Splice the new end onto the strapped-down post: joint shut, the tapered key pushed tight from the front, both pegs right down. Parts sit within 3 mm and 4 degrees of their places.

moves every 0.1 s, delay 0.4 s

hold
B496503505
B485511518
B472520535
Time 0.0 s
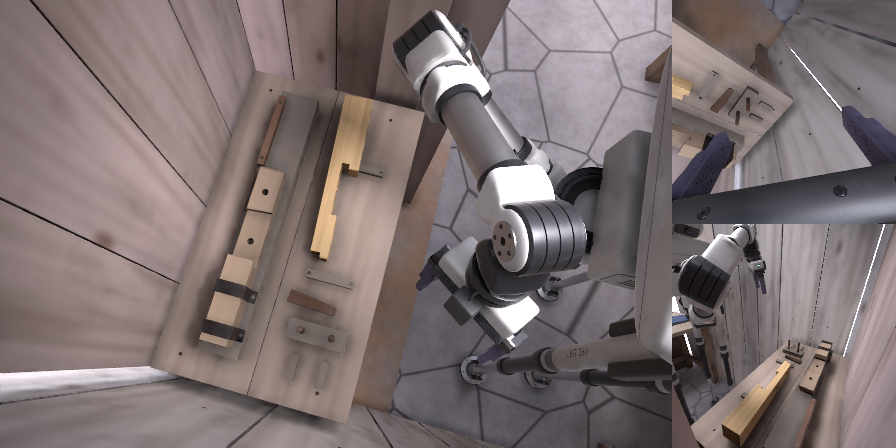C575 R541669263487596474560487421110e536657356

B463526546
B461527548
B468522539
B481513524
hold
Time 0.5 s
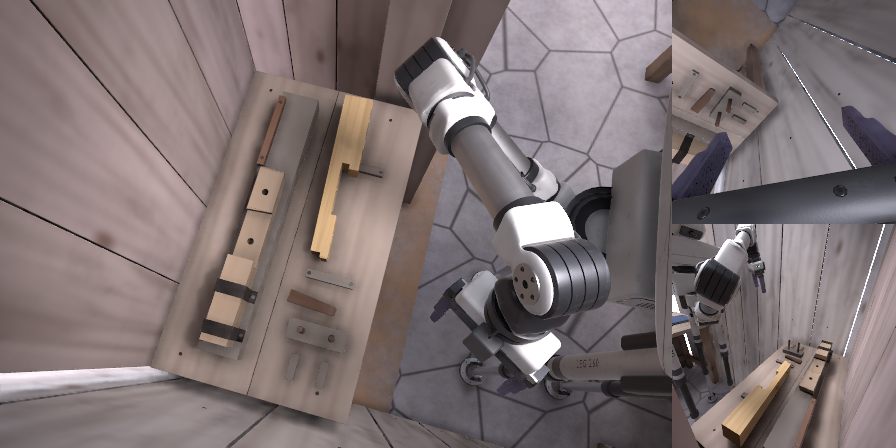C575 R551669244489596473567487427110e538657337

hold
hold
hold
hold
hold
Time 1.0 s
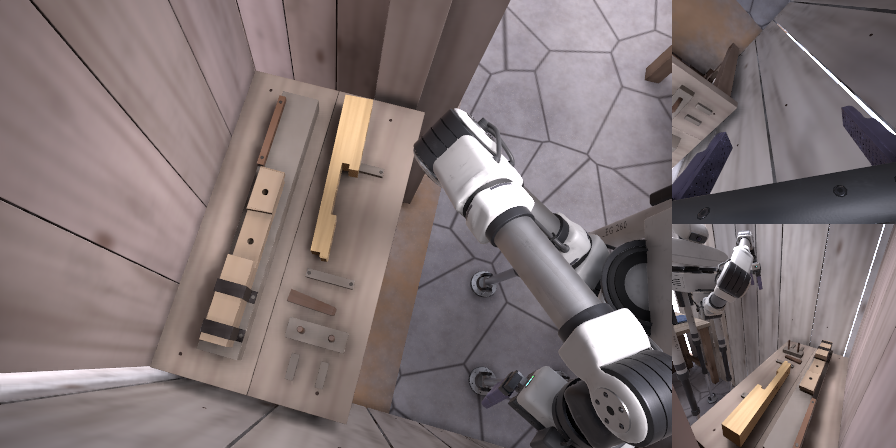C575 R561669228491596472572487432110e541657319

hold
R498503505500503499460
R494506512499507498460
R488512524497514496460
R483518534496520494500
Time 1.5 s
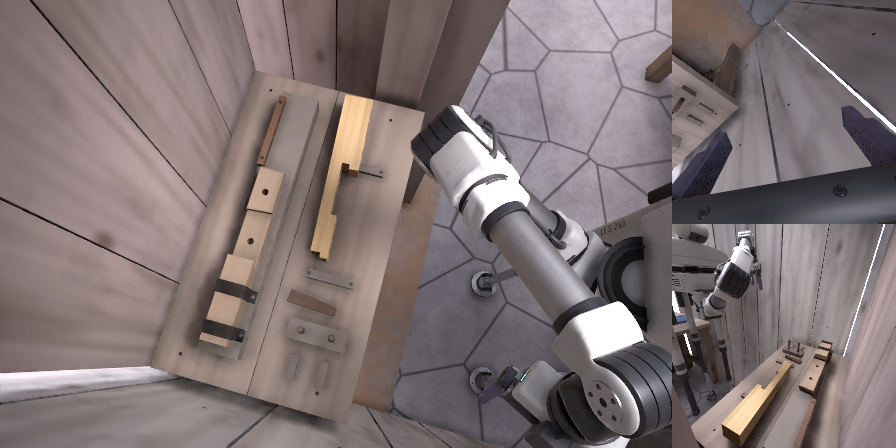C575 R561669229491596472572487432110e541657319

R479522542496524492500e531528550
R478523545497526492460e543525553
R477524547497526492468e545528548
R477524546496526492500e544531541
R477524546496527491500e552524538
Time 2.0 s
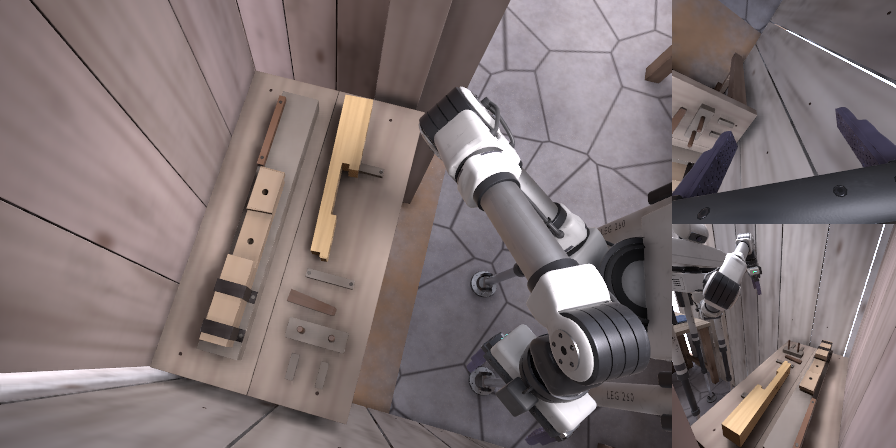C575 R554676242491595470550478416084e549667336

R477524546496527491500e554518531
R478524547496527491500e548521524
R477524546496526491500e538526518
R476524546496526491500
R476524546497527490500
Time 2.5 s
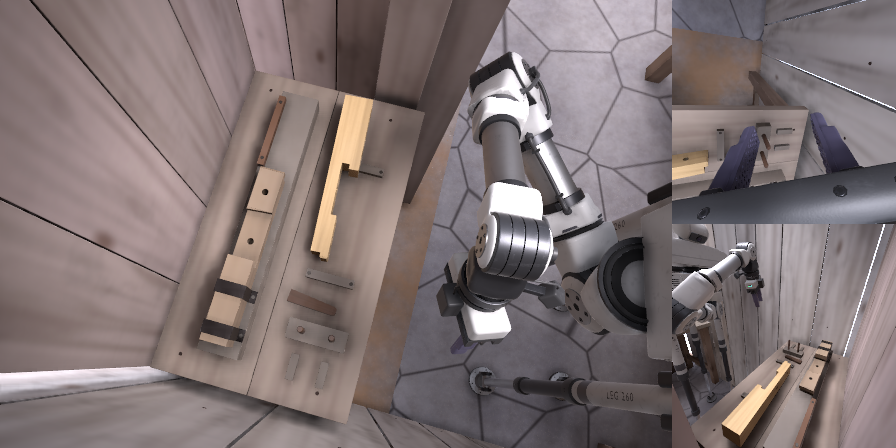C575 R542688266491594467501467406052e574680357

R477524546497527490500
R477524546497526490500
R477524546496526490500
R477525546496526490500
R477524546497526490500
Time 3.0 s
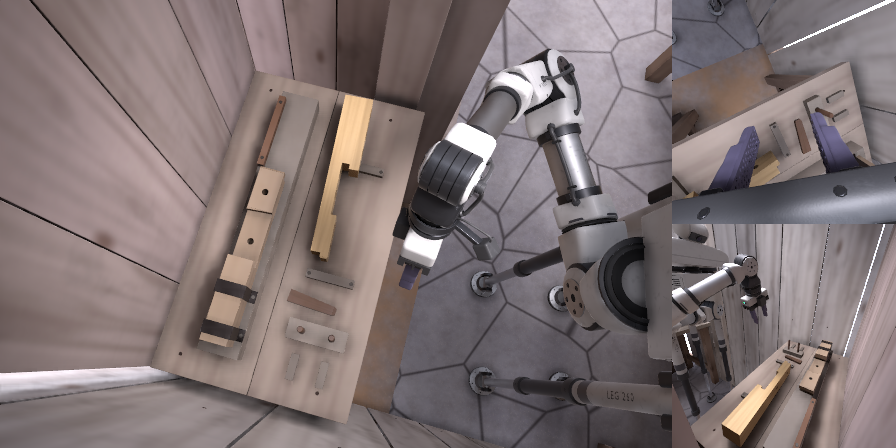C575 R530701289491593463452464420052e592692364

R476524546497526490500e507508501
R476524546497526489500
R476525546496526489500
R476524546496526489500
R477524545497526489500
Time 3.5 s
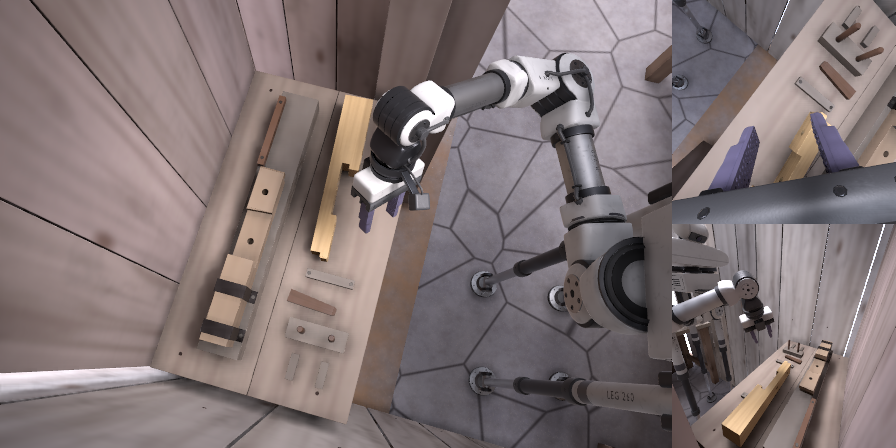C575 R518713313491591460416472454052e600697365

R476523545497526489500
R477523543497525489500
R481523532498519491500
R486521518499513494500
R492513507499507498500
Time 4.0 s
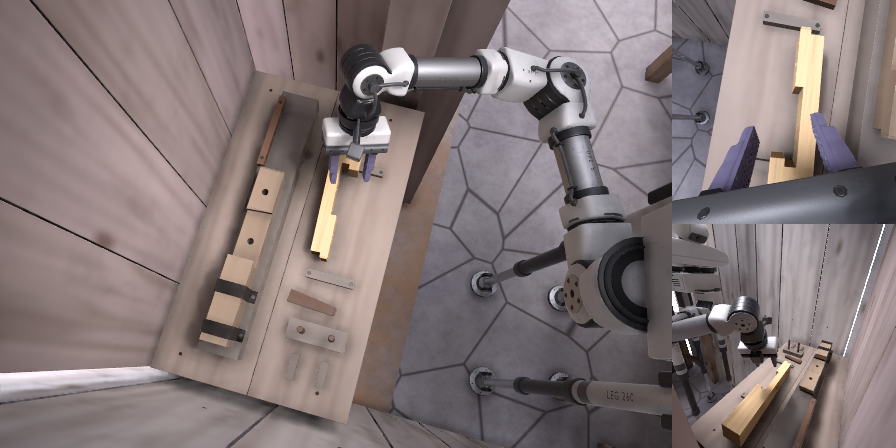C575 R506726337491590457401490500052e598699365

hold
hold
hold
hold
hold
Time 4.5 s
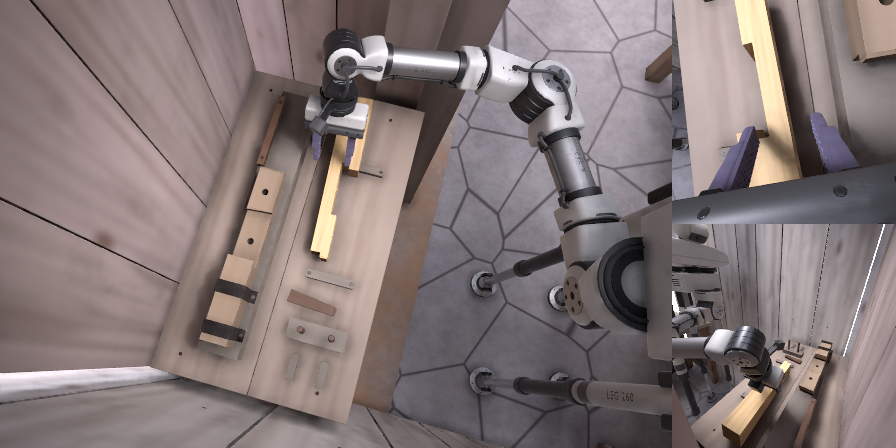C575 R500735347490589456402500521052e594700365

R499499500
hold
hold
hold
R503502493500500502500
R506506486500500503500
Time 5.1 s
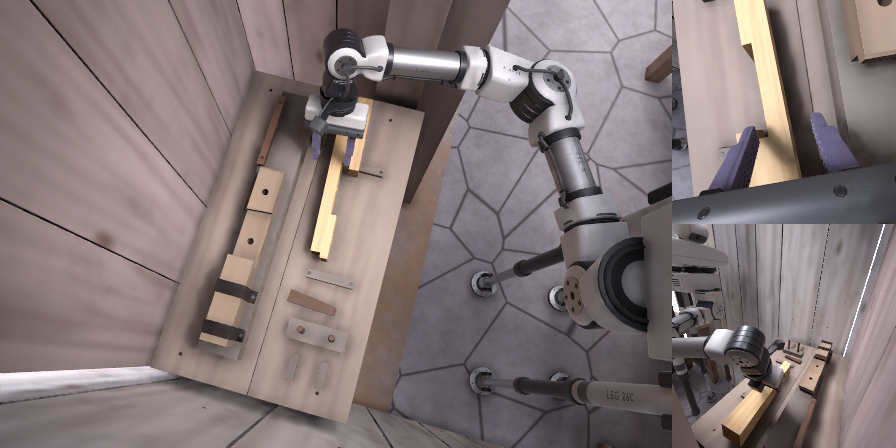C575 R499734347490589456402499521052e593700365

R504513485
R500518488500501501500
R497520489e500515499
R497519491500500500500
R498514493
R499508496
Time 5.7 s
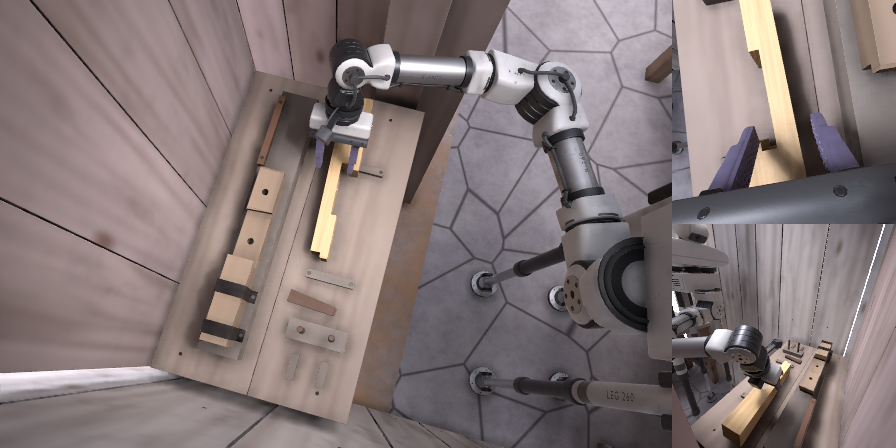C575 R501738342487589456402497521052e597703365

R500503498
hold
hold
R500500500500500500460
R500500500500500500460
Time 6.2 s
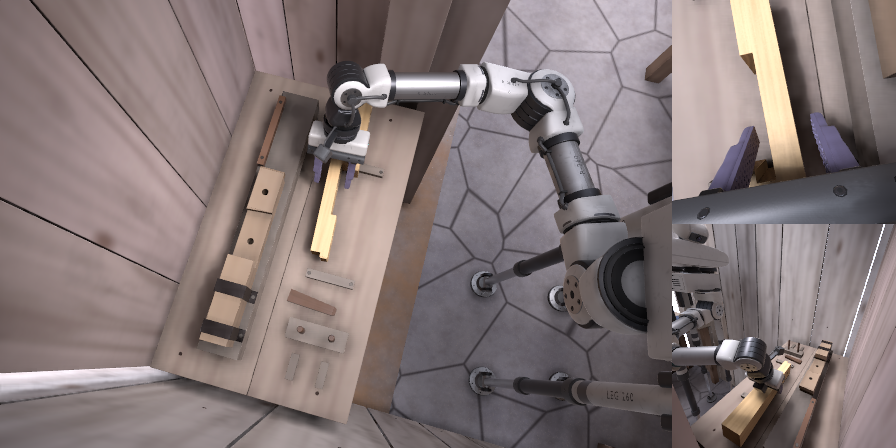C575 R500745339487589456402496521052e596708365

R500500500500500500460
hold
hold
R500500500500500500461
hold
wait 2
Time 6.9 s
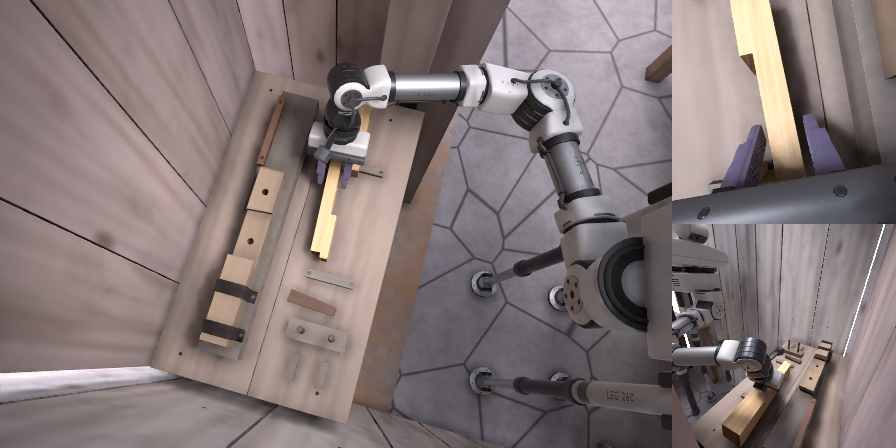C575 R500745338487589456402496521024e596708365

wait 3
R499494500
R499487500500500502500
R498478500500500505500
R496472500501499510500
R492473499502498518500
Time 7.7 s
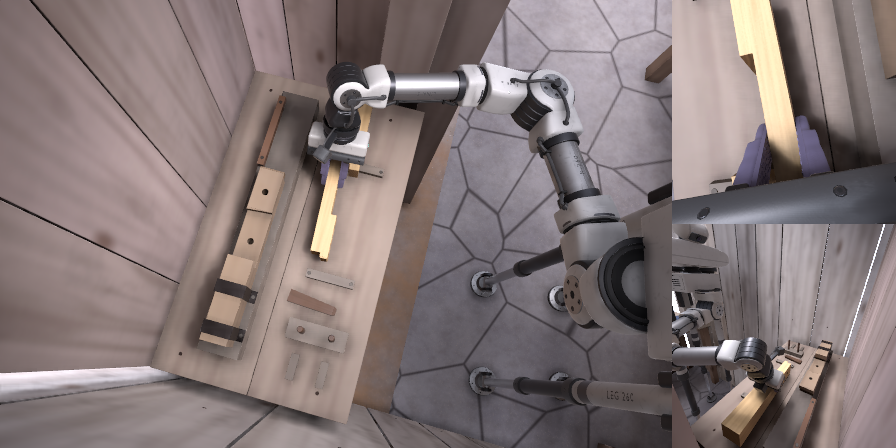C575 R500745338488589456402497521024e596707365

R488477498502498524500
R487479498501498528500
R487478498501498529500
R487479497501499529500
R487481497502499529500
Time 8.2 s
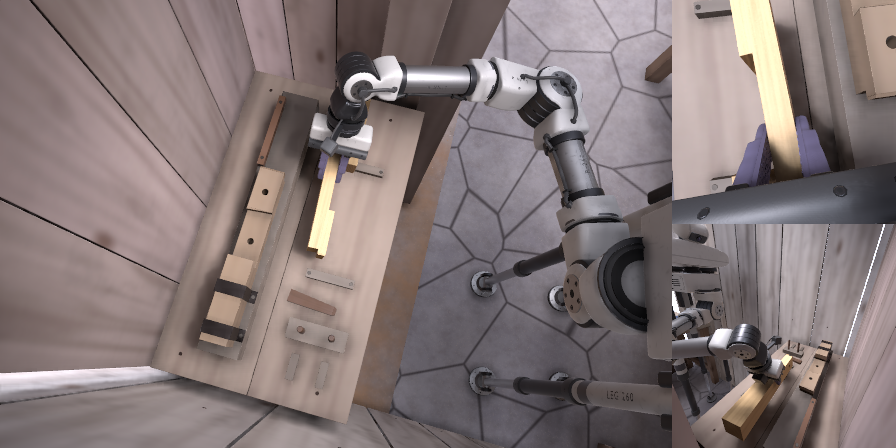C575 R497734338471586457404477519024e603708365

R488486498504500529500e516543487
R488490498505501528500e514547483
R488494497506503528500e514547480
R489497498507504528500
R490500498508504528500
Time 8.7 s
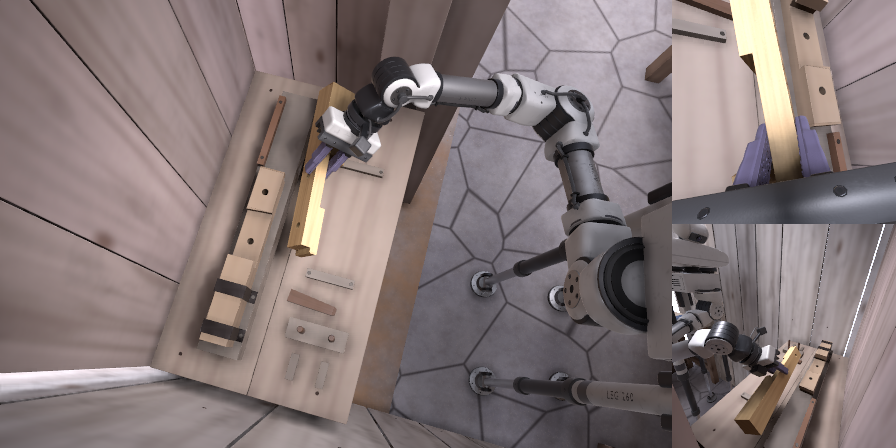C575 R490724337433562458428433516024e613726361

R490500498508505527500
R490501498508505527500
R490501497507505525500
R489505498505503517500
R488507499502501508500
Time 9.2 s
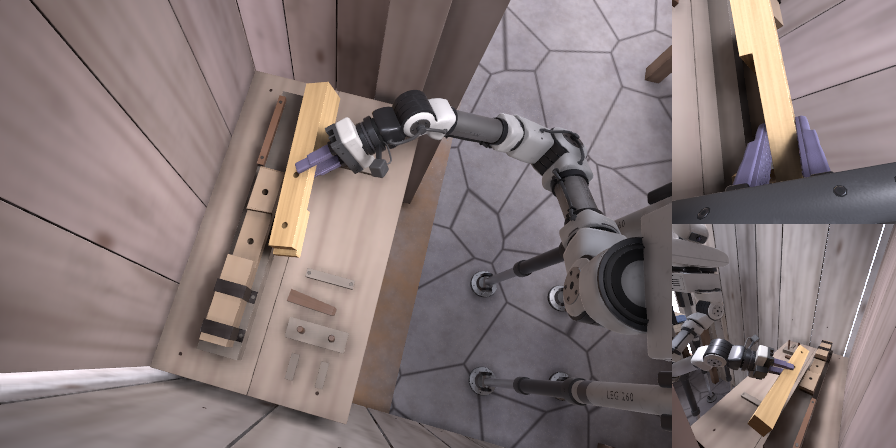C575 R485722336409526468470405508024e619751348

R492504500501500503500
R497501499
hold
hold
hold
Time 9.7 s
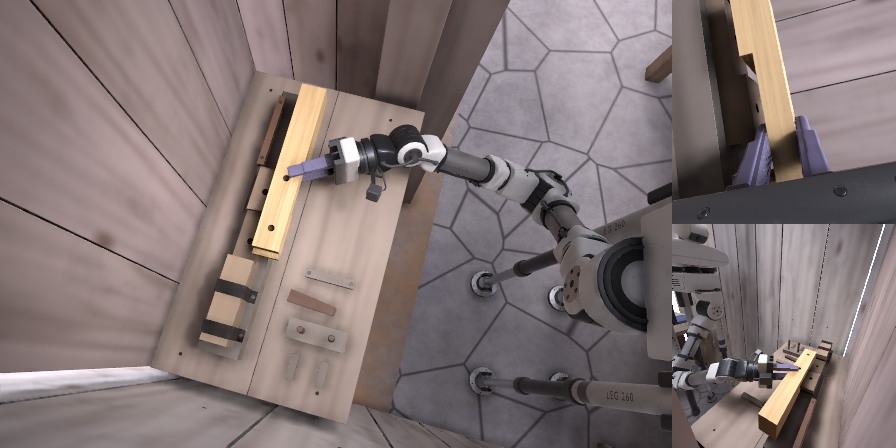C575 R479725336403499475500400501024e616764337

hold
hold
R501498501
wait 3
R498501497
R495504496500501500500
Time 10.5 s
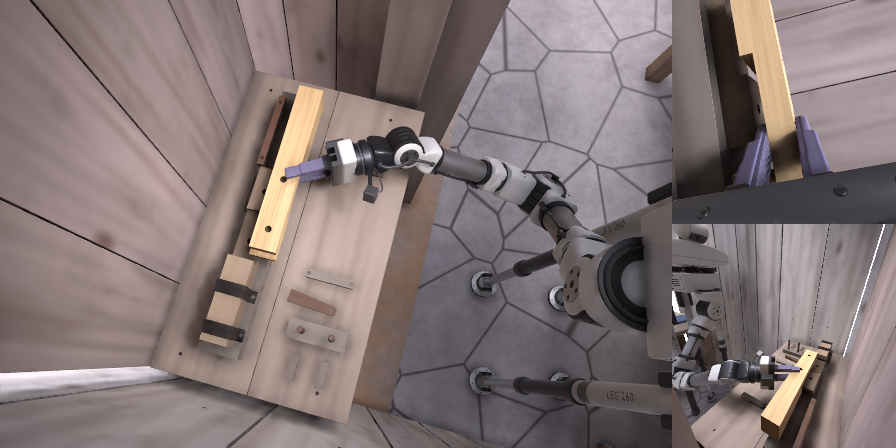C575 R479725336403499475501400501024e616764337

R495507495
R497508496
R499508497501500501500
R499507497
R499504495
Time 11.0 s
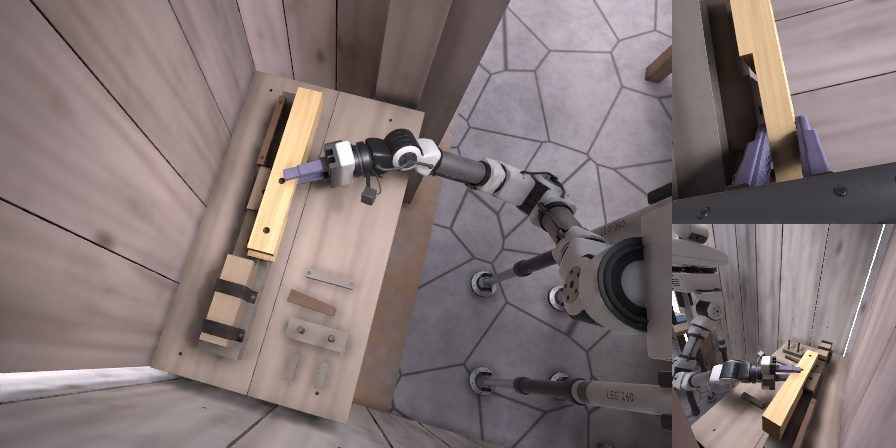C575 R477727335403499476500400501024e615765336

R498501493
R498500492
R498500492
R498500494
R499500496
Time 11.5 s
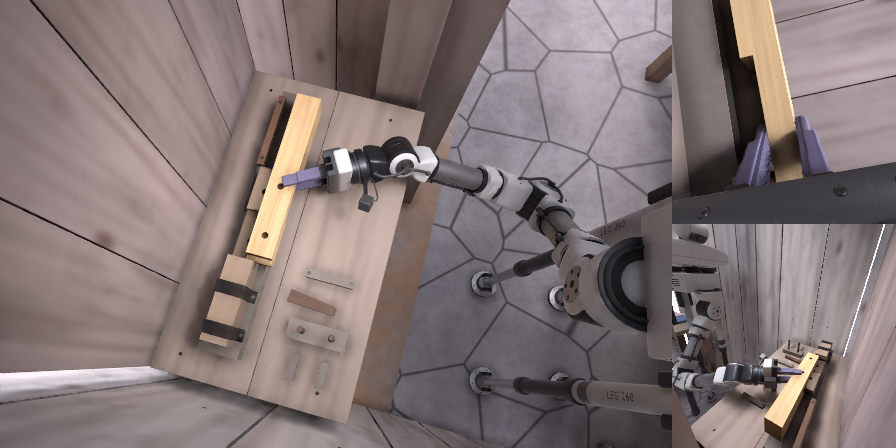C575 R477730333403499476501400500024e615767334

hold
hold
hold
R500501499500500500514
hold
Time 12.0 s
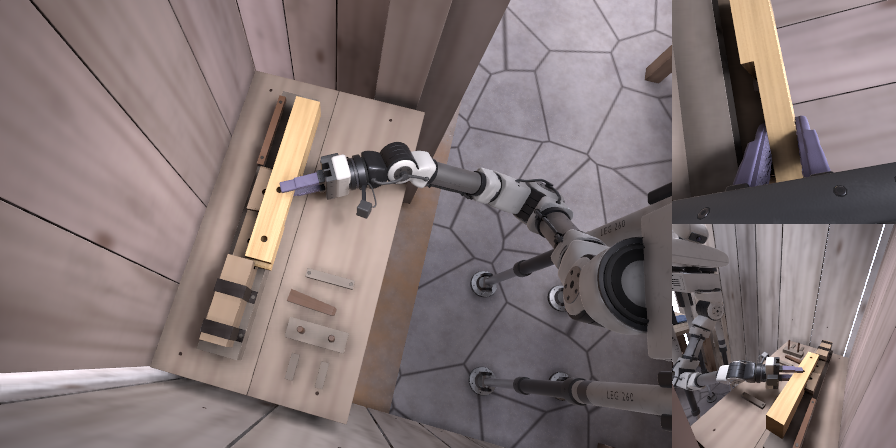C575 R476730330403499476501400500024e615767333

hold
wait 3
R502500501
R506500502
R514500504
R521500507
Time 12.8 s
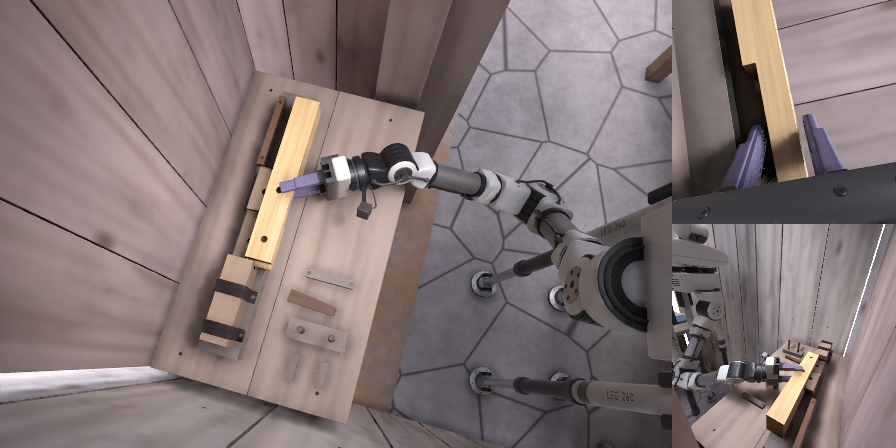C575 R476730330403499476501400500038e615768333

R524499512
R521499519
R514499522500499500500
R505500520
R497500513
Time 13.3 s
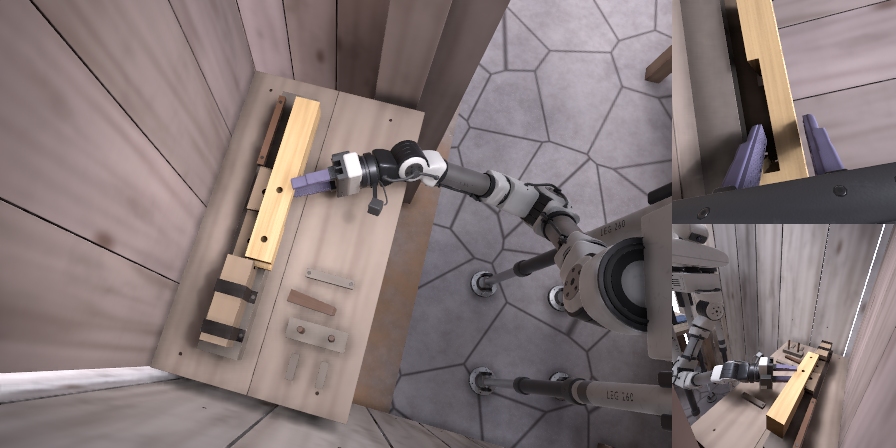C575 R484730333403499476501400500038e621769330

R490500507
R486500503
R484500502
R484500502
R486500501
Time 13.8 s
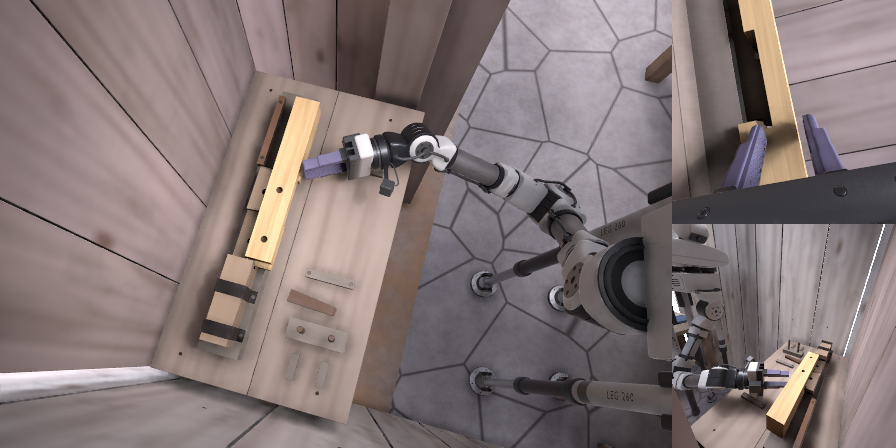C575 R486730341403499475501400500037e622767333

R490500501
R494500500
R496500500
hold
hold
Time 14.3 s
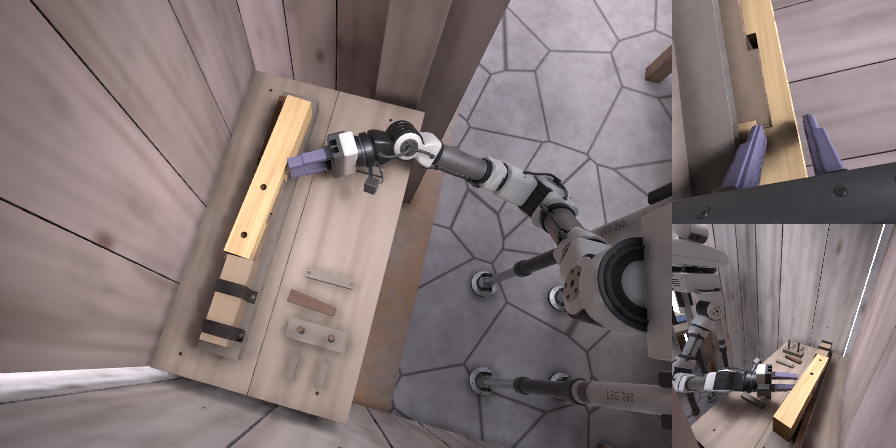C575 R479730342403499475501400500038e616765336

R502501501
R506501504
R511500510
R514499517
R512500524
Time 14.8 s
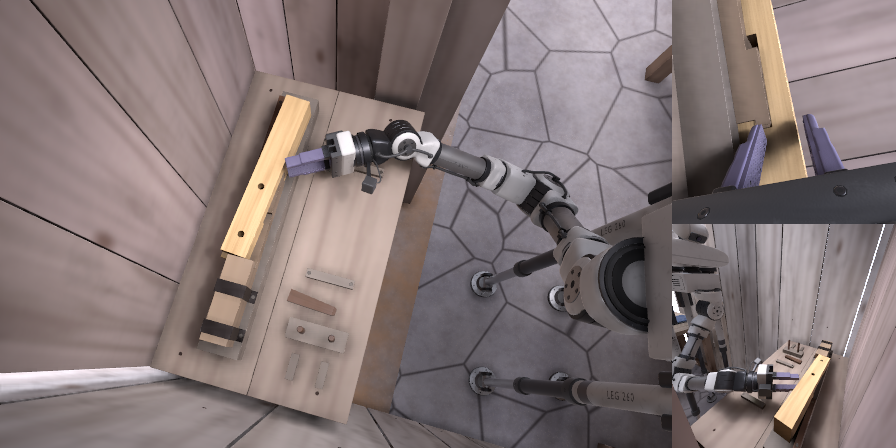C575 R479730342403499476501400501038e617765336

R508501526
R502500519
R496500510
R493500502
R494500499
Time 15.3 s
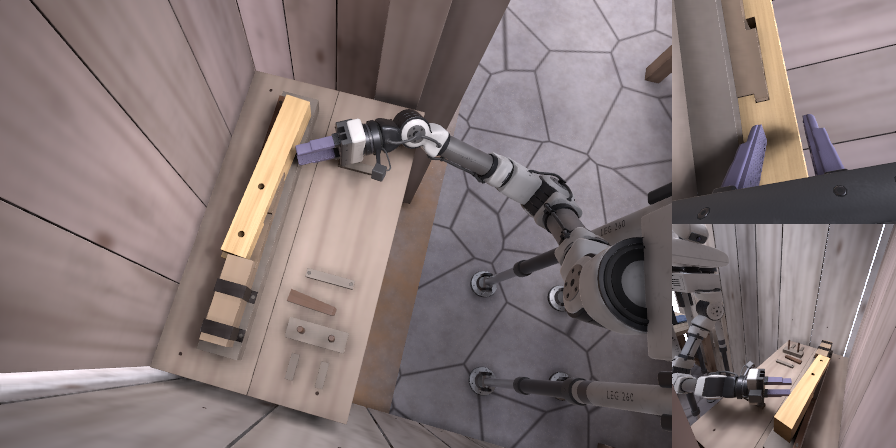C575 R484730351403499476501400501038e619765336

R495500497
R495501497
R496501497
R497500498
hold
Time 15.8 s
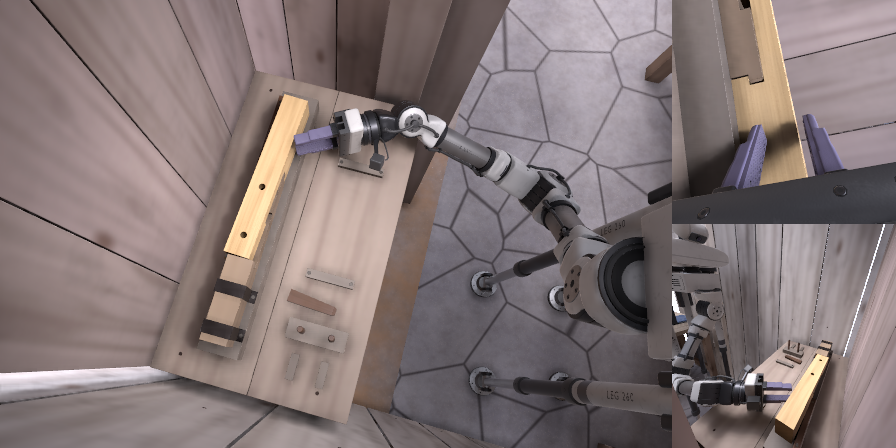C575 R482730354403499476501400500037e617763338

hold
R501499497
R506498496
R515496493501500499500
R520495490503499497508
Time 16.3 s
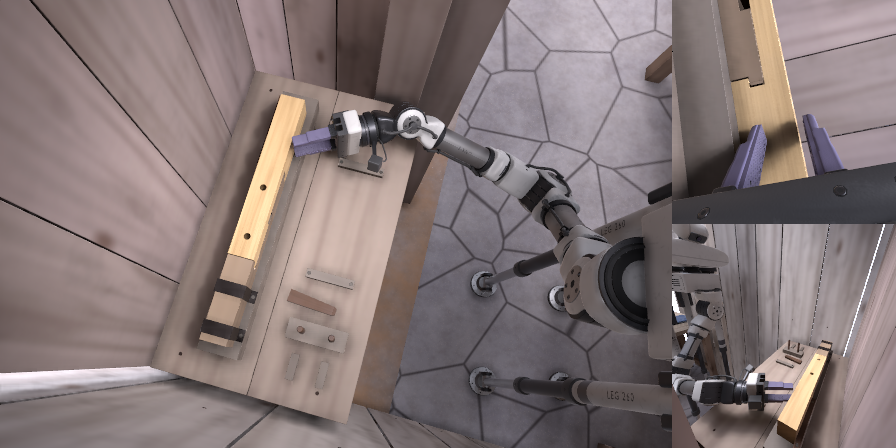C575 R482730353403499476501400500038e617763338

R514498481507498492500
R505503473512497488500
R499506467516497484500
R496508464519496482500
R494508464519495481500
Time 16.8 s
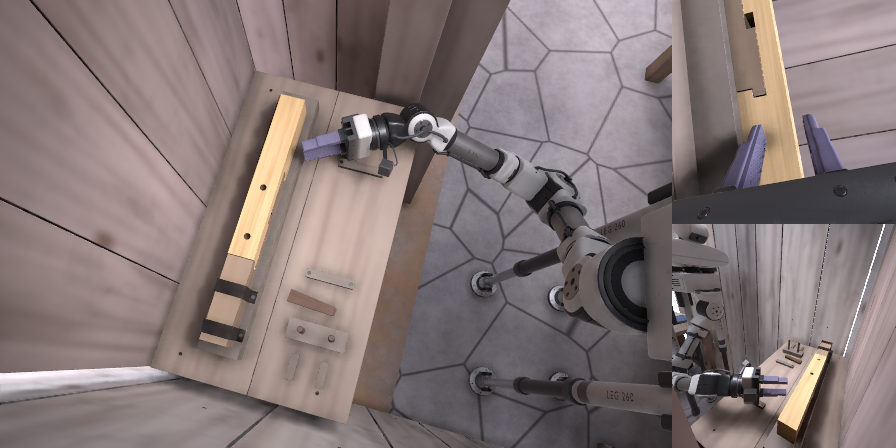C575 R488728348403505475496400496038e623762338

R494508464519495481500
R495507464518494480500
R496507464517493480500
R496507465517491480500
R496507465516490481500
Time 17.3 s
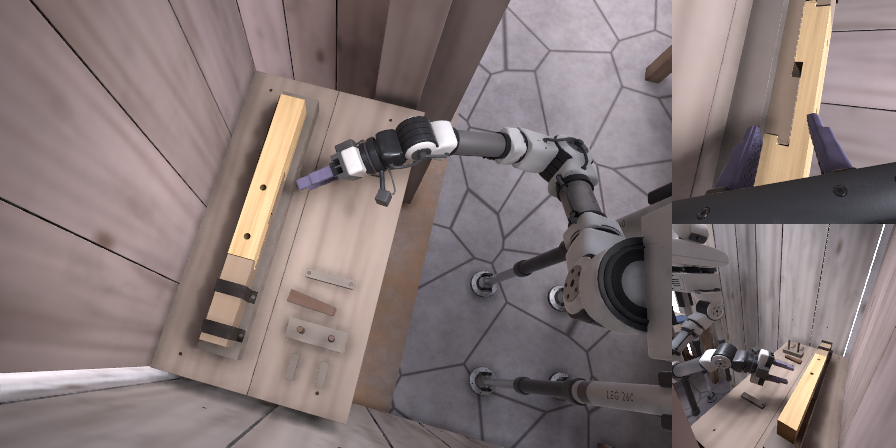C575 R485732330413543476467413464046e619742354

R497506465515489480500
R497506465515489480500
R497505465514488480500
R497505465513488479500
R497504465511487479500
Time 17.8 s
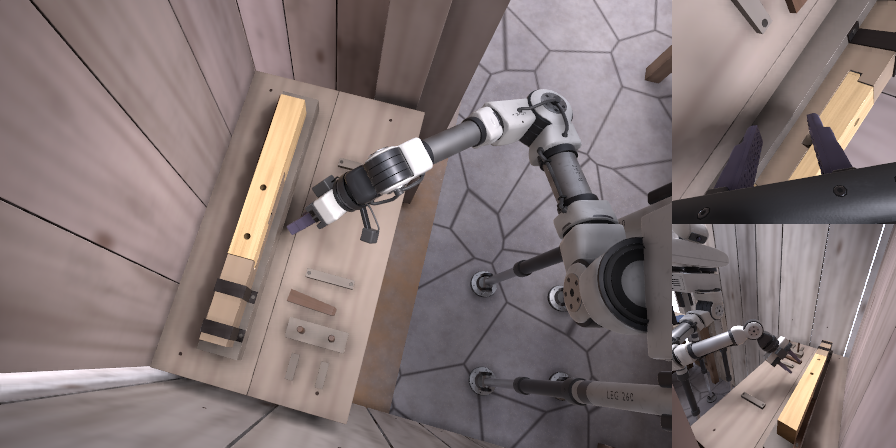C575 R483736311438576481450443435046e596716363

R498504464510487479500
R498504465510486479500
R497503467509487479500
R498507474507490484500
R499511483505493490500
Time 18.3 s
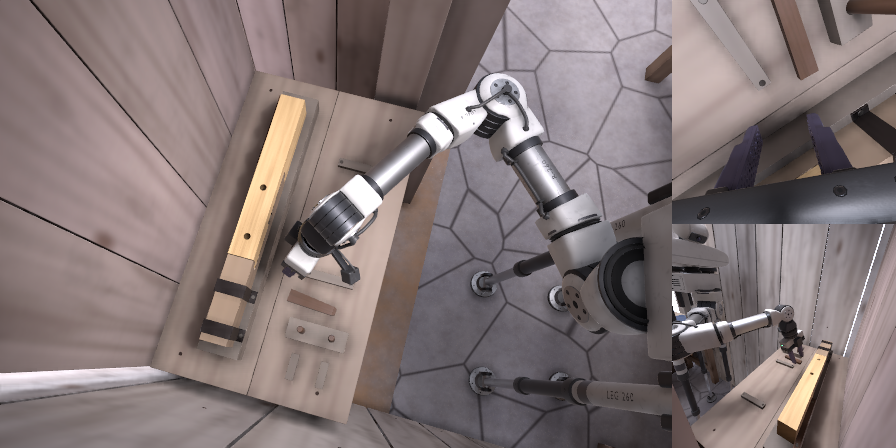C575 R482738292474596491453479415046e565697355

R500509493502496495500
hold
R500501500
hold
hold
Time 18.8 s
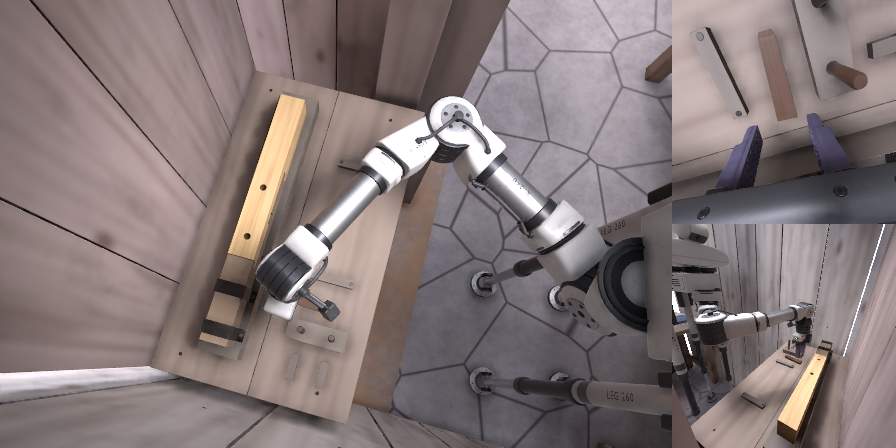C575 R481742280499600500465499406046e548692342

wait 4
R500503500
R500507500
R500513499
R500518499
R500520500
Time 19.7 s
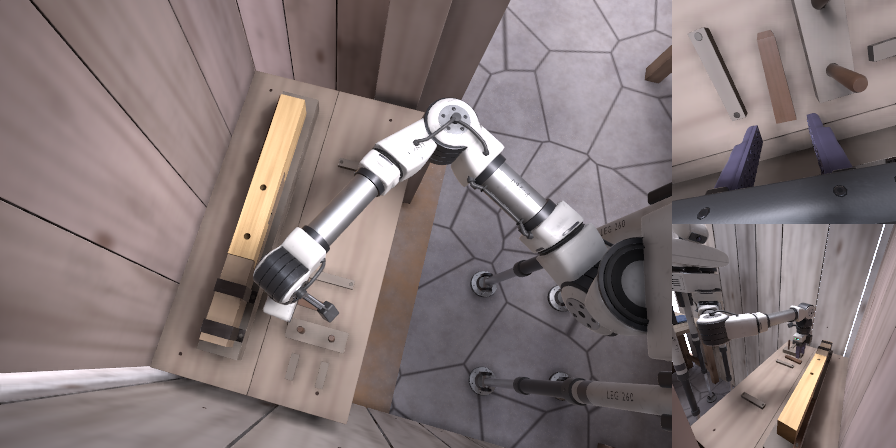C575 R481743280499600499465499406046e548692342

R500520500
R500515500
R500509500
R500504500
hold
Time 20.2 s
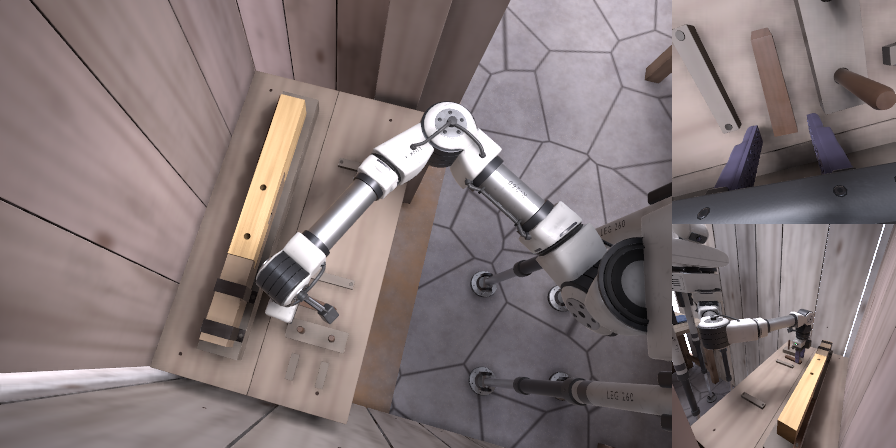C575 R481751280499600499465499406046e548696342

hold
R500500500500500500460
R500500500500500500460
R500500500500500500460
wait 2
R500500500500500500465
hold
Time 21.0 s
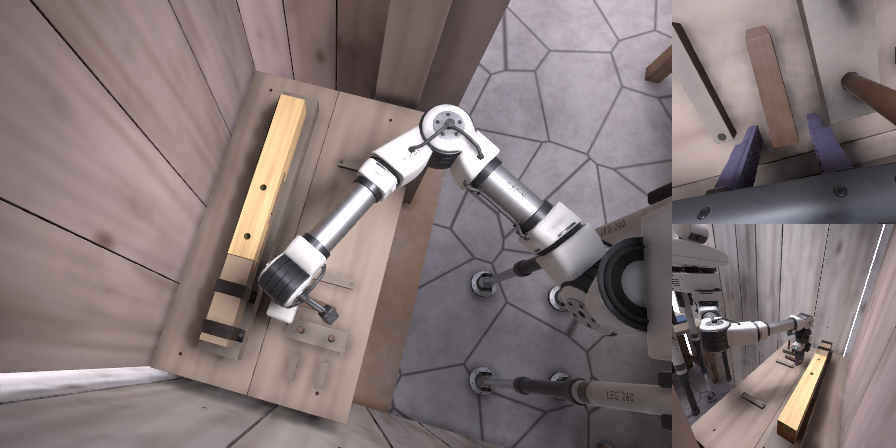C575 R481754280499600499465499406046e548698342

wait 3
R500493500
R500486500500498500500
R502483503500491500500
R504484506500482500500
R505488509500472500500
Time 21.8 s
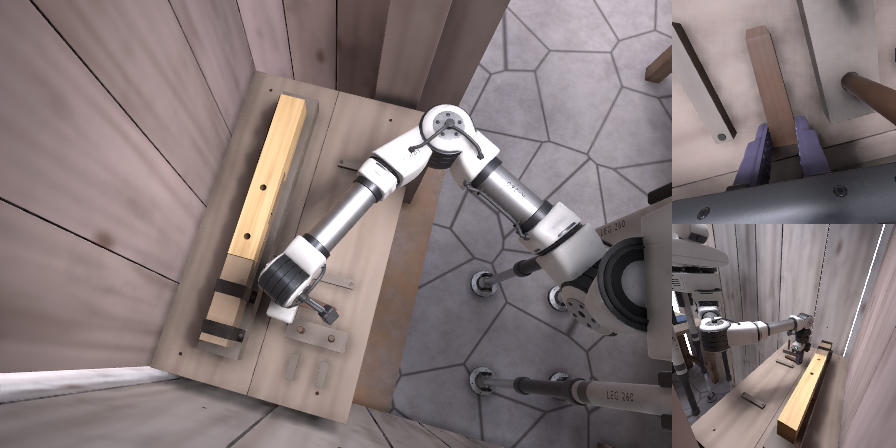C575 R481754280499600499465499406023e548697342

R506492511500465499500
R506494512500462499500
R507494512500461500500
R507494512500461500500
R507495512500461500500
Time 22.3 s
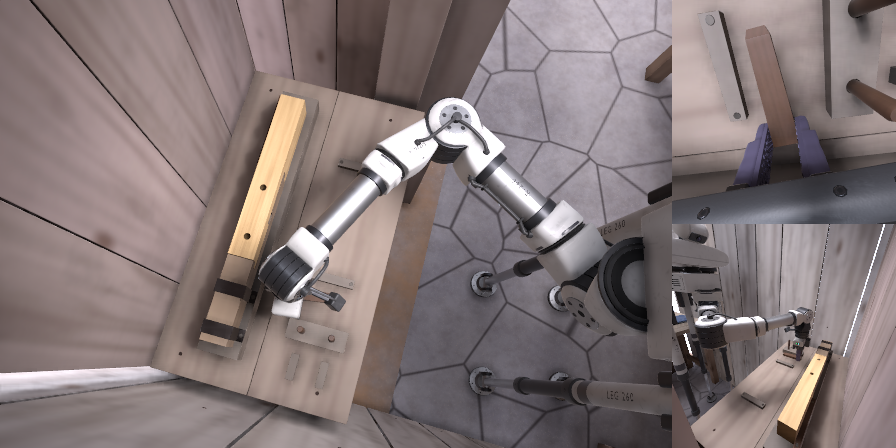C575 R483746283499600499495499400023e550694344

R507495512500461499500e509503507
R507495512500461499500
R507495512500461500500
R507495512500461500500
R506494512500461500500
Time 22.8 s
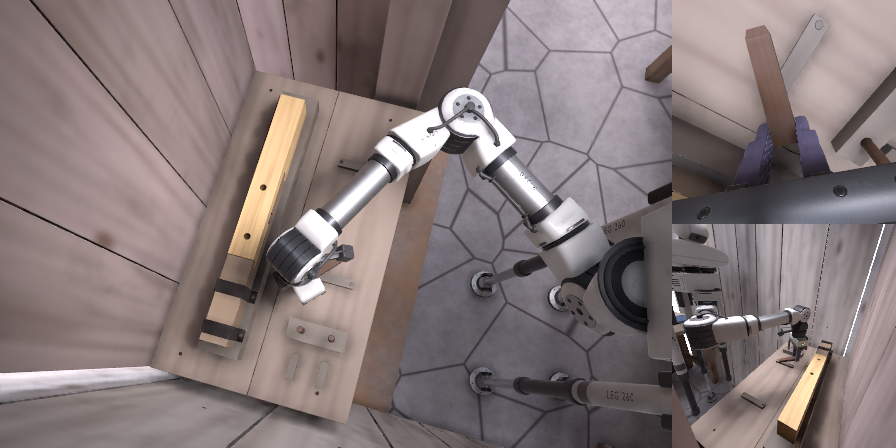C575 R486744289499600499560500420023e555694348

R506494512500461500500
R507494512500461500500
R507495512500461499500
R507495512501461499500e508504505
R506495512501461500500
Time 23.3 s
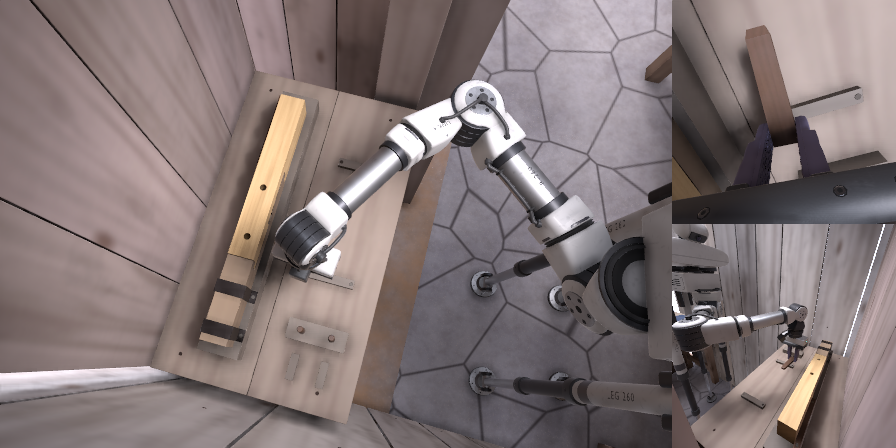C575 R489741295499600499598501478023e561694352

R506494512500461500500e511497506
R507494512500461500500e512484505
R507494513500461500500e514485506
R507494512500461499500e511495505
R506495512500462499500
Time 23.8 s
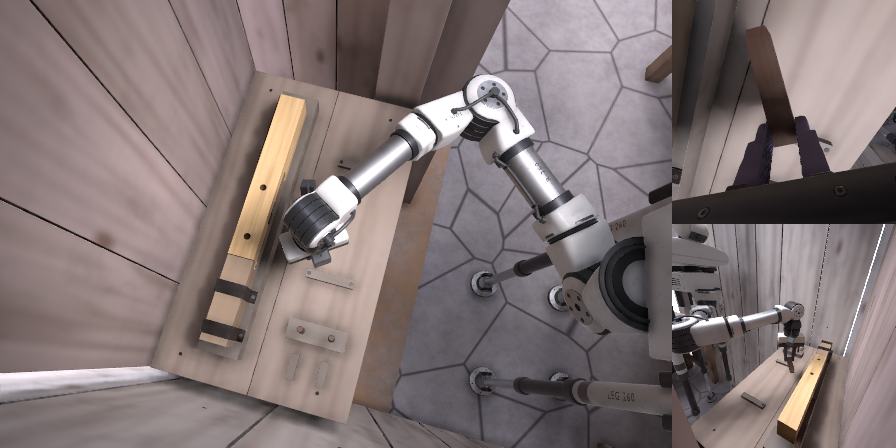C575 R493738302499600500588501547023e566694355

R504496511500465500500
R497499509500477500500
R491502506500489500500
R492503503
R496501501500499500500
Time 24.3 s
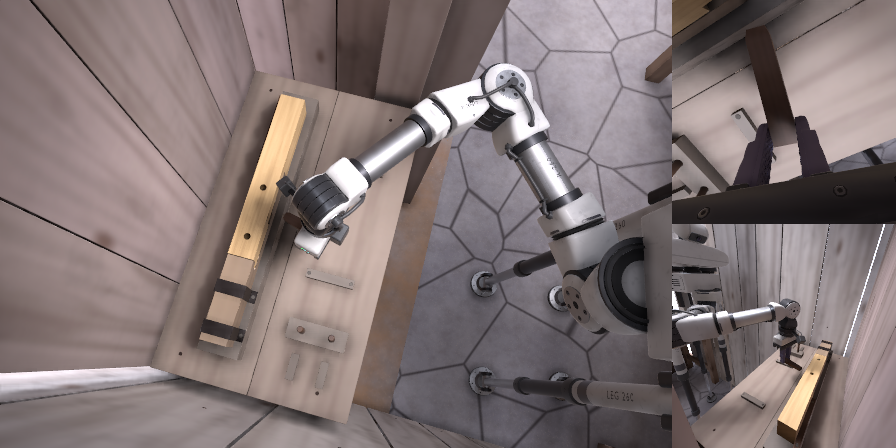C575 R496735308500600499538501592023e571691357

hold
hold
R497499501500500500505
R493498503
R490499503
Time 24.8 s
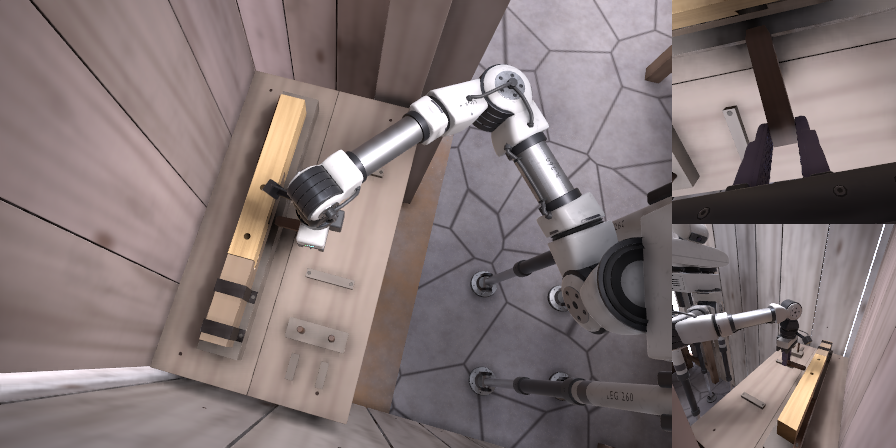C575 R494735310500600499523501597023e570692357

R488500503
R487501503
R487500504
R489500502
R493500501
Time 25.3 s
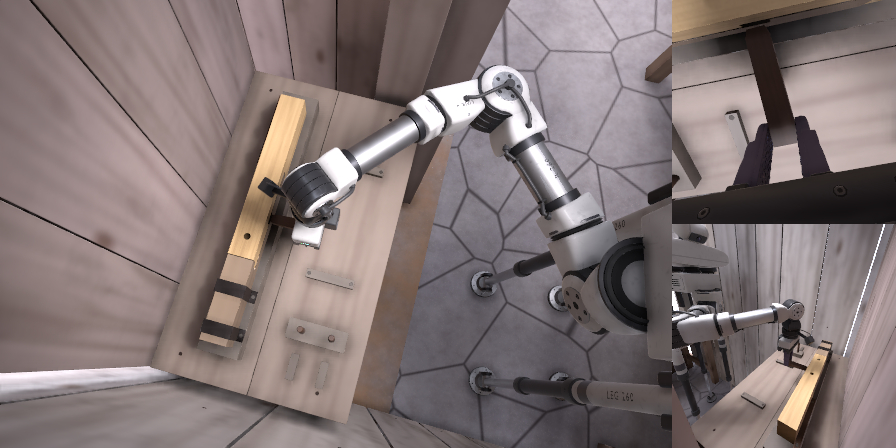C575 R491735311500600499523501597023e568691356

R497500501
hold
hold
R500500500500500500510
hold
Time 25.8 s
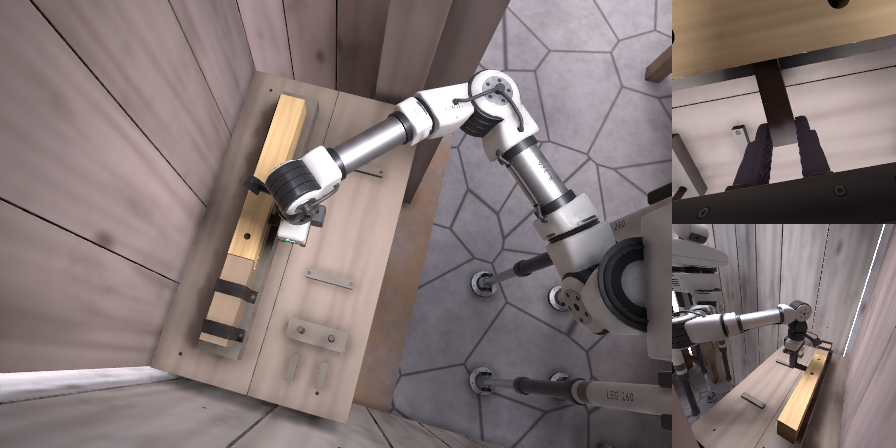C575 R486735312500600499523501597024e565691354

hold
hold
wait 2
R501500500500500501500
R502500499501500503500
R503501499502500507500
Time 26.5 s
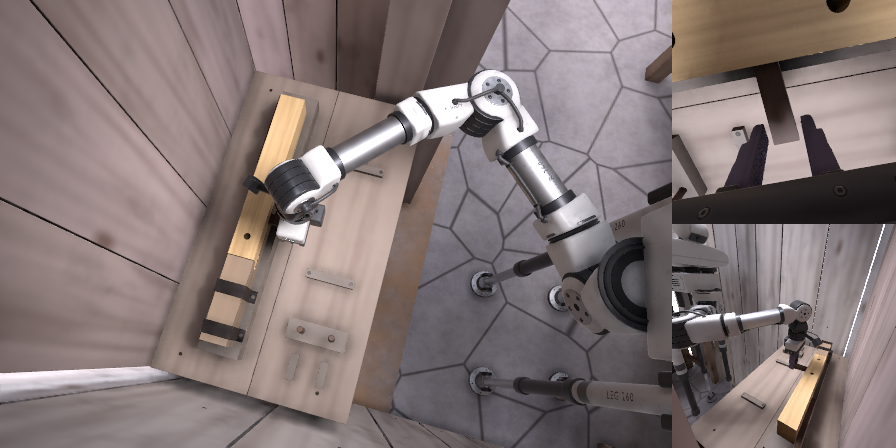C575 R485735312500600499523501597034e565691354

R505501499503500511500
R508501498503500515500
R510501498503500517500
R510501498504500517500
R509500497504500516500
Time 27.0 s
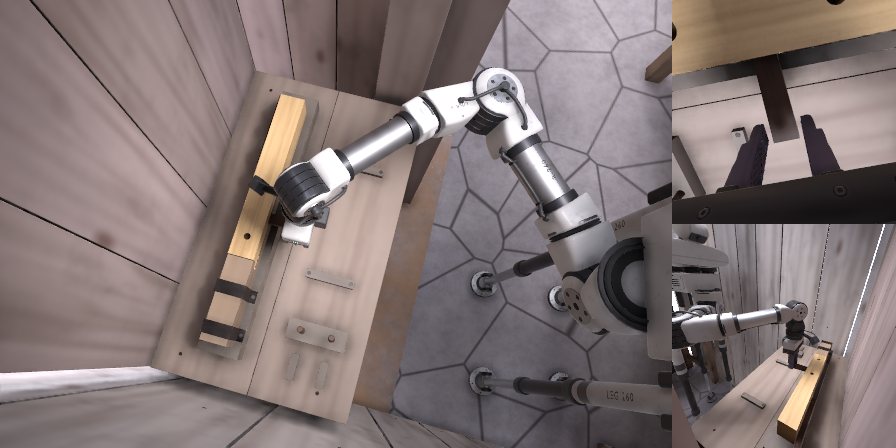C575 R487735312490600502523500597034e569691356

R507500497503500514500
R505500498501500510500
R503500499501500505500
hold
hold
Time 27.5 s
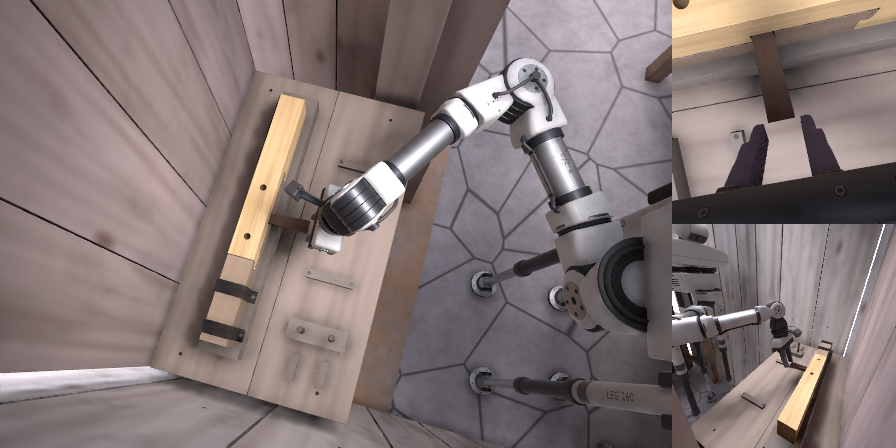C575 R491736311463592508523501597034e583694362

hold
R500500500500500500466
hold
hold
hold
hold
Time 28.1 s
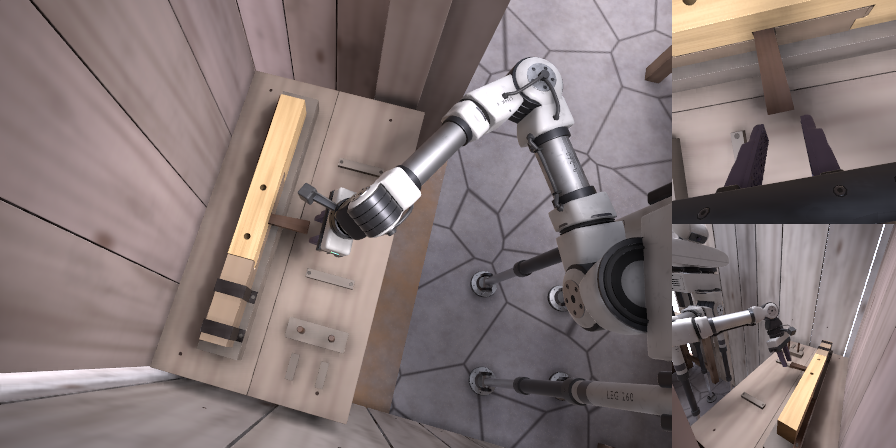C575 R492736311458591509523501597034e585695363

hold
R499500500
R498500501
R495500502
R492500502
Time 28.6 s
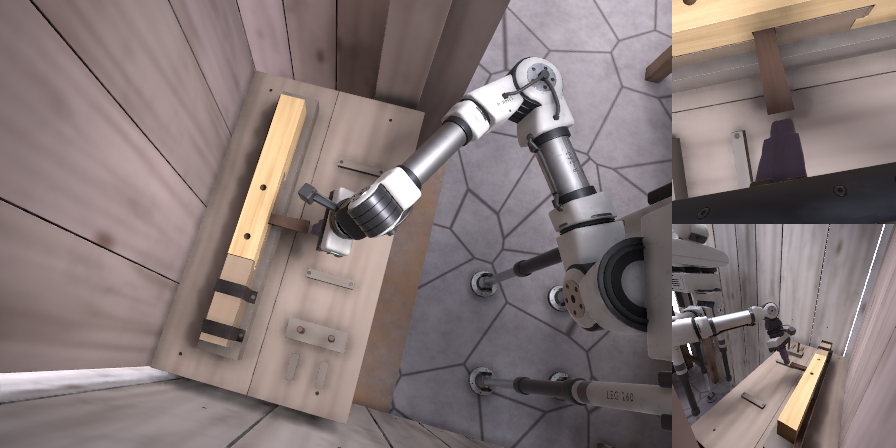C575 R492736311458590509523501597000e585695363

R490500502
R488499503
R487499504e491502497
R487500503e492504498
R488500502
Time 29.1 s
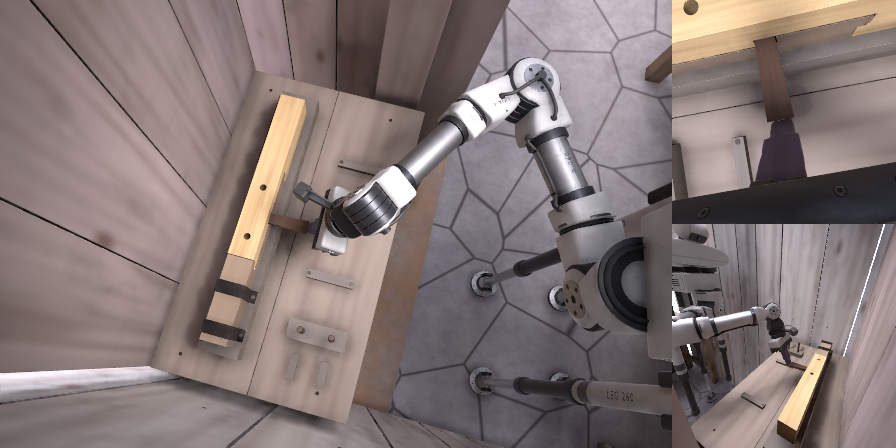C575 R489736311458591509523501597000e583695362

R490499502
R493500501
R494500502
R495500502
R497500501
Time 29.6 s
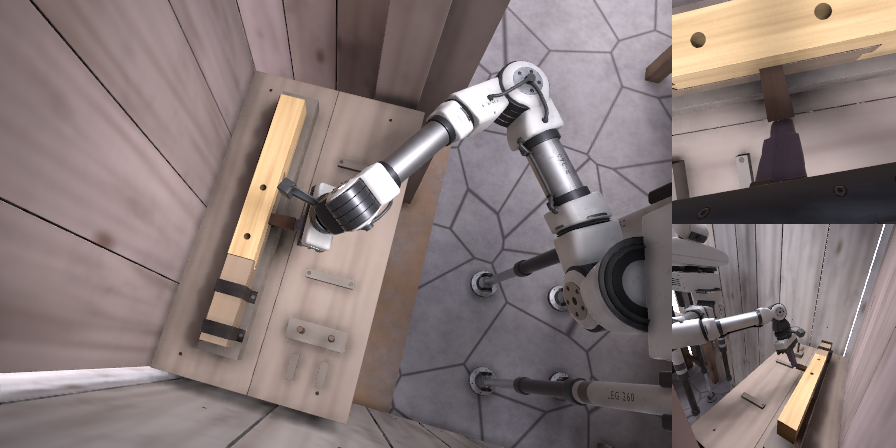C575 R483735313459591509523501597000e579695361

hold
R499500500
hold
hold
R504495499
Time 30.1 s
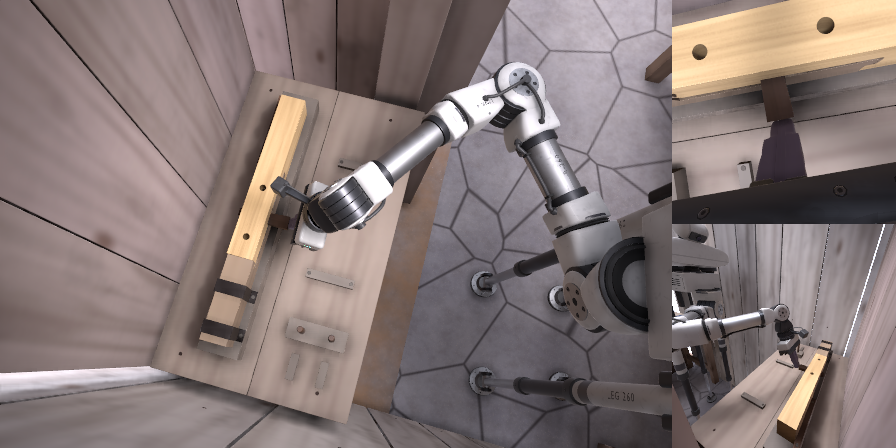C575 R481735313458591509523501597000e578695360

R508489497500499500536
R514486486500497500500
R517486474500495500500
R519490461500493500500
R519493453500491500500
R519495449500489500500e484497494
R519495449500489500500e480499492
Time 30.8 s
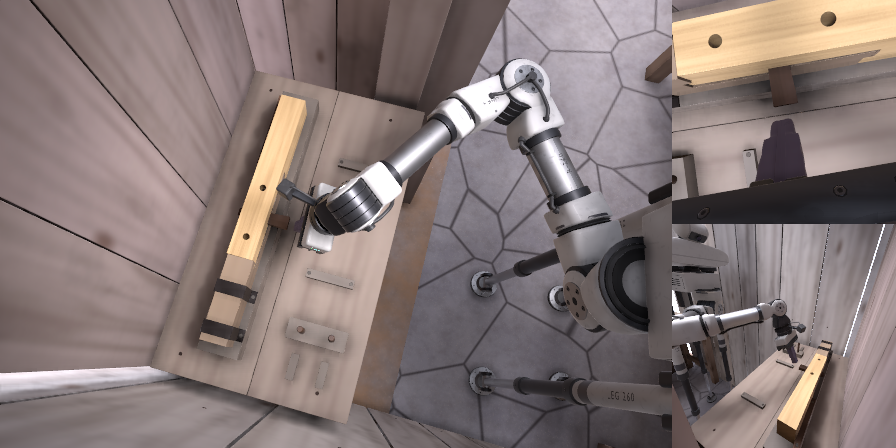C575 R486730308458590507519501598007e579692361

R519496449500489500500e477496489
R519496449499490500500
R519495448499490500500
R518495451500490500500
R513502461500492500500
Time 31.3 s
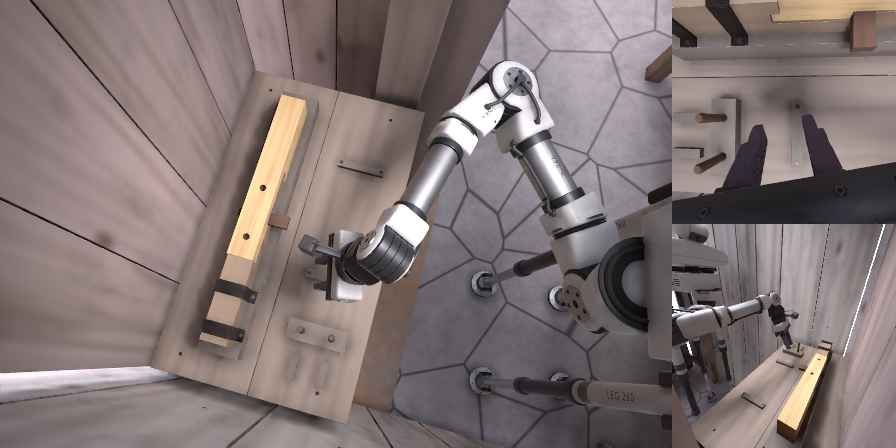C575 R496727282457590500501500600036e570690357

R505507475500495500500
R501506488499497500500
R500502496
hold
hold
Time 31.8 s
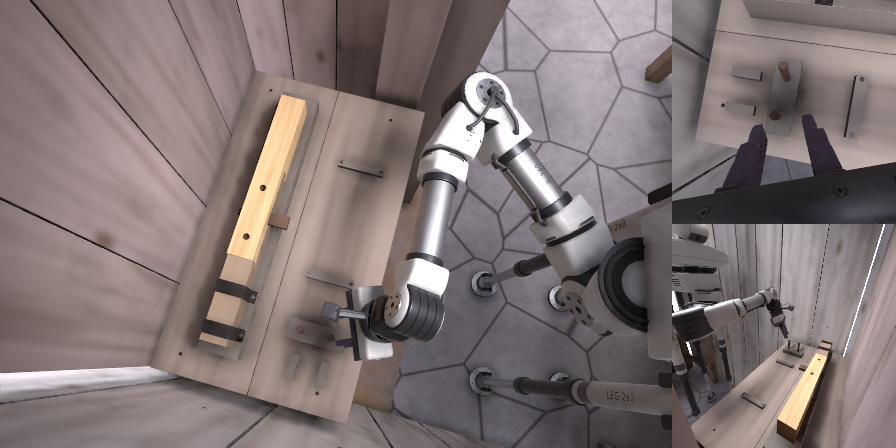C575 R504727261457590494487500599036e558686349

R498503500
R497506500
R495511500
R493516499
R492518499
R492517499
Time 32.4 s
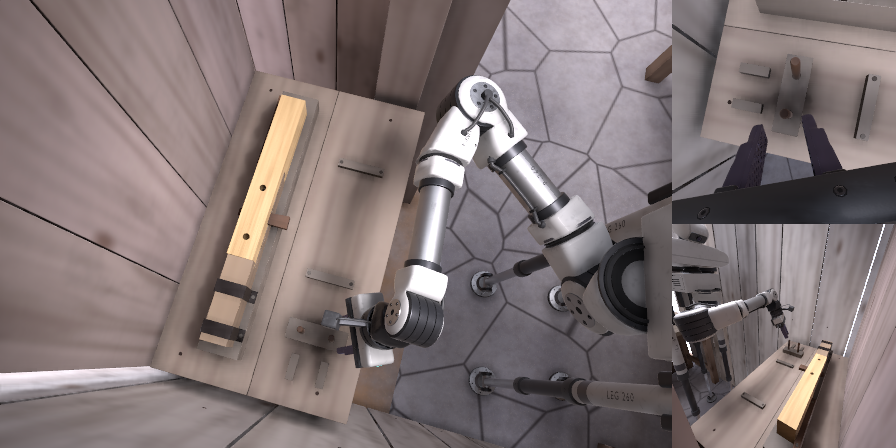C575 R503728260457590493486501599036e557687349

R494513500501500500500
R496509499
hold
R499501500
hold
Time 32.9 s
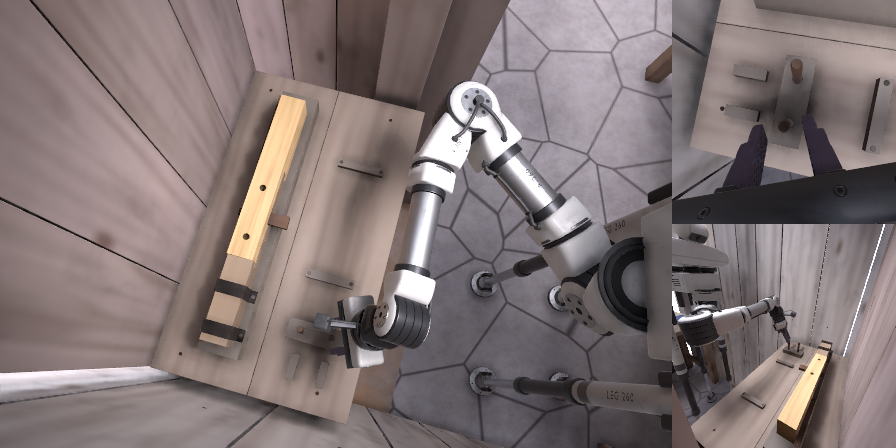C575 R499736259457590493486501599036e555691348

R500500500500500500464
hold
hold
hold
hold
hold
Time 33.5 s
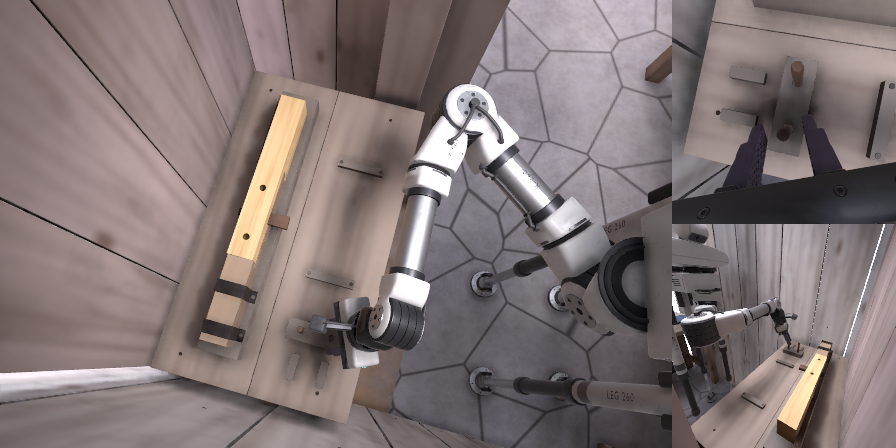C575 R499738259457590493486500599036e555691348

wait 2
R500494500
R500486502e501499501
R496478508500501500500e505495504
R492474517500504500500
R486473530500507500500
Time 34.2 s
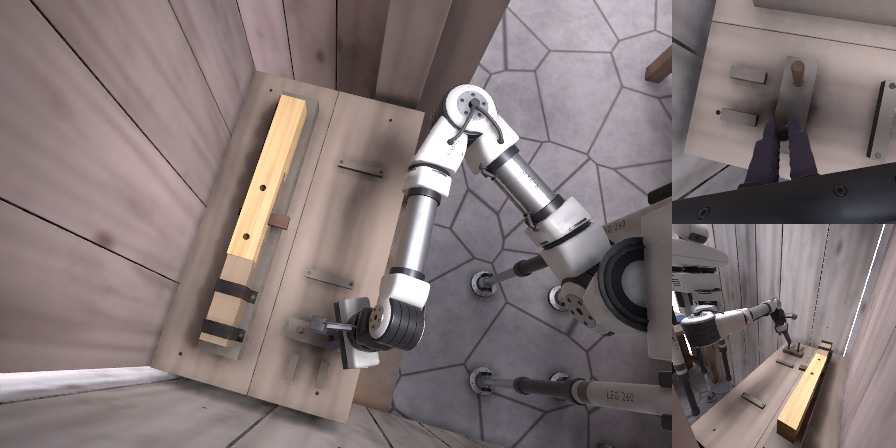C575 R499738259457590493486500599010e555691348

R481474541500509500500
R479476547500510499500
R478476549500510499500
R478477549500510500500
R478479549501510500500
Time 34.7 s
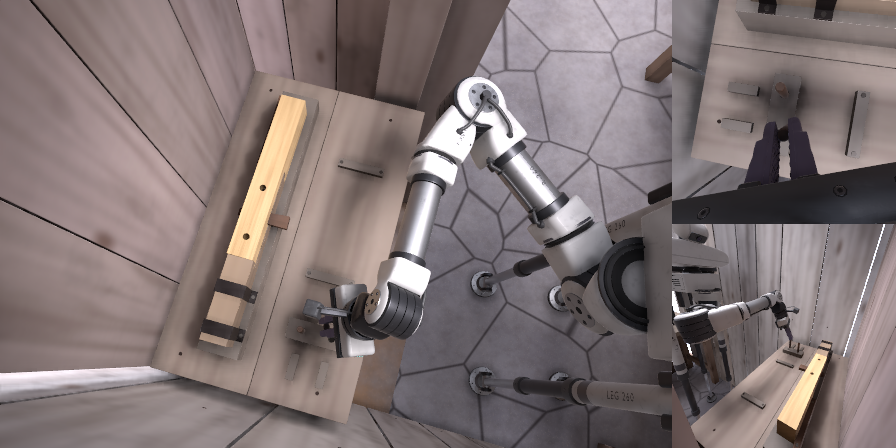C575 R495726268457590496492501600010e561686351

R477481549501511500500e509496504
R477483550501511500500
R477486551500511501500
R477487552500511501500
R476488551501511501500
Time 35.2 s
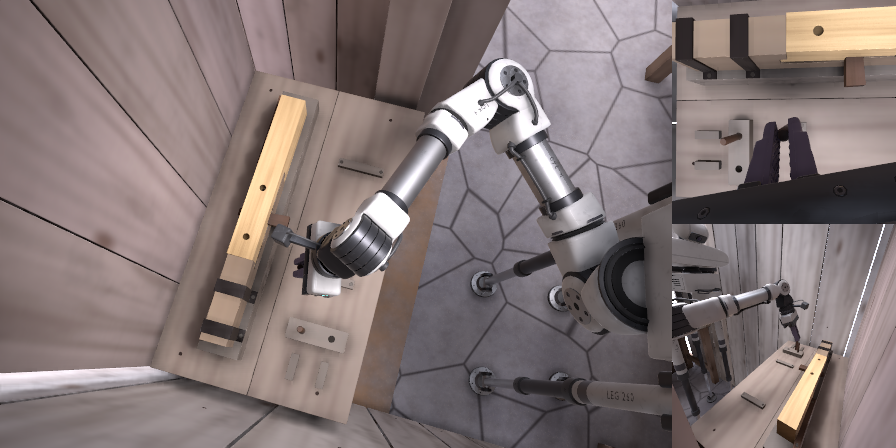C575 R483714293458591503510501599010e568683355

R477489549501511501500
R482494539501508501500
R488499526501505501500
R494502512501503500500
R498501504500501500500
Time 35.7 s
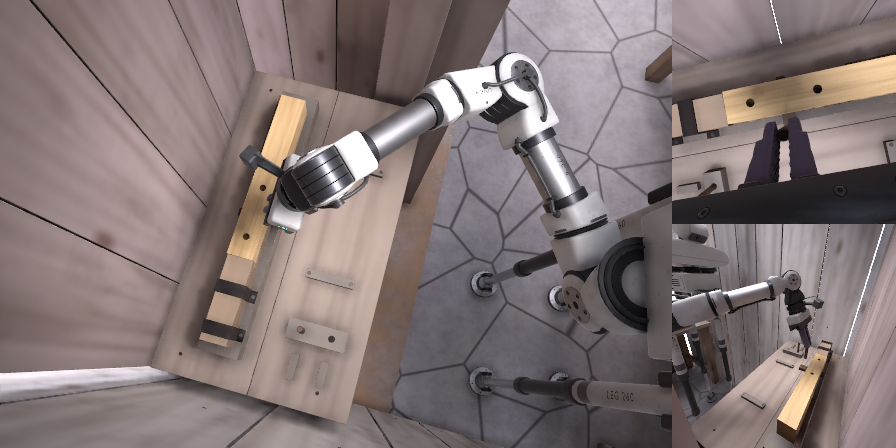C575 R471707320459591512529501596010e570680355

hold
hold
R500505499
R500510499
R500513500
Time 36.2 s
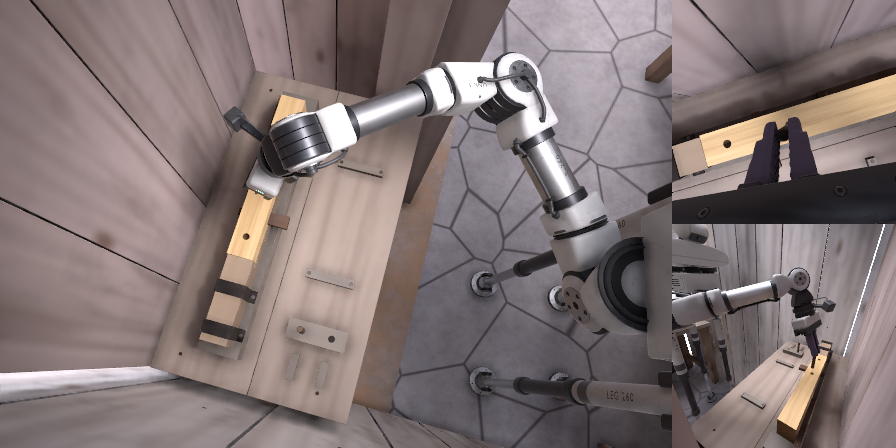C575 R467706329460590515536501593010e570680355

R500512500
R499509501
R498505501
R498503501
R498503501
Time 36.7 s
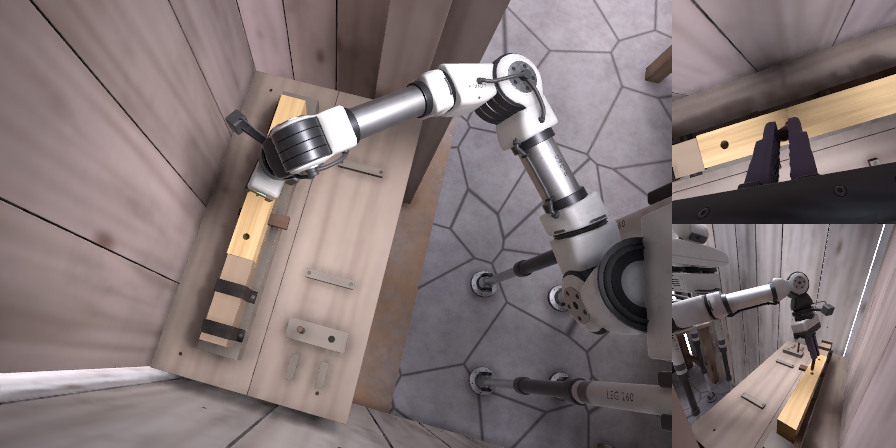C575 R467710329459590515536501593010e570682356

R499504500
R500504500
R500504500
R500505500
hold
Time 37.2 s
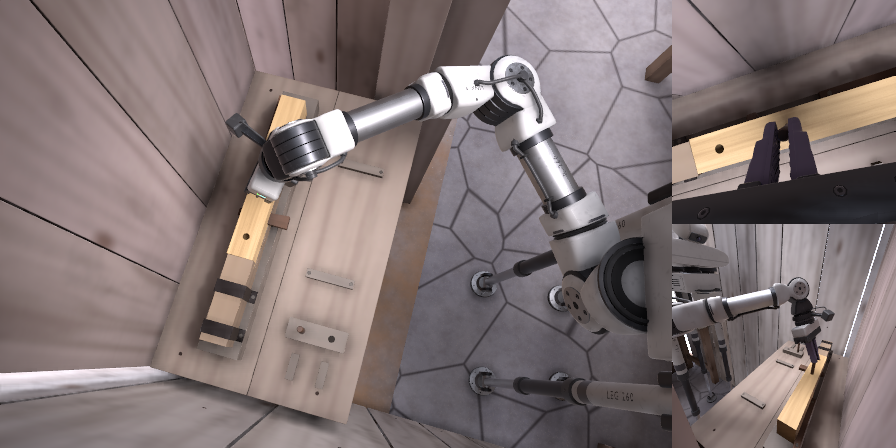C575 R466713330460590515536501593010e570683356

hold
hold
R500503500
R500507500
R500514500e500512502
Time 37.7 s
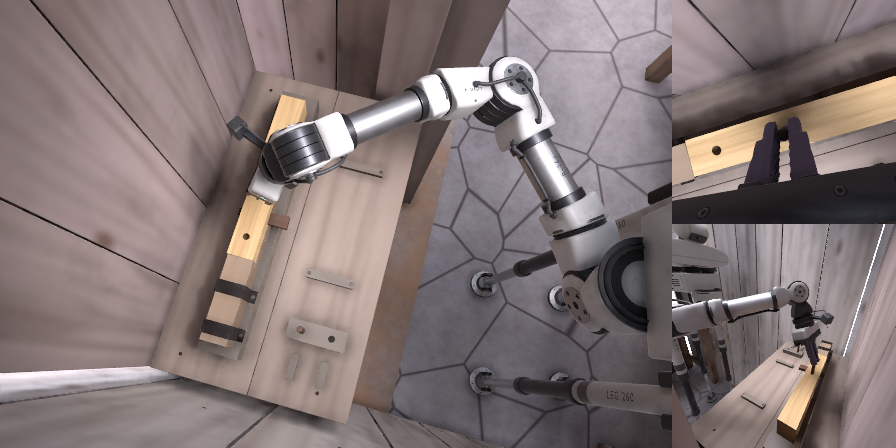C575 R466715330460590515536501593010e570684356

R501520499e502514503
R501521499
R500519499
R500513500
R500507500
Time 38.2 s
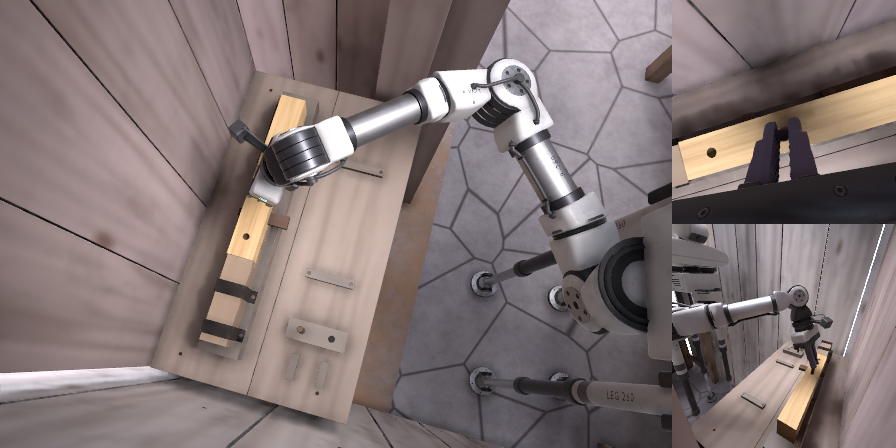C575 R466720330459590515536501593010e570688357

R500503500
R500502500500500500521
hold
hold
hold
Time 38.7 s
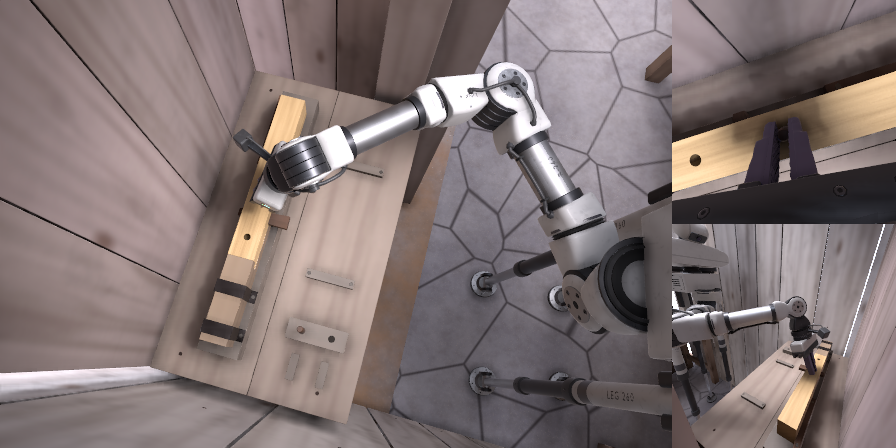C575 R466725330459590515536501593010e570690357

hold
R499501499
hold
hold
hold
R501497500
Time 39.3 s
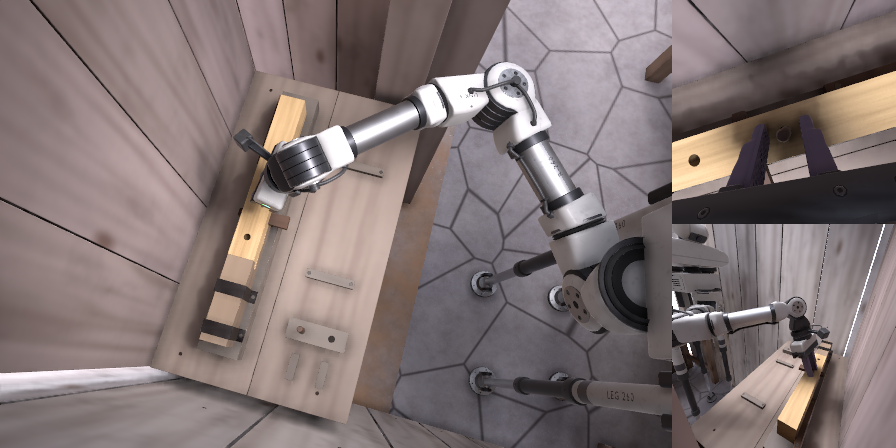C575 R466726330459590515536501593031e571690357

R502492499
R505484496
R508480490500499500504
R511486478500496500500
R513495466500493500500
R515502457500491500500
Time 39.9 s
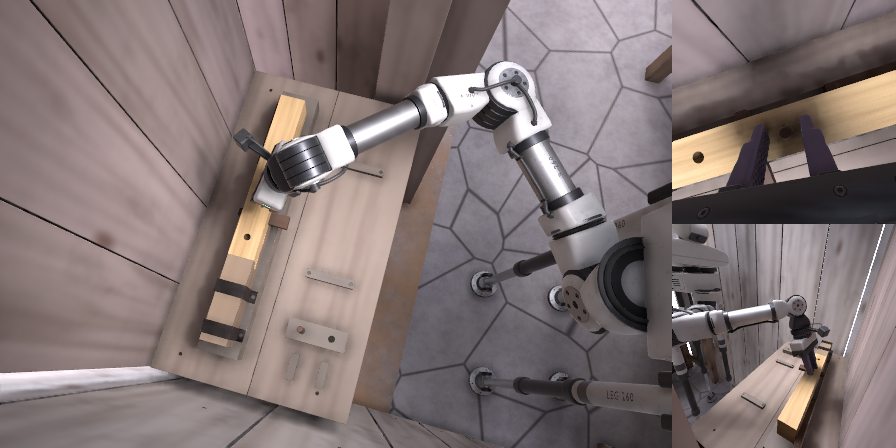C575 R467723329459590515536501593031e571688357

R516504452500490500500e494505498
R517506450500489500500e492505497
R517507450500490500500
R517507450499490501500
R516506450499490501500
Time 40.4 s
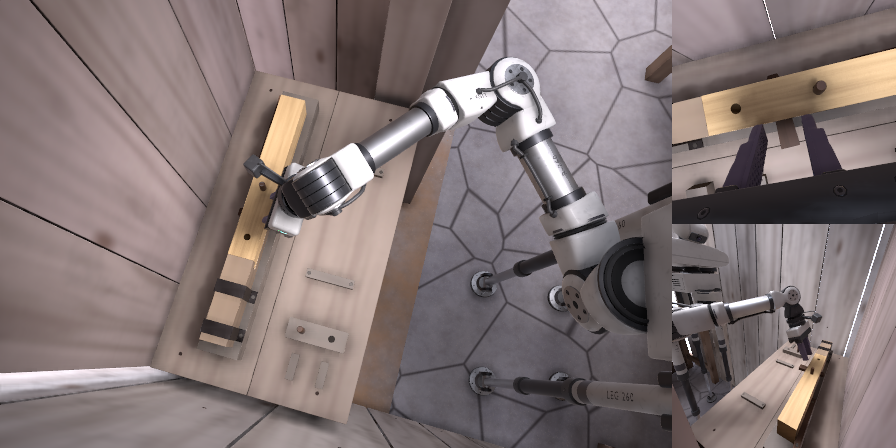C575 R474720311457590510524500597035e570687357

R517506451500490500500
R517506450500489500500
R517506450500489500500e479501487
R515507453500490500500e478502486
R510510464500493500500e482505489
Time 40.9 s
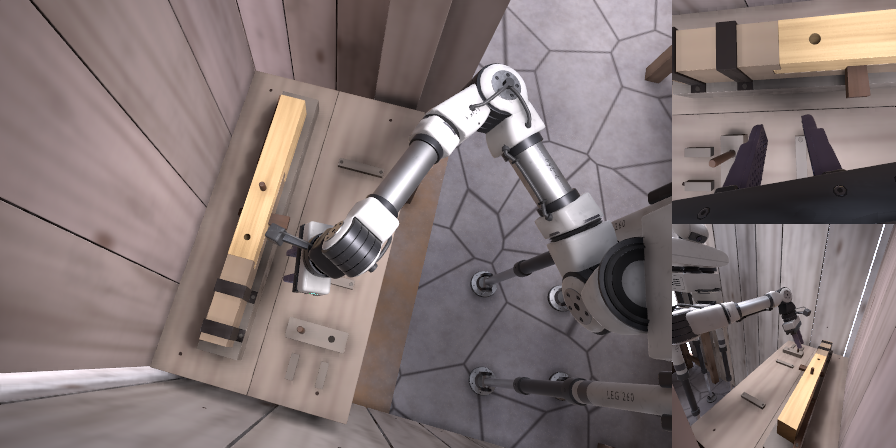C575 R483723285455589502506501600035e564687353

R503512477499495500500e488505492
R500508489e494504496
R500503496e497501497
Re500501500
hold
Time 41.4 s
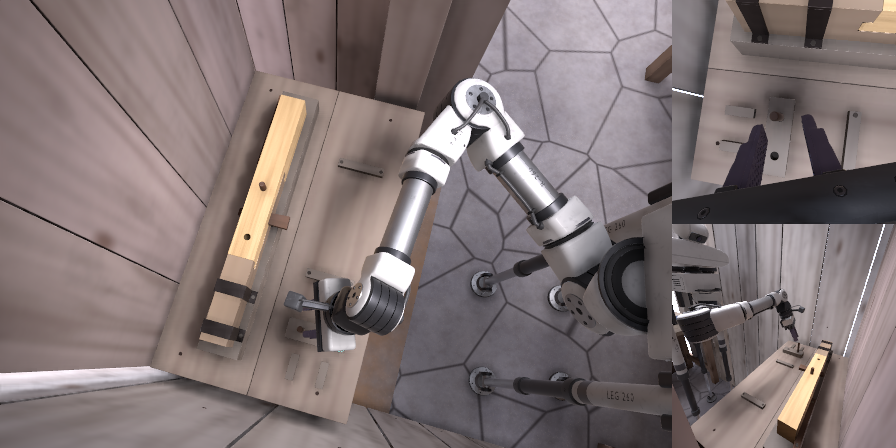C575 R489727265455589496491500600035e555688347

hold
R498502500
R497506500
R495511500
R493515500
R491517499
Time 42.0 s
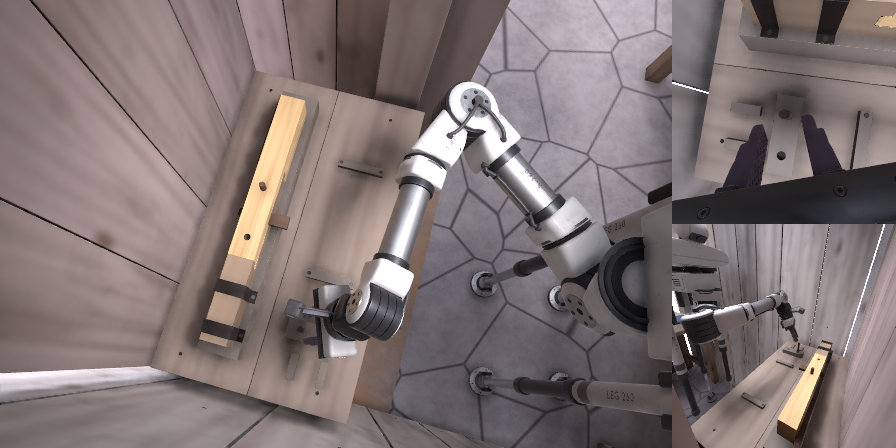C575 R489728264455589495490501600035e554689347

R492516499
R494512500
R496508500
hold
hold
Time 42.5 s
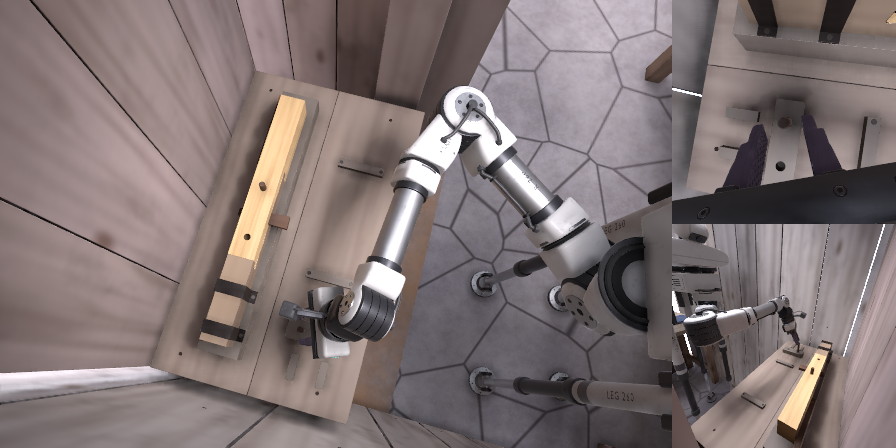C575 R485735263455589495491501600035e553692346

hold
R500500500500500500464
hold
hold
hold
hold
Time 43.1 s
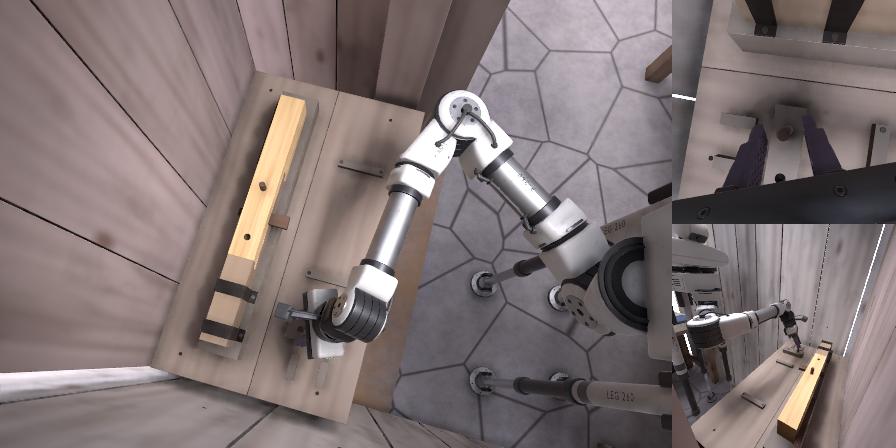C575 R484738263455589495491501600035e552693346

hold
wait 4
R500493500
R500486501
R497476506501501500500
R492469513500503499500e503487501
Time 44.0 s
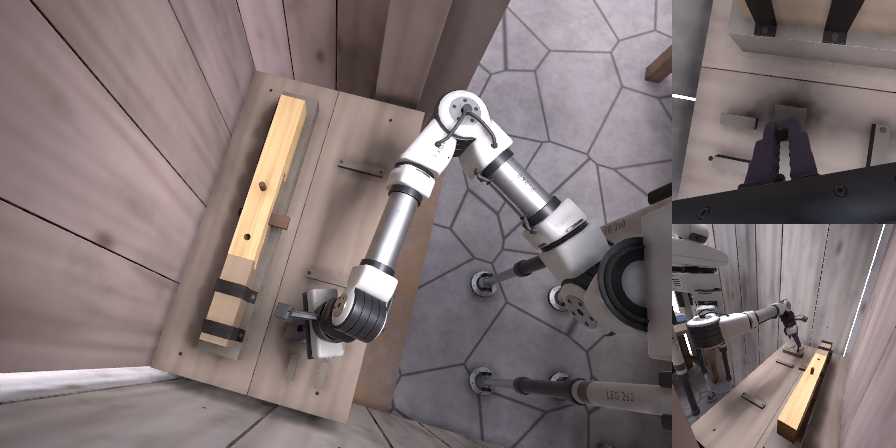C575 R484738263455589495491501600010e552693346

R486463523500505499500e506486503
R481462532500507500500e508486504
R479462537500508500500
R477464538500508500500
R476470540500508500500
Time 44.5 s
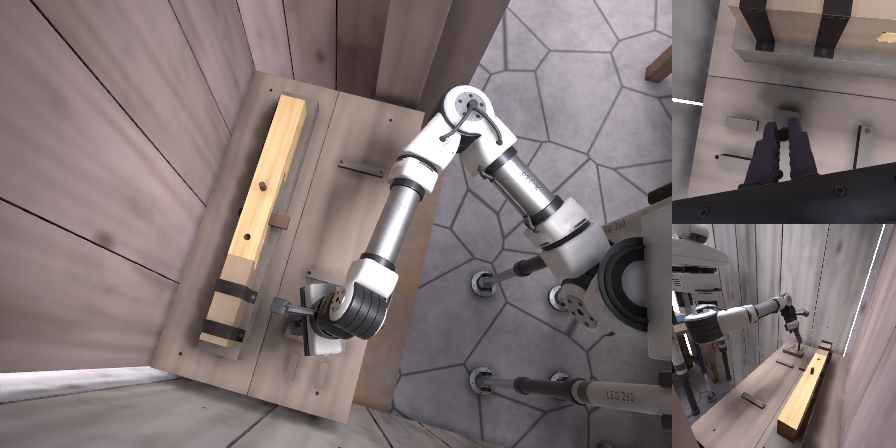C575 R482727267456590496493501600010e554687346

R475477543501509500500
R473485547501510500500
R473491546501509501500
R478498537500507501500
R485502525500505501500
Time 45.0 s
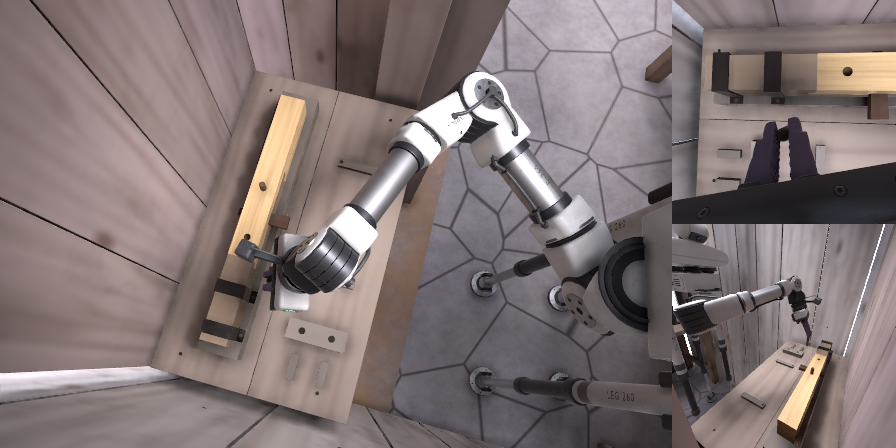C575 R471709286456590502507501600010e557680348

R492503513
hold
R500500500500501500500
hold
hold
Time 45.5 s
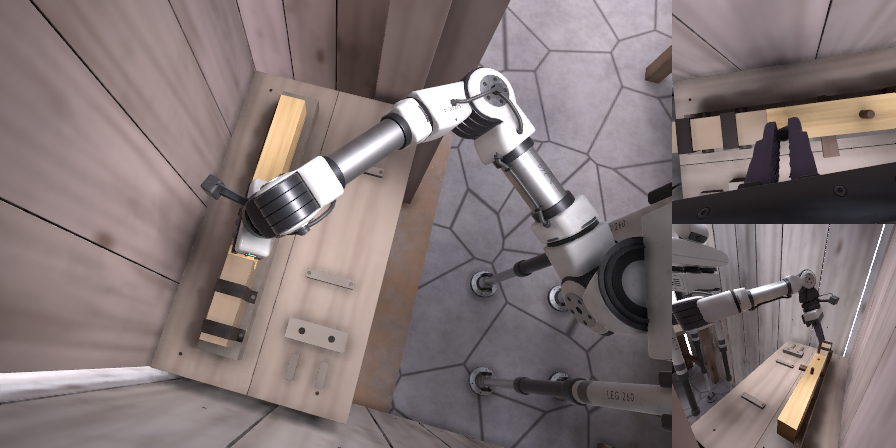C575 R460706305456590508520501598010e558679348

R501505499
R502509499
R502512499
R501510500
R500508500
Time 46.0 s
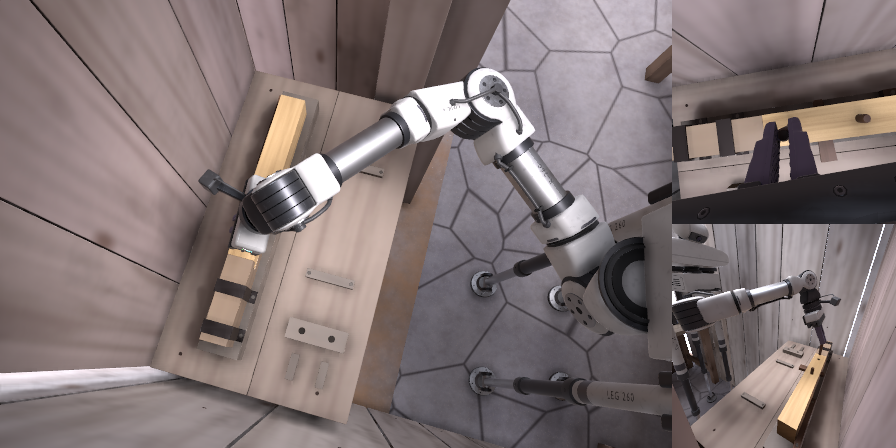C575 R459707305456590508521501598010e558680348

R499505501
R498504501
R498503501
R498504500
R499504500
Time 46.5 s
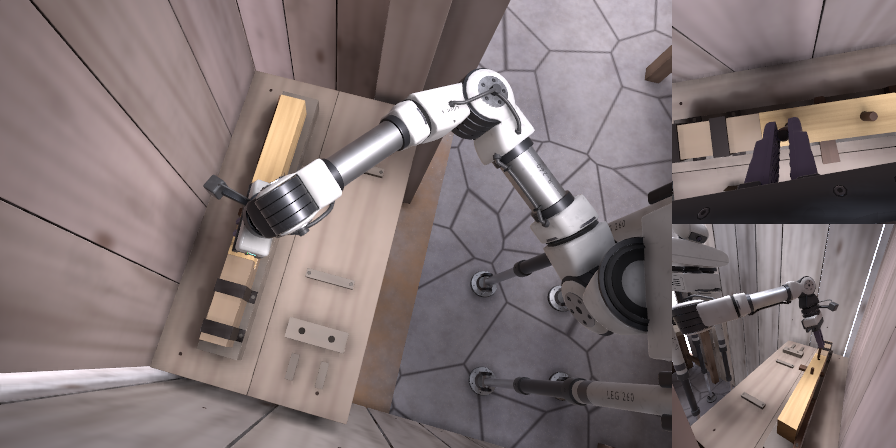C575 R460712305456590508520501598010e558682349

R500504500
R501505499
hold
R500501500
hold
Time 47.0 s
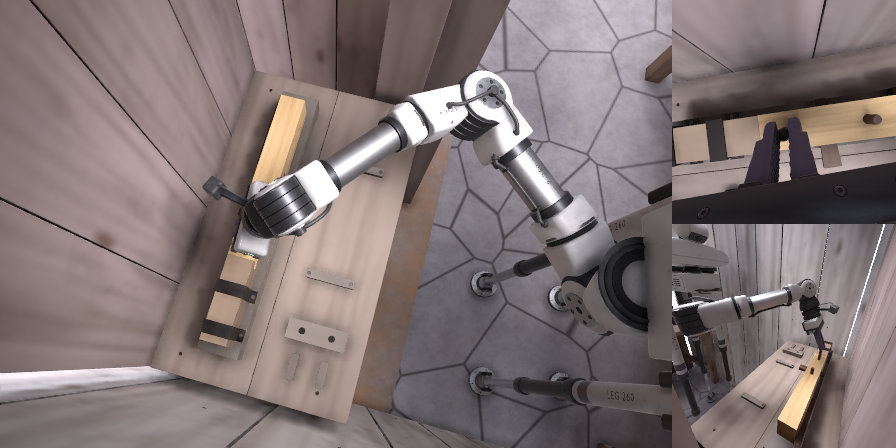C575 R459713305457590508521501598010e558683349

hold
R500502500
R500504500e500506501
R500509500
R500514499
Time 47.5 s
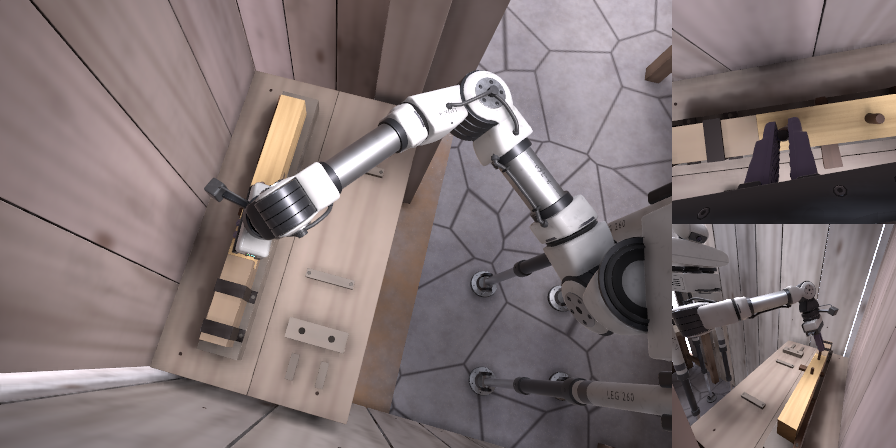C575 R459715305457590508521501598010e558683349

R500518499
R500518499
R500517499500499500500
R500513499
R500509499
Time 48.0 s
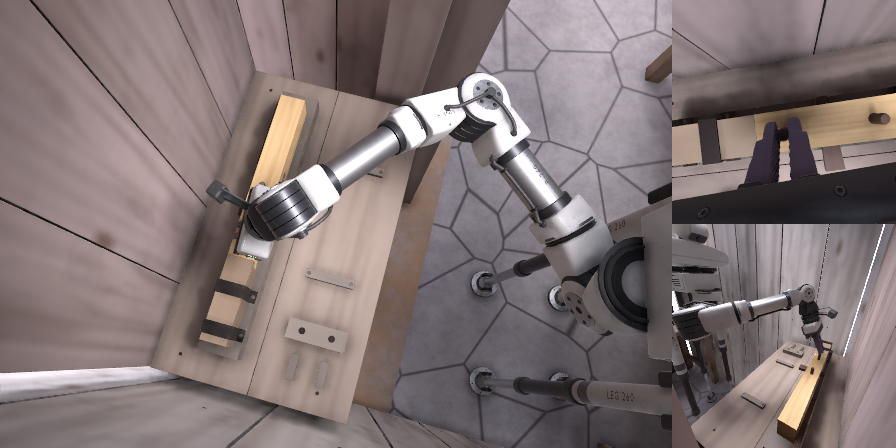C575 R459719305456590508521501598010e558686349

R500505500
hold
R500502499500500500521
hold
hold
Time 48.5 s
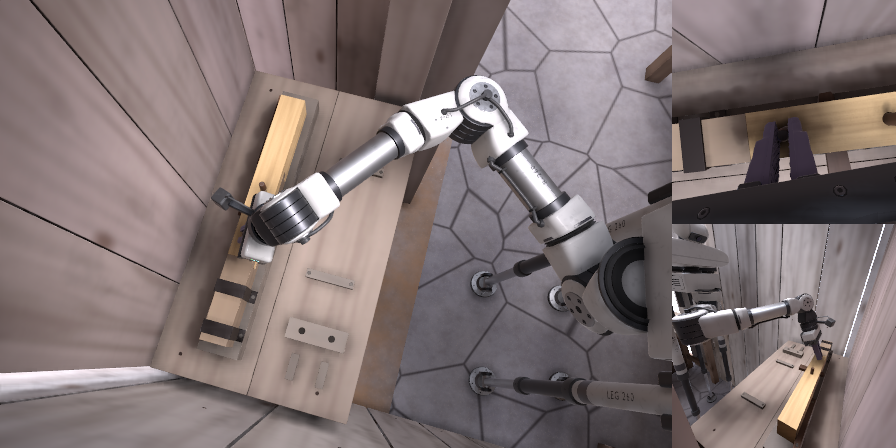C575 R459725305456590508520501598010e558689350

hold
hold
hold
hold
hold
hold
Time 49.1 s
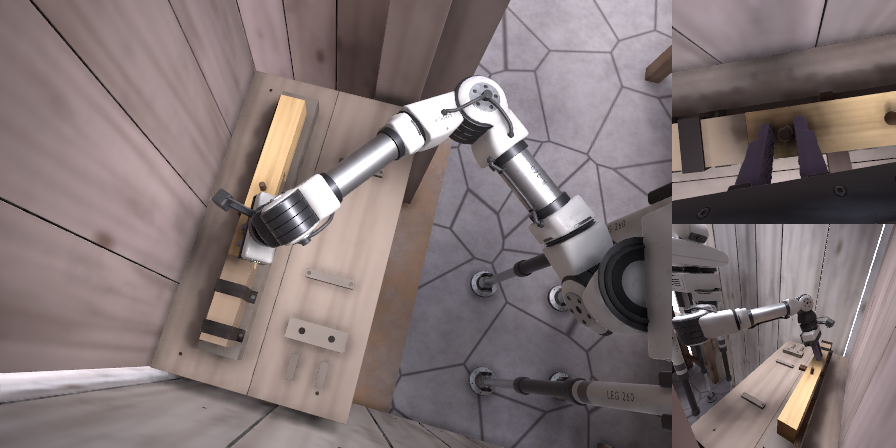C575 R459726305456589509520501598031e559689350

R501498500
R502492500
R505483500
R509476499500500500540
R515473497500500500540
R521472496500500500540
R525471496499500500540e512489505
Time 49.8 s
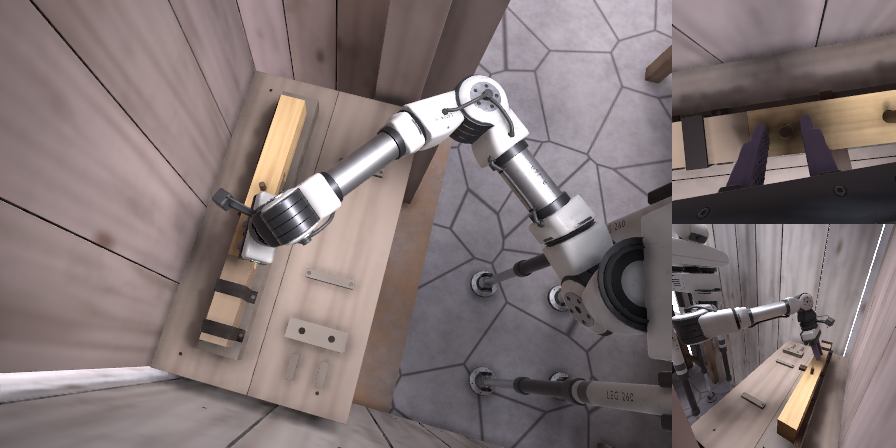C575 R460722305456589508520501598031e559687350

R527471496500500500540
R526474495500500499540
R522478495500500499536
R515484497
R509491498
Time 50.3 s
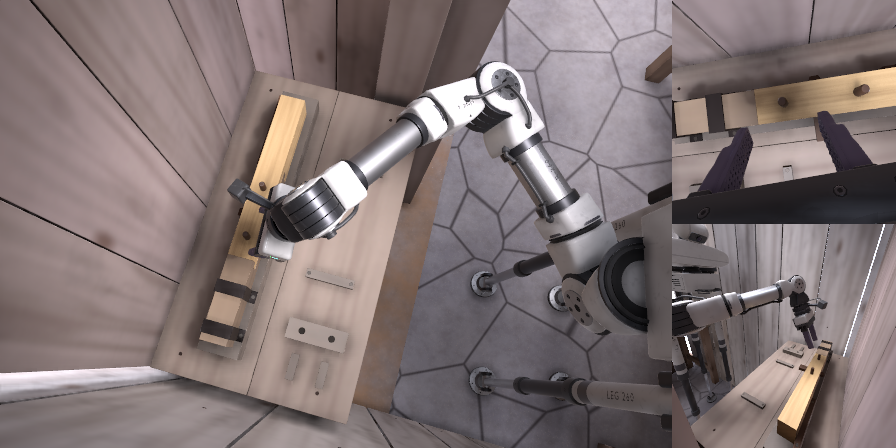C575 R471708303456589508520501598074e565681353

R505496499
hold
hold
hold
hold
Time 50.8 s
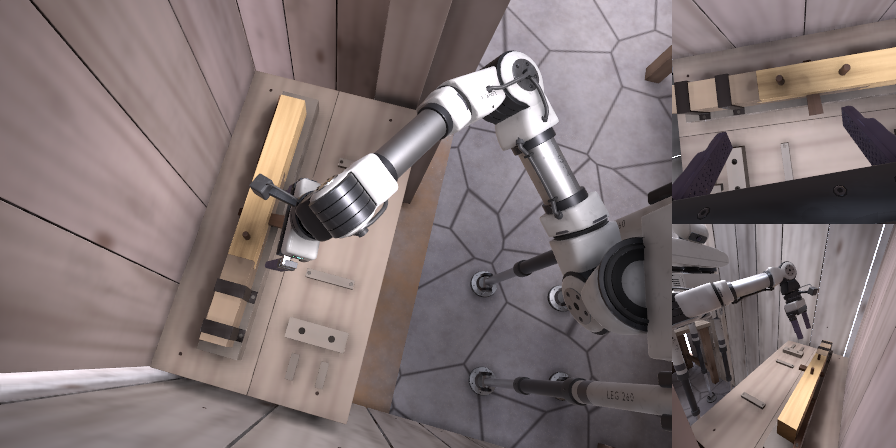C575 R479700301456590508520501598110e568677353

hold
hold
hold
hold
hold
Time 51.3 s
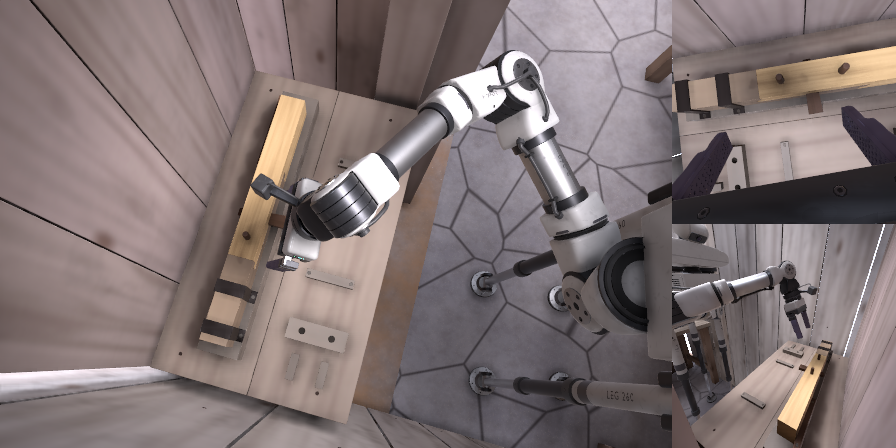C575 R479700301456590508520501598110e568676353

hold
hold
hold
hold
hold
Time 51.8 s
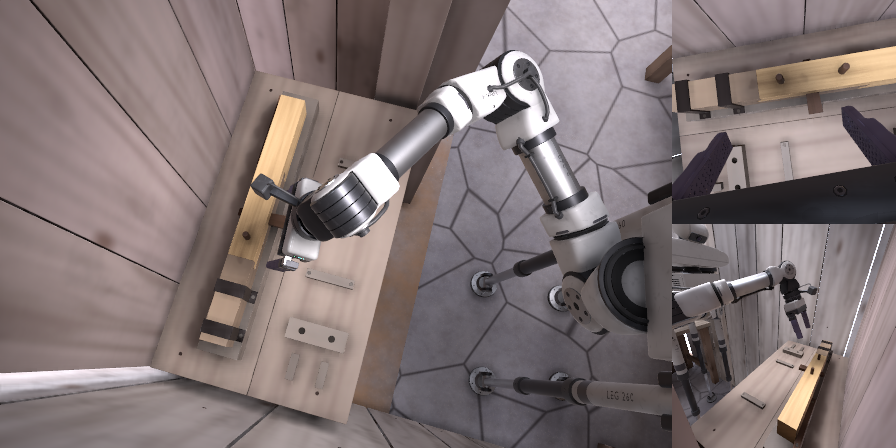C575 R479700301456590508520501598110e568677353

done
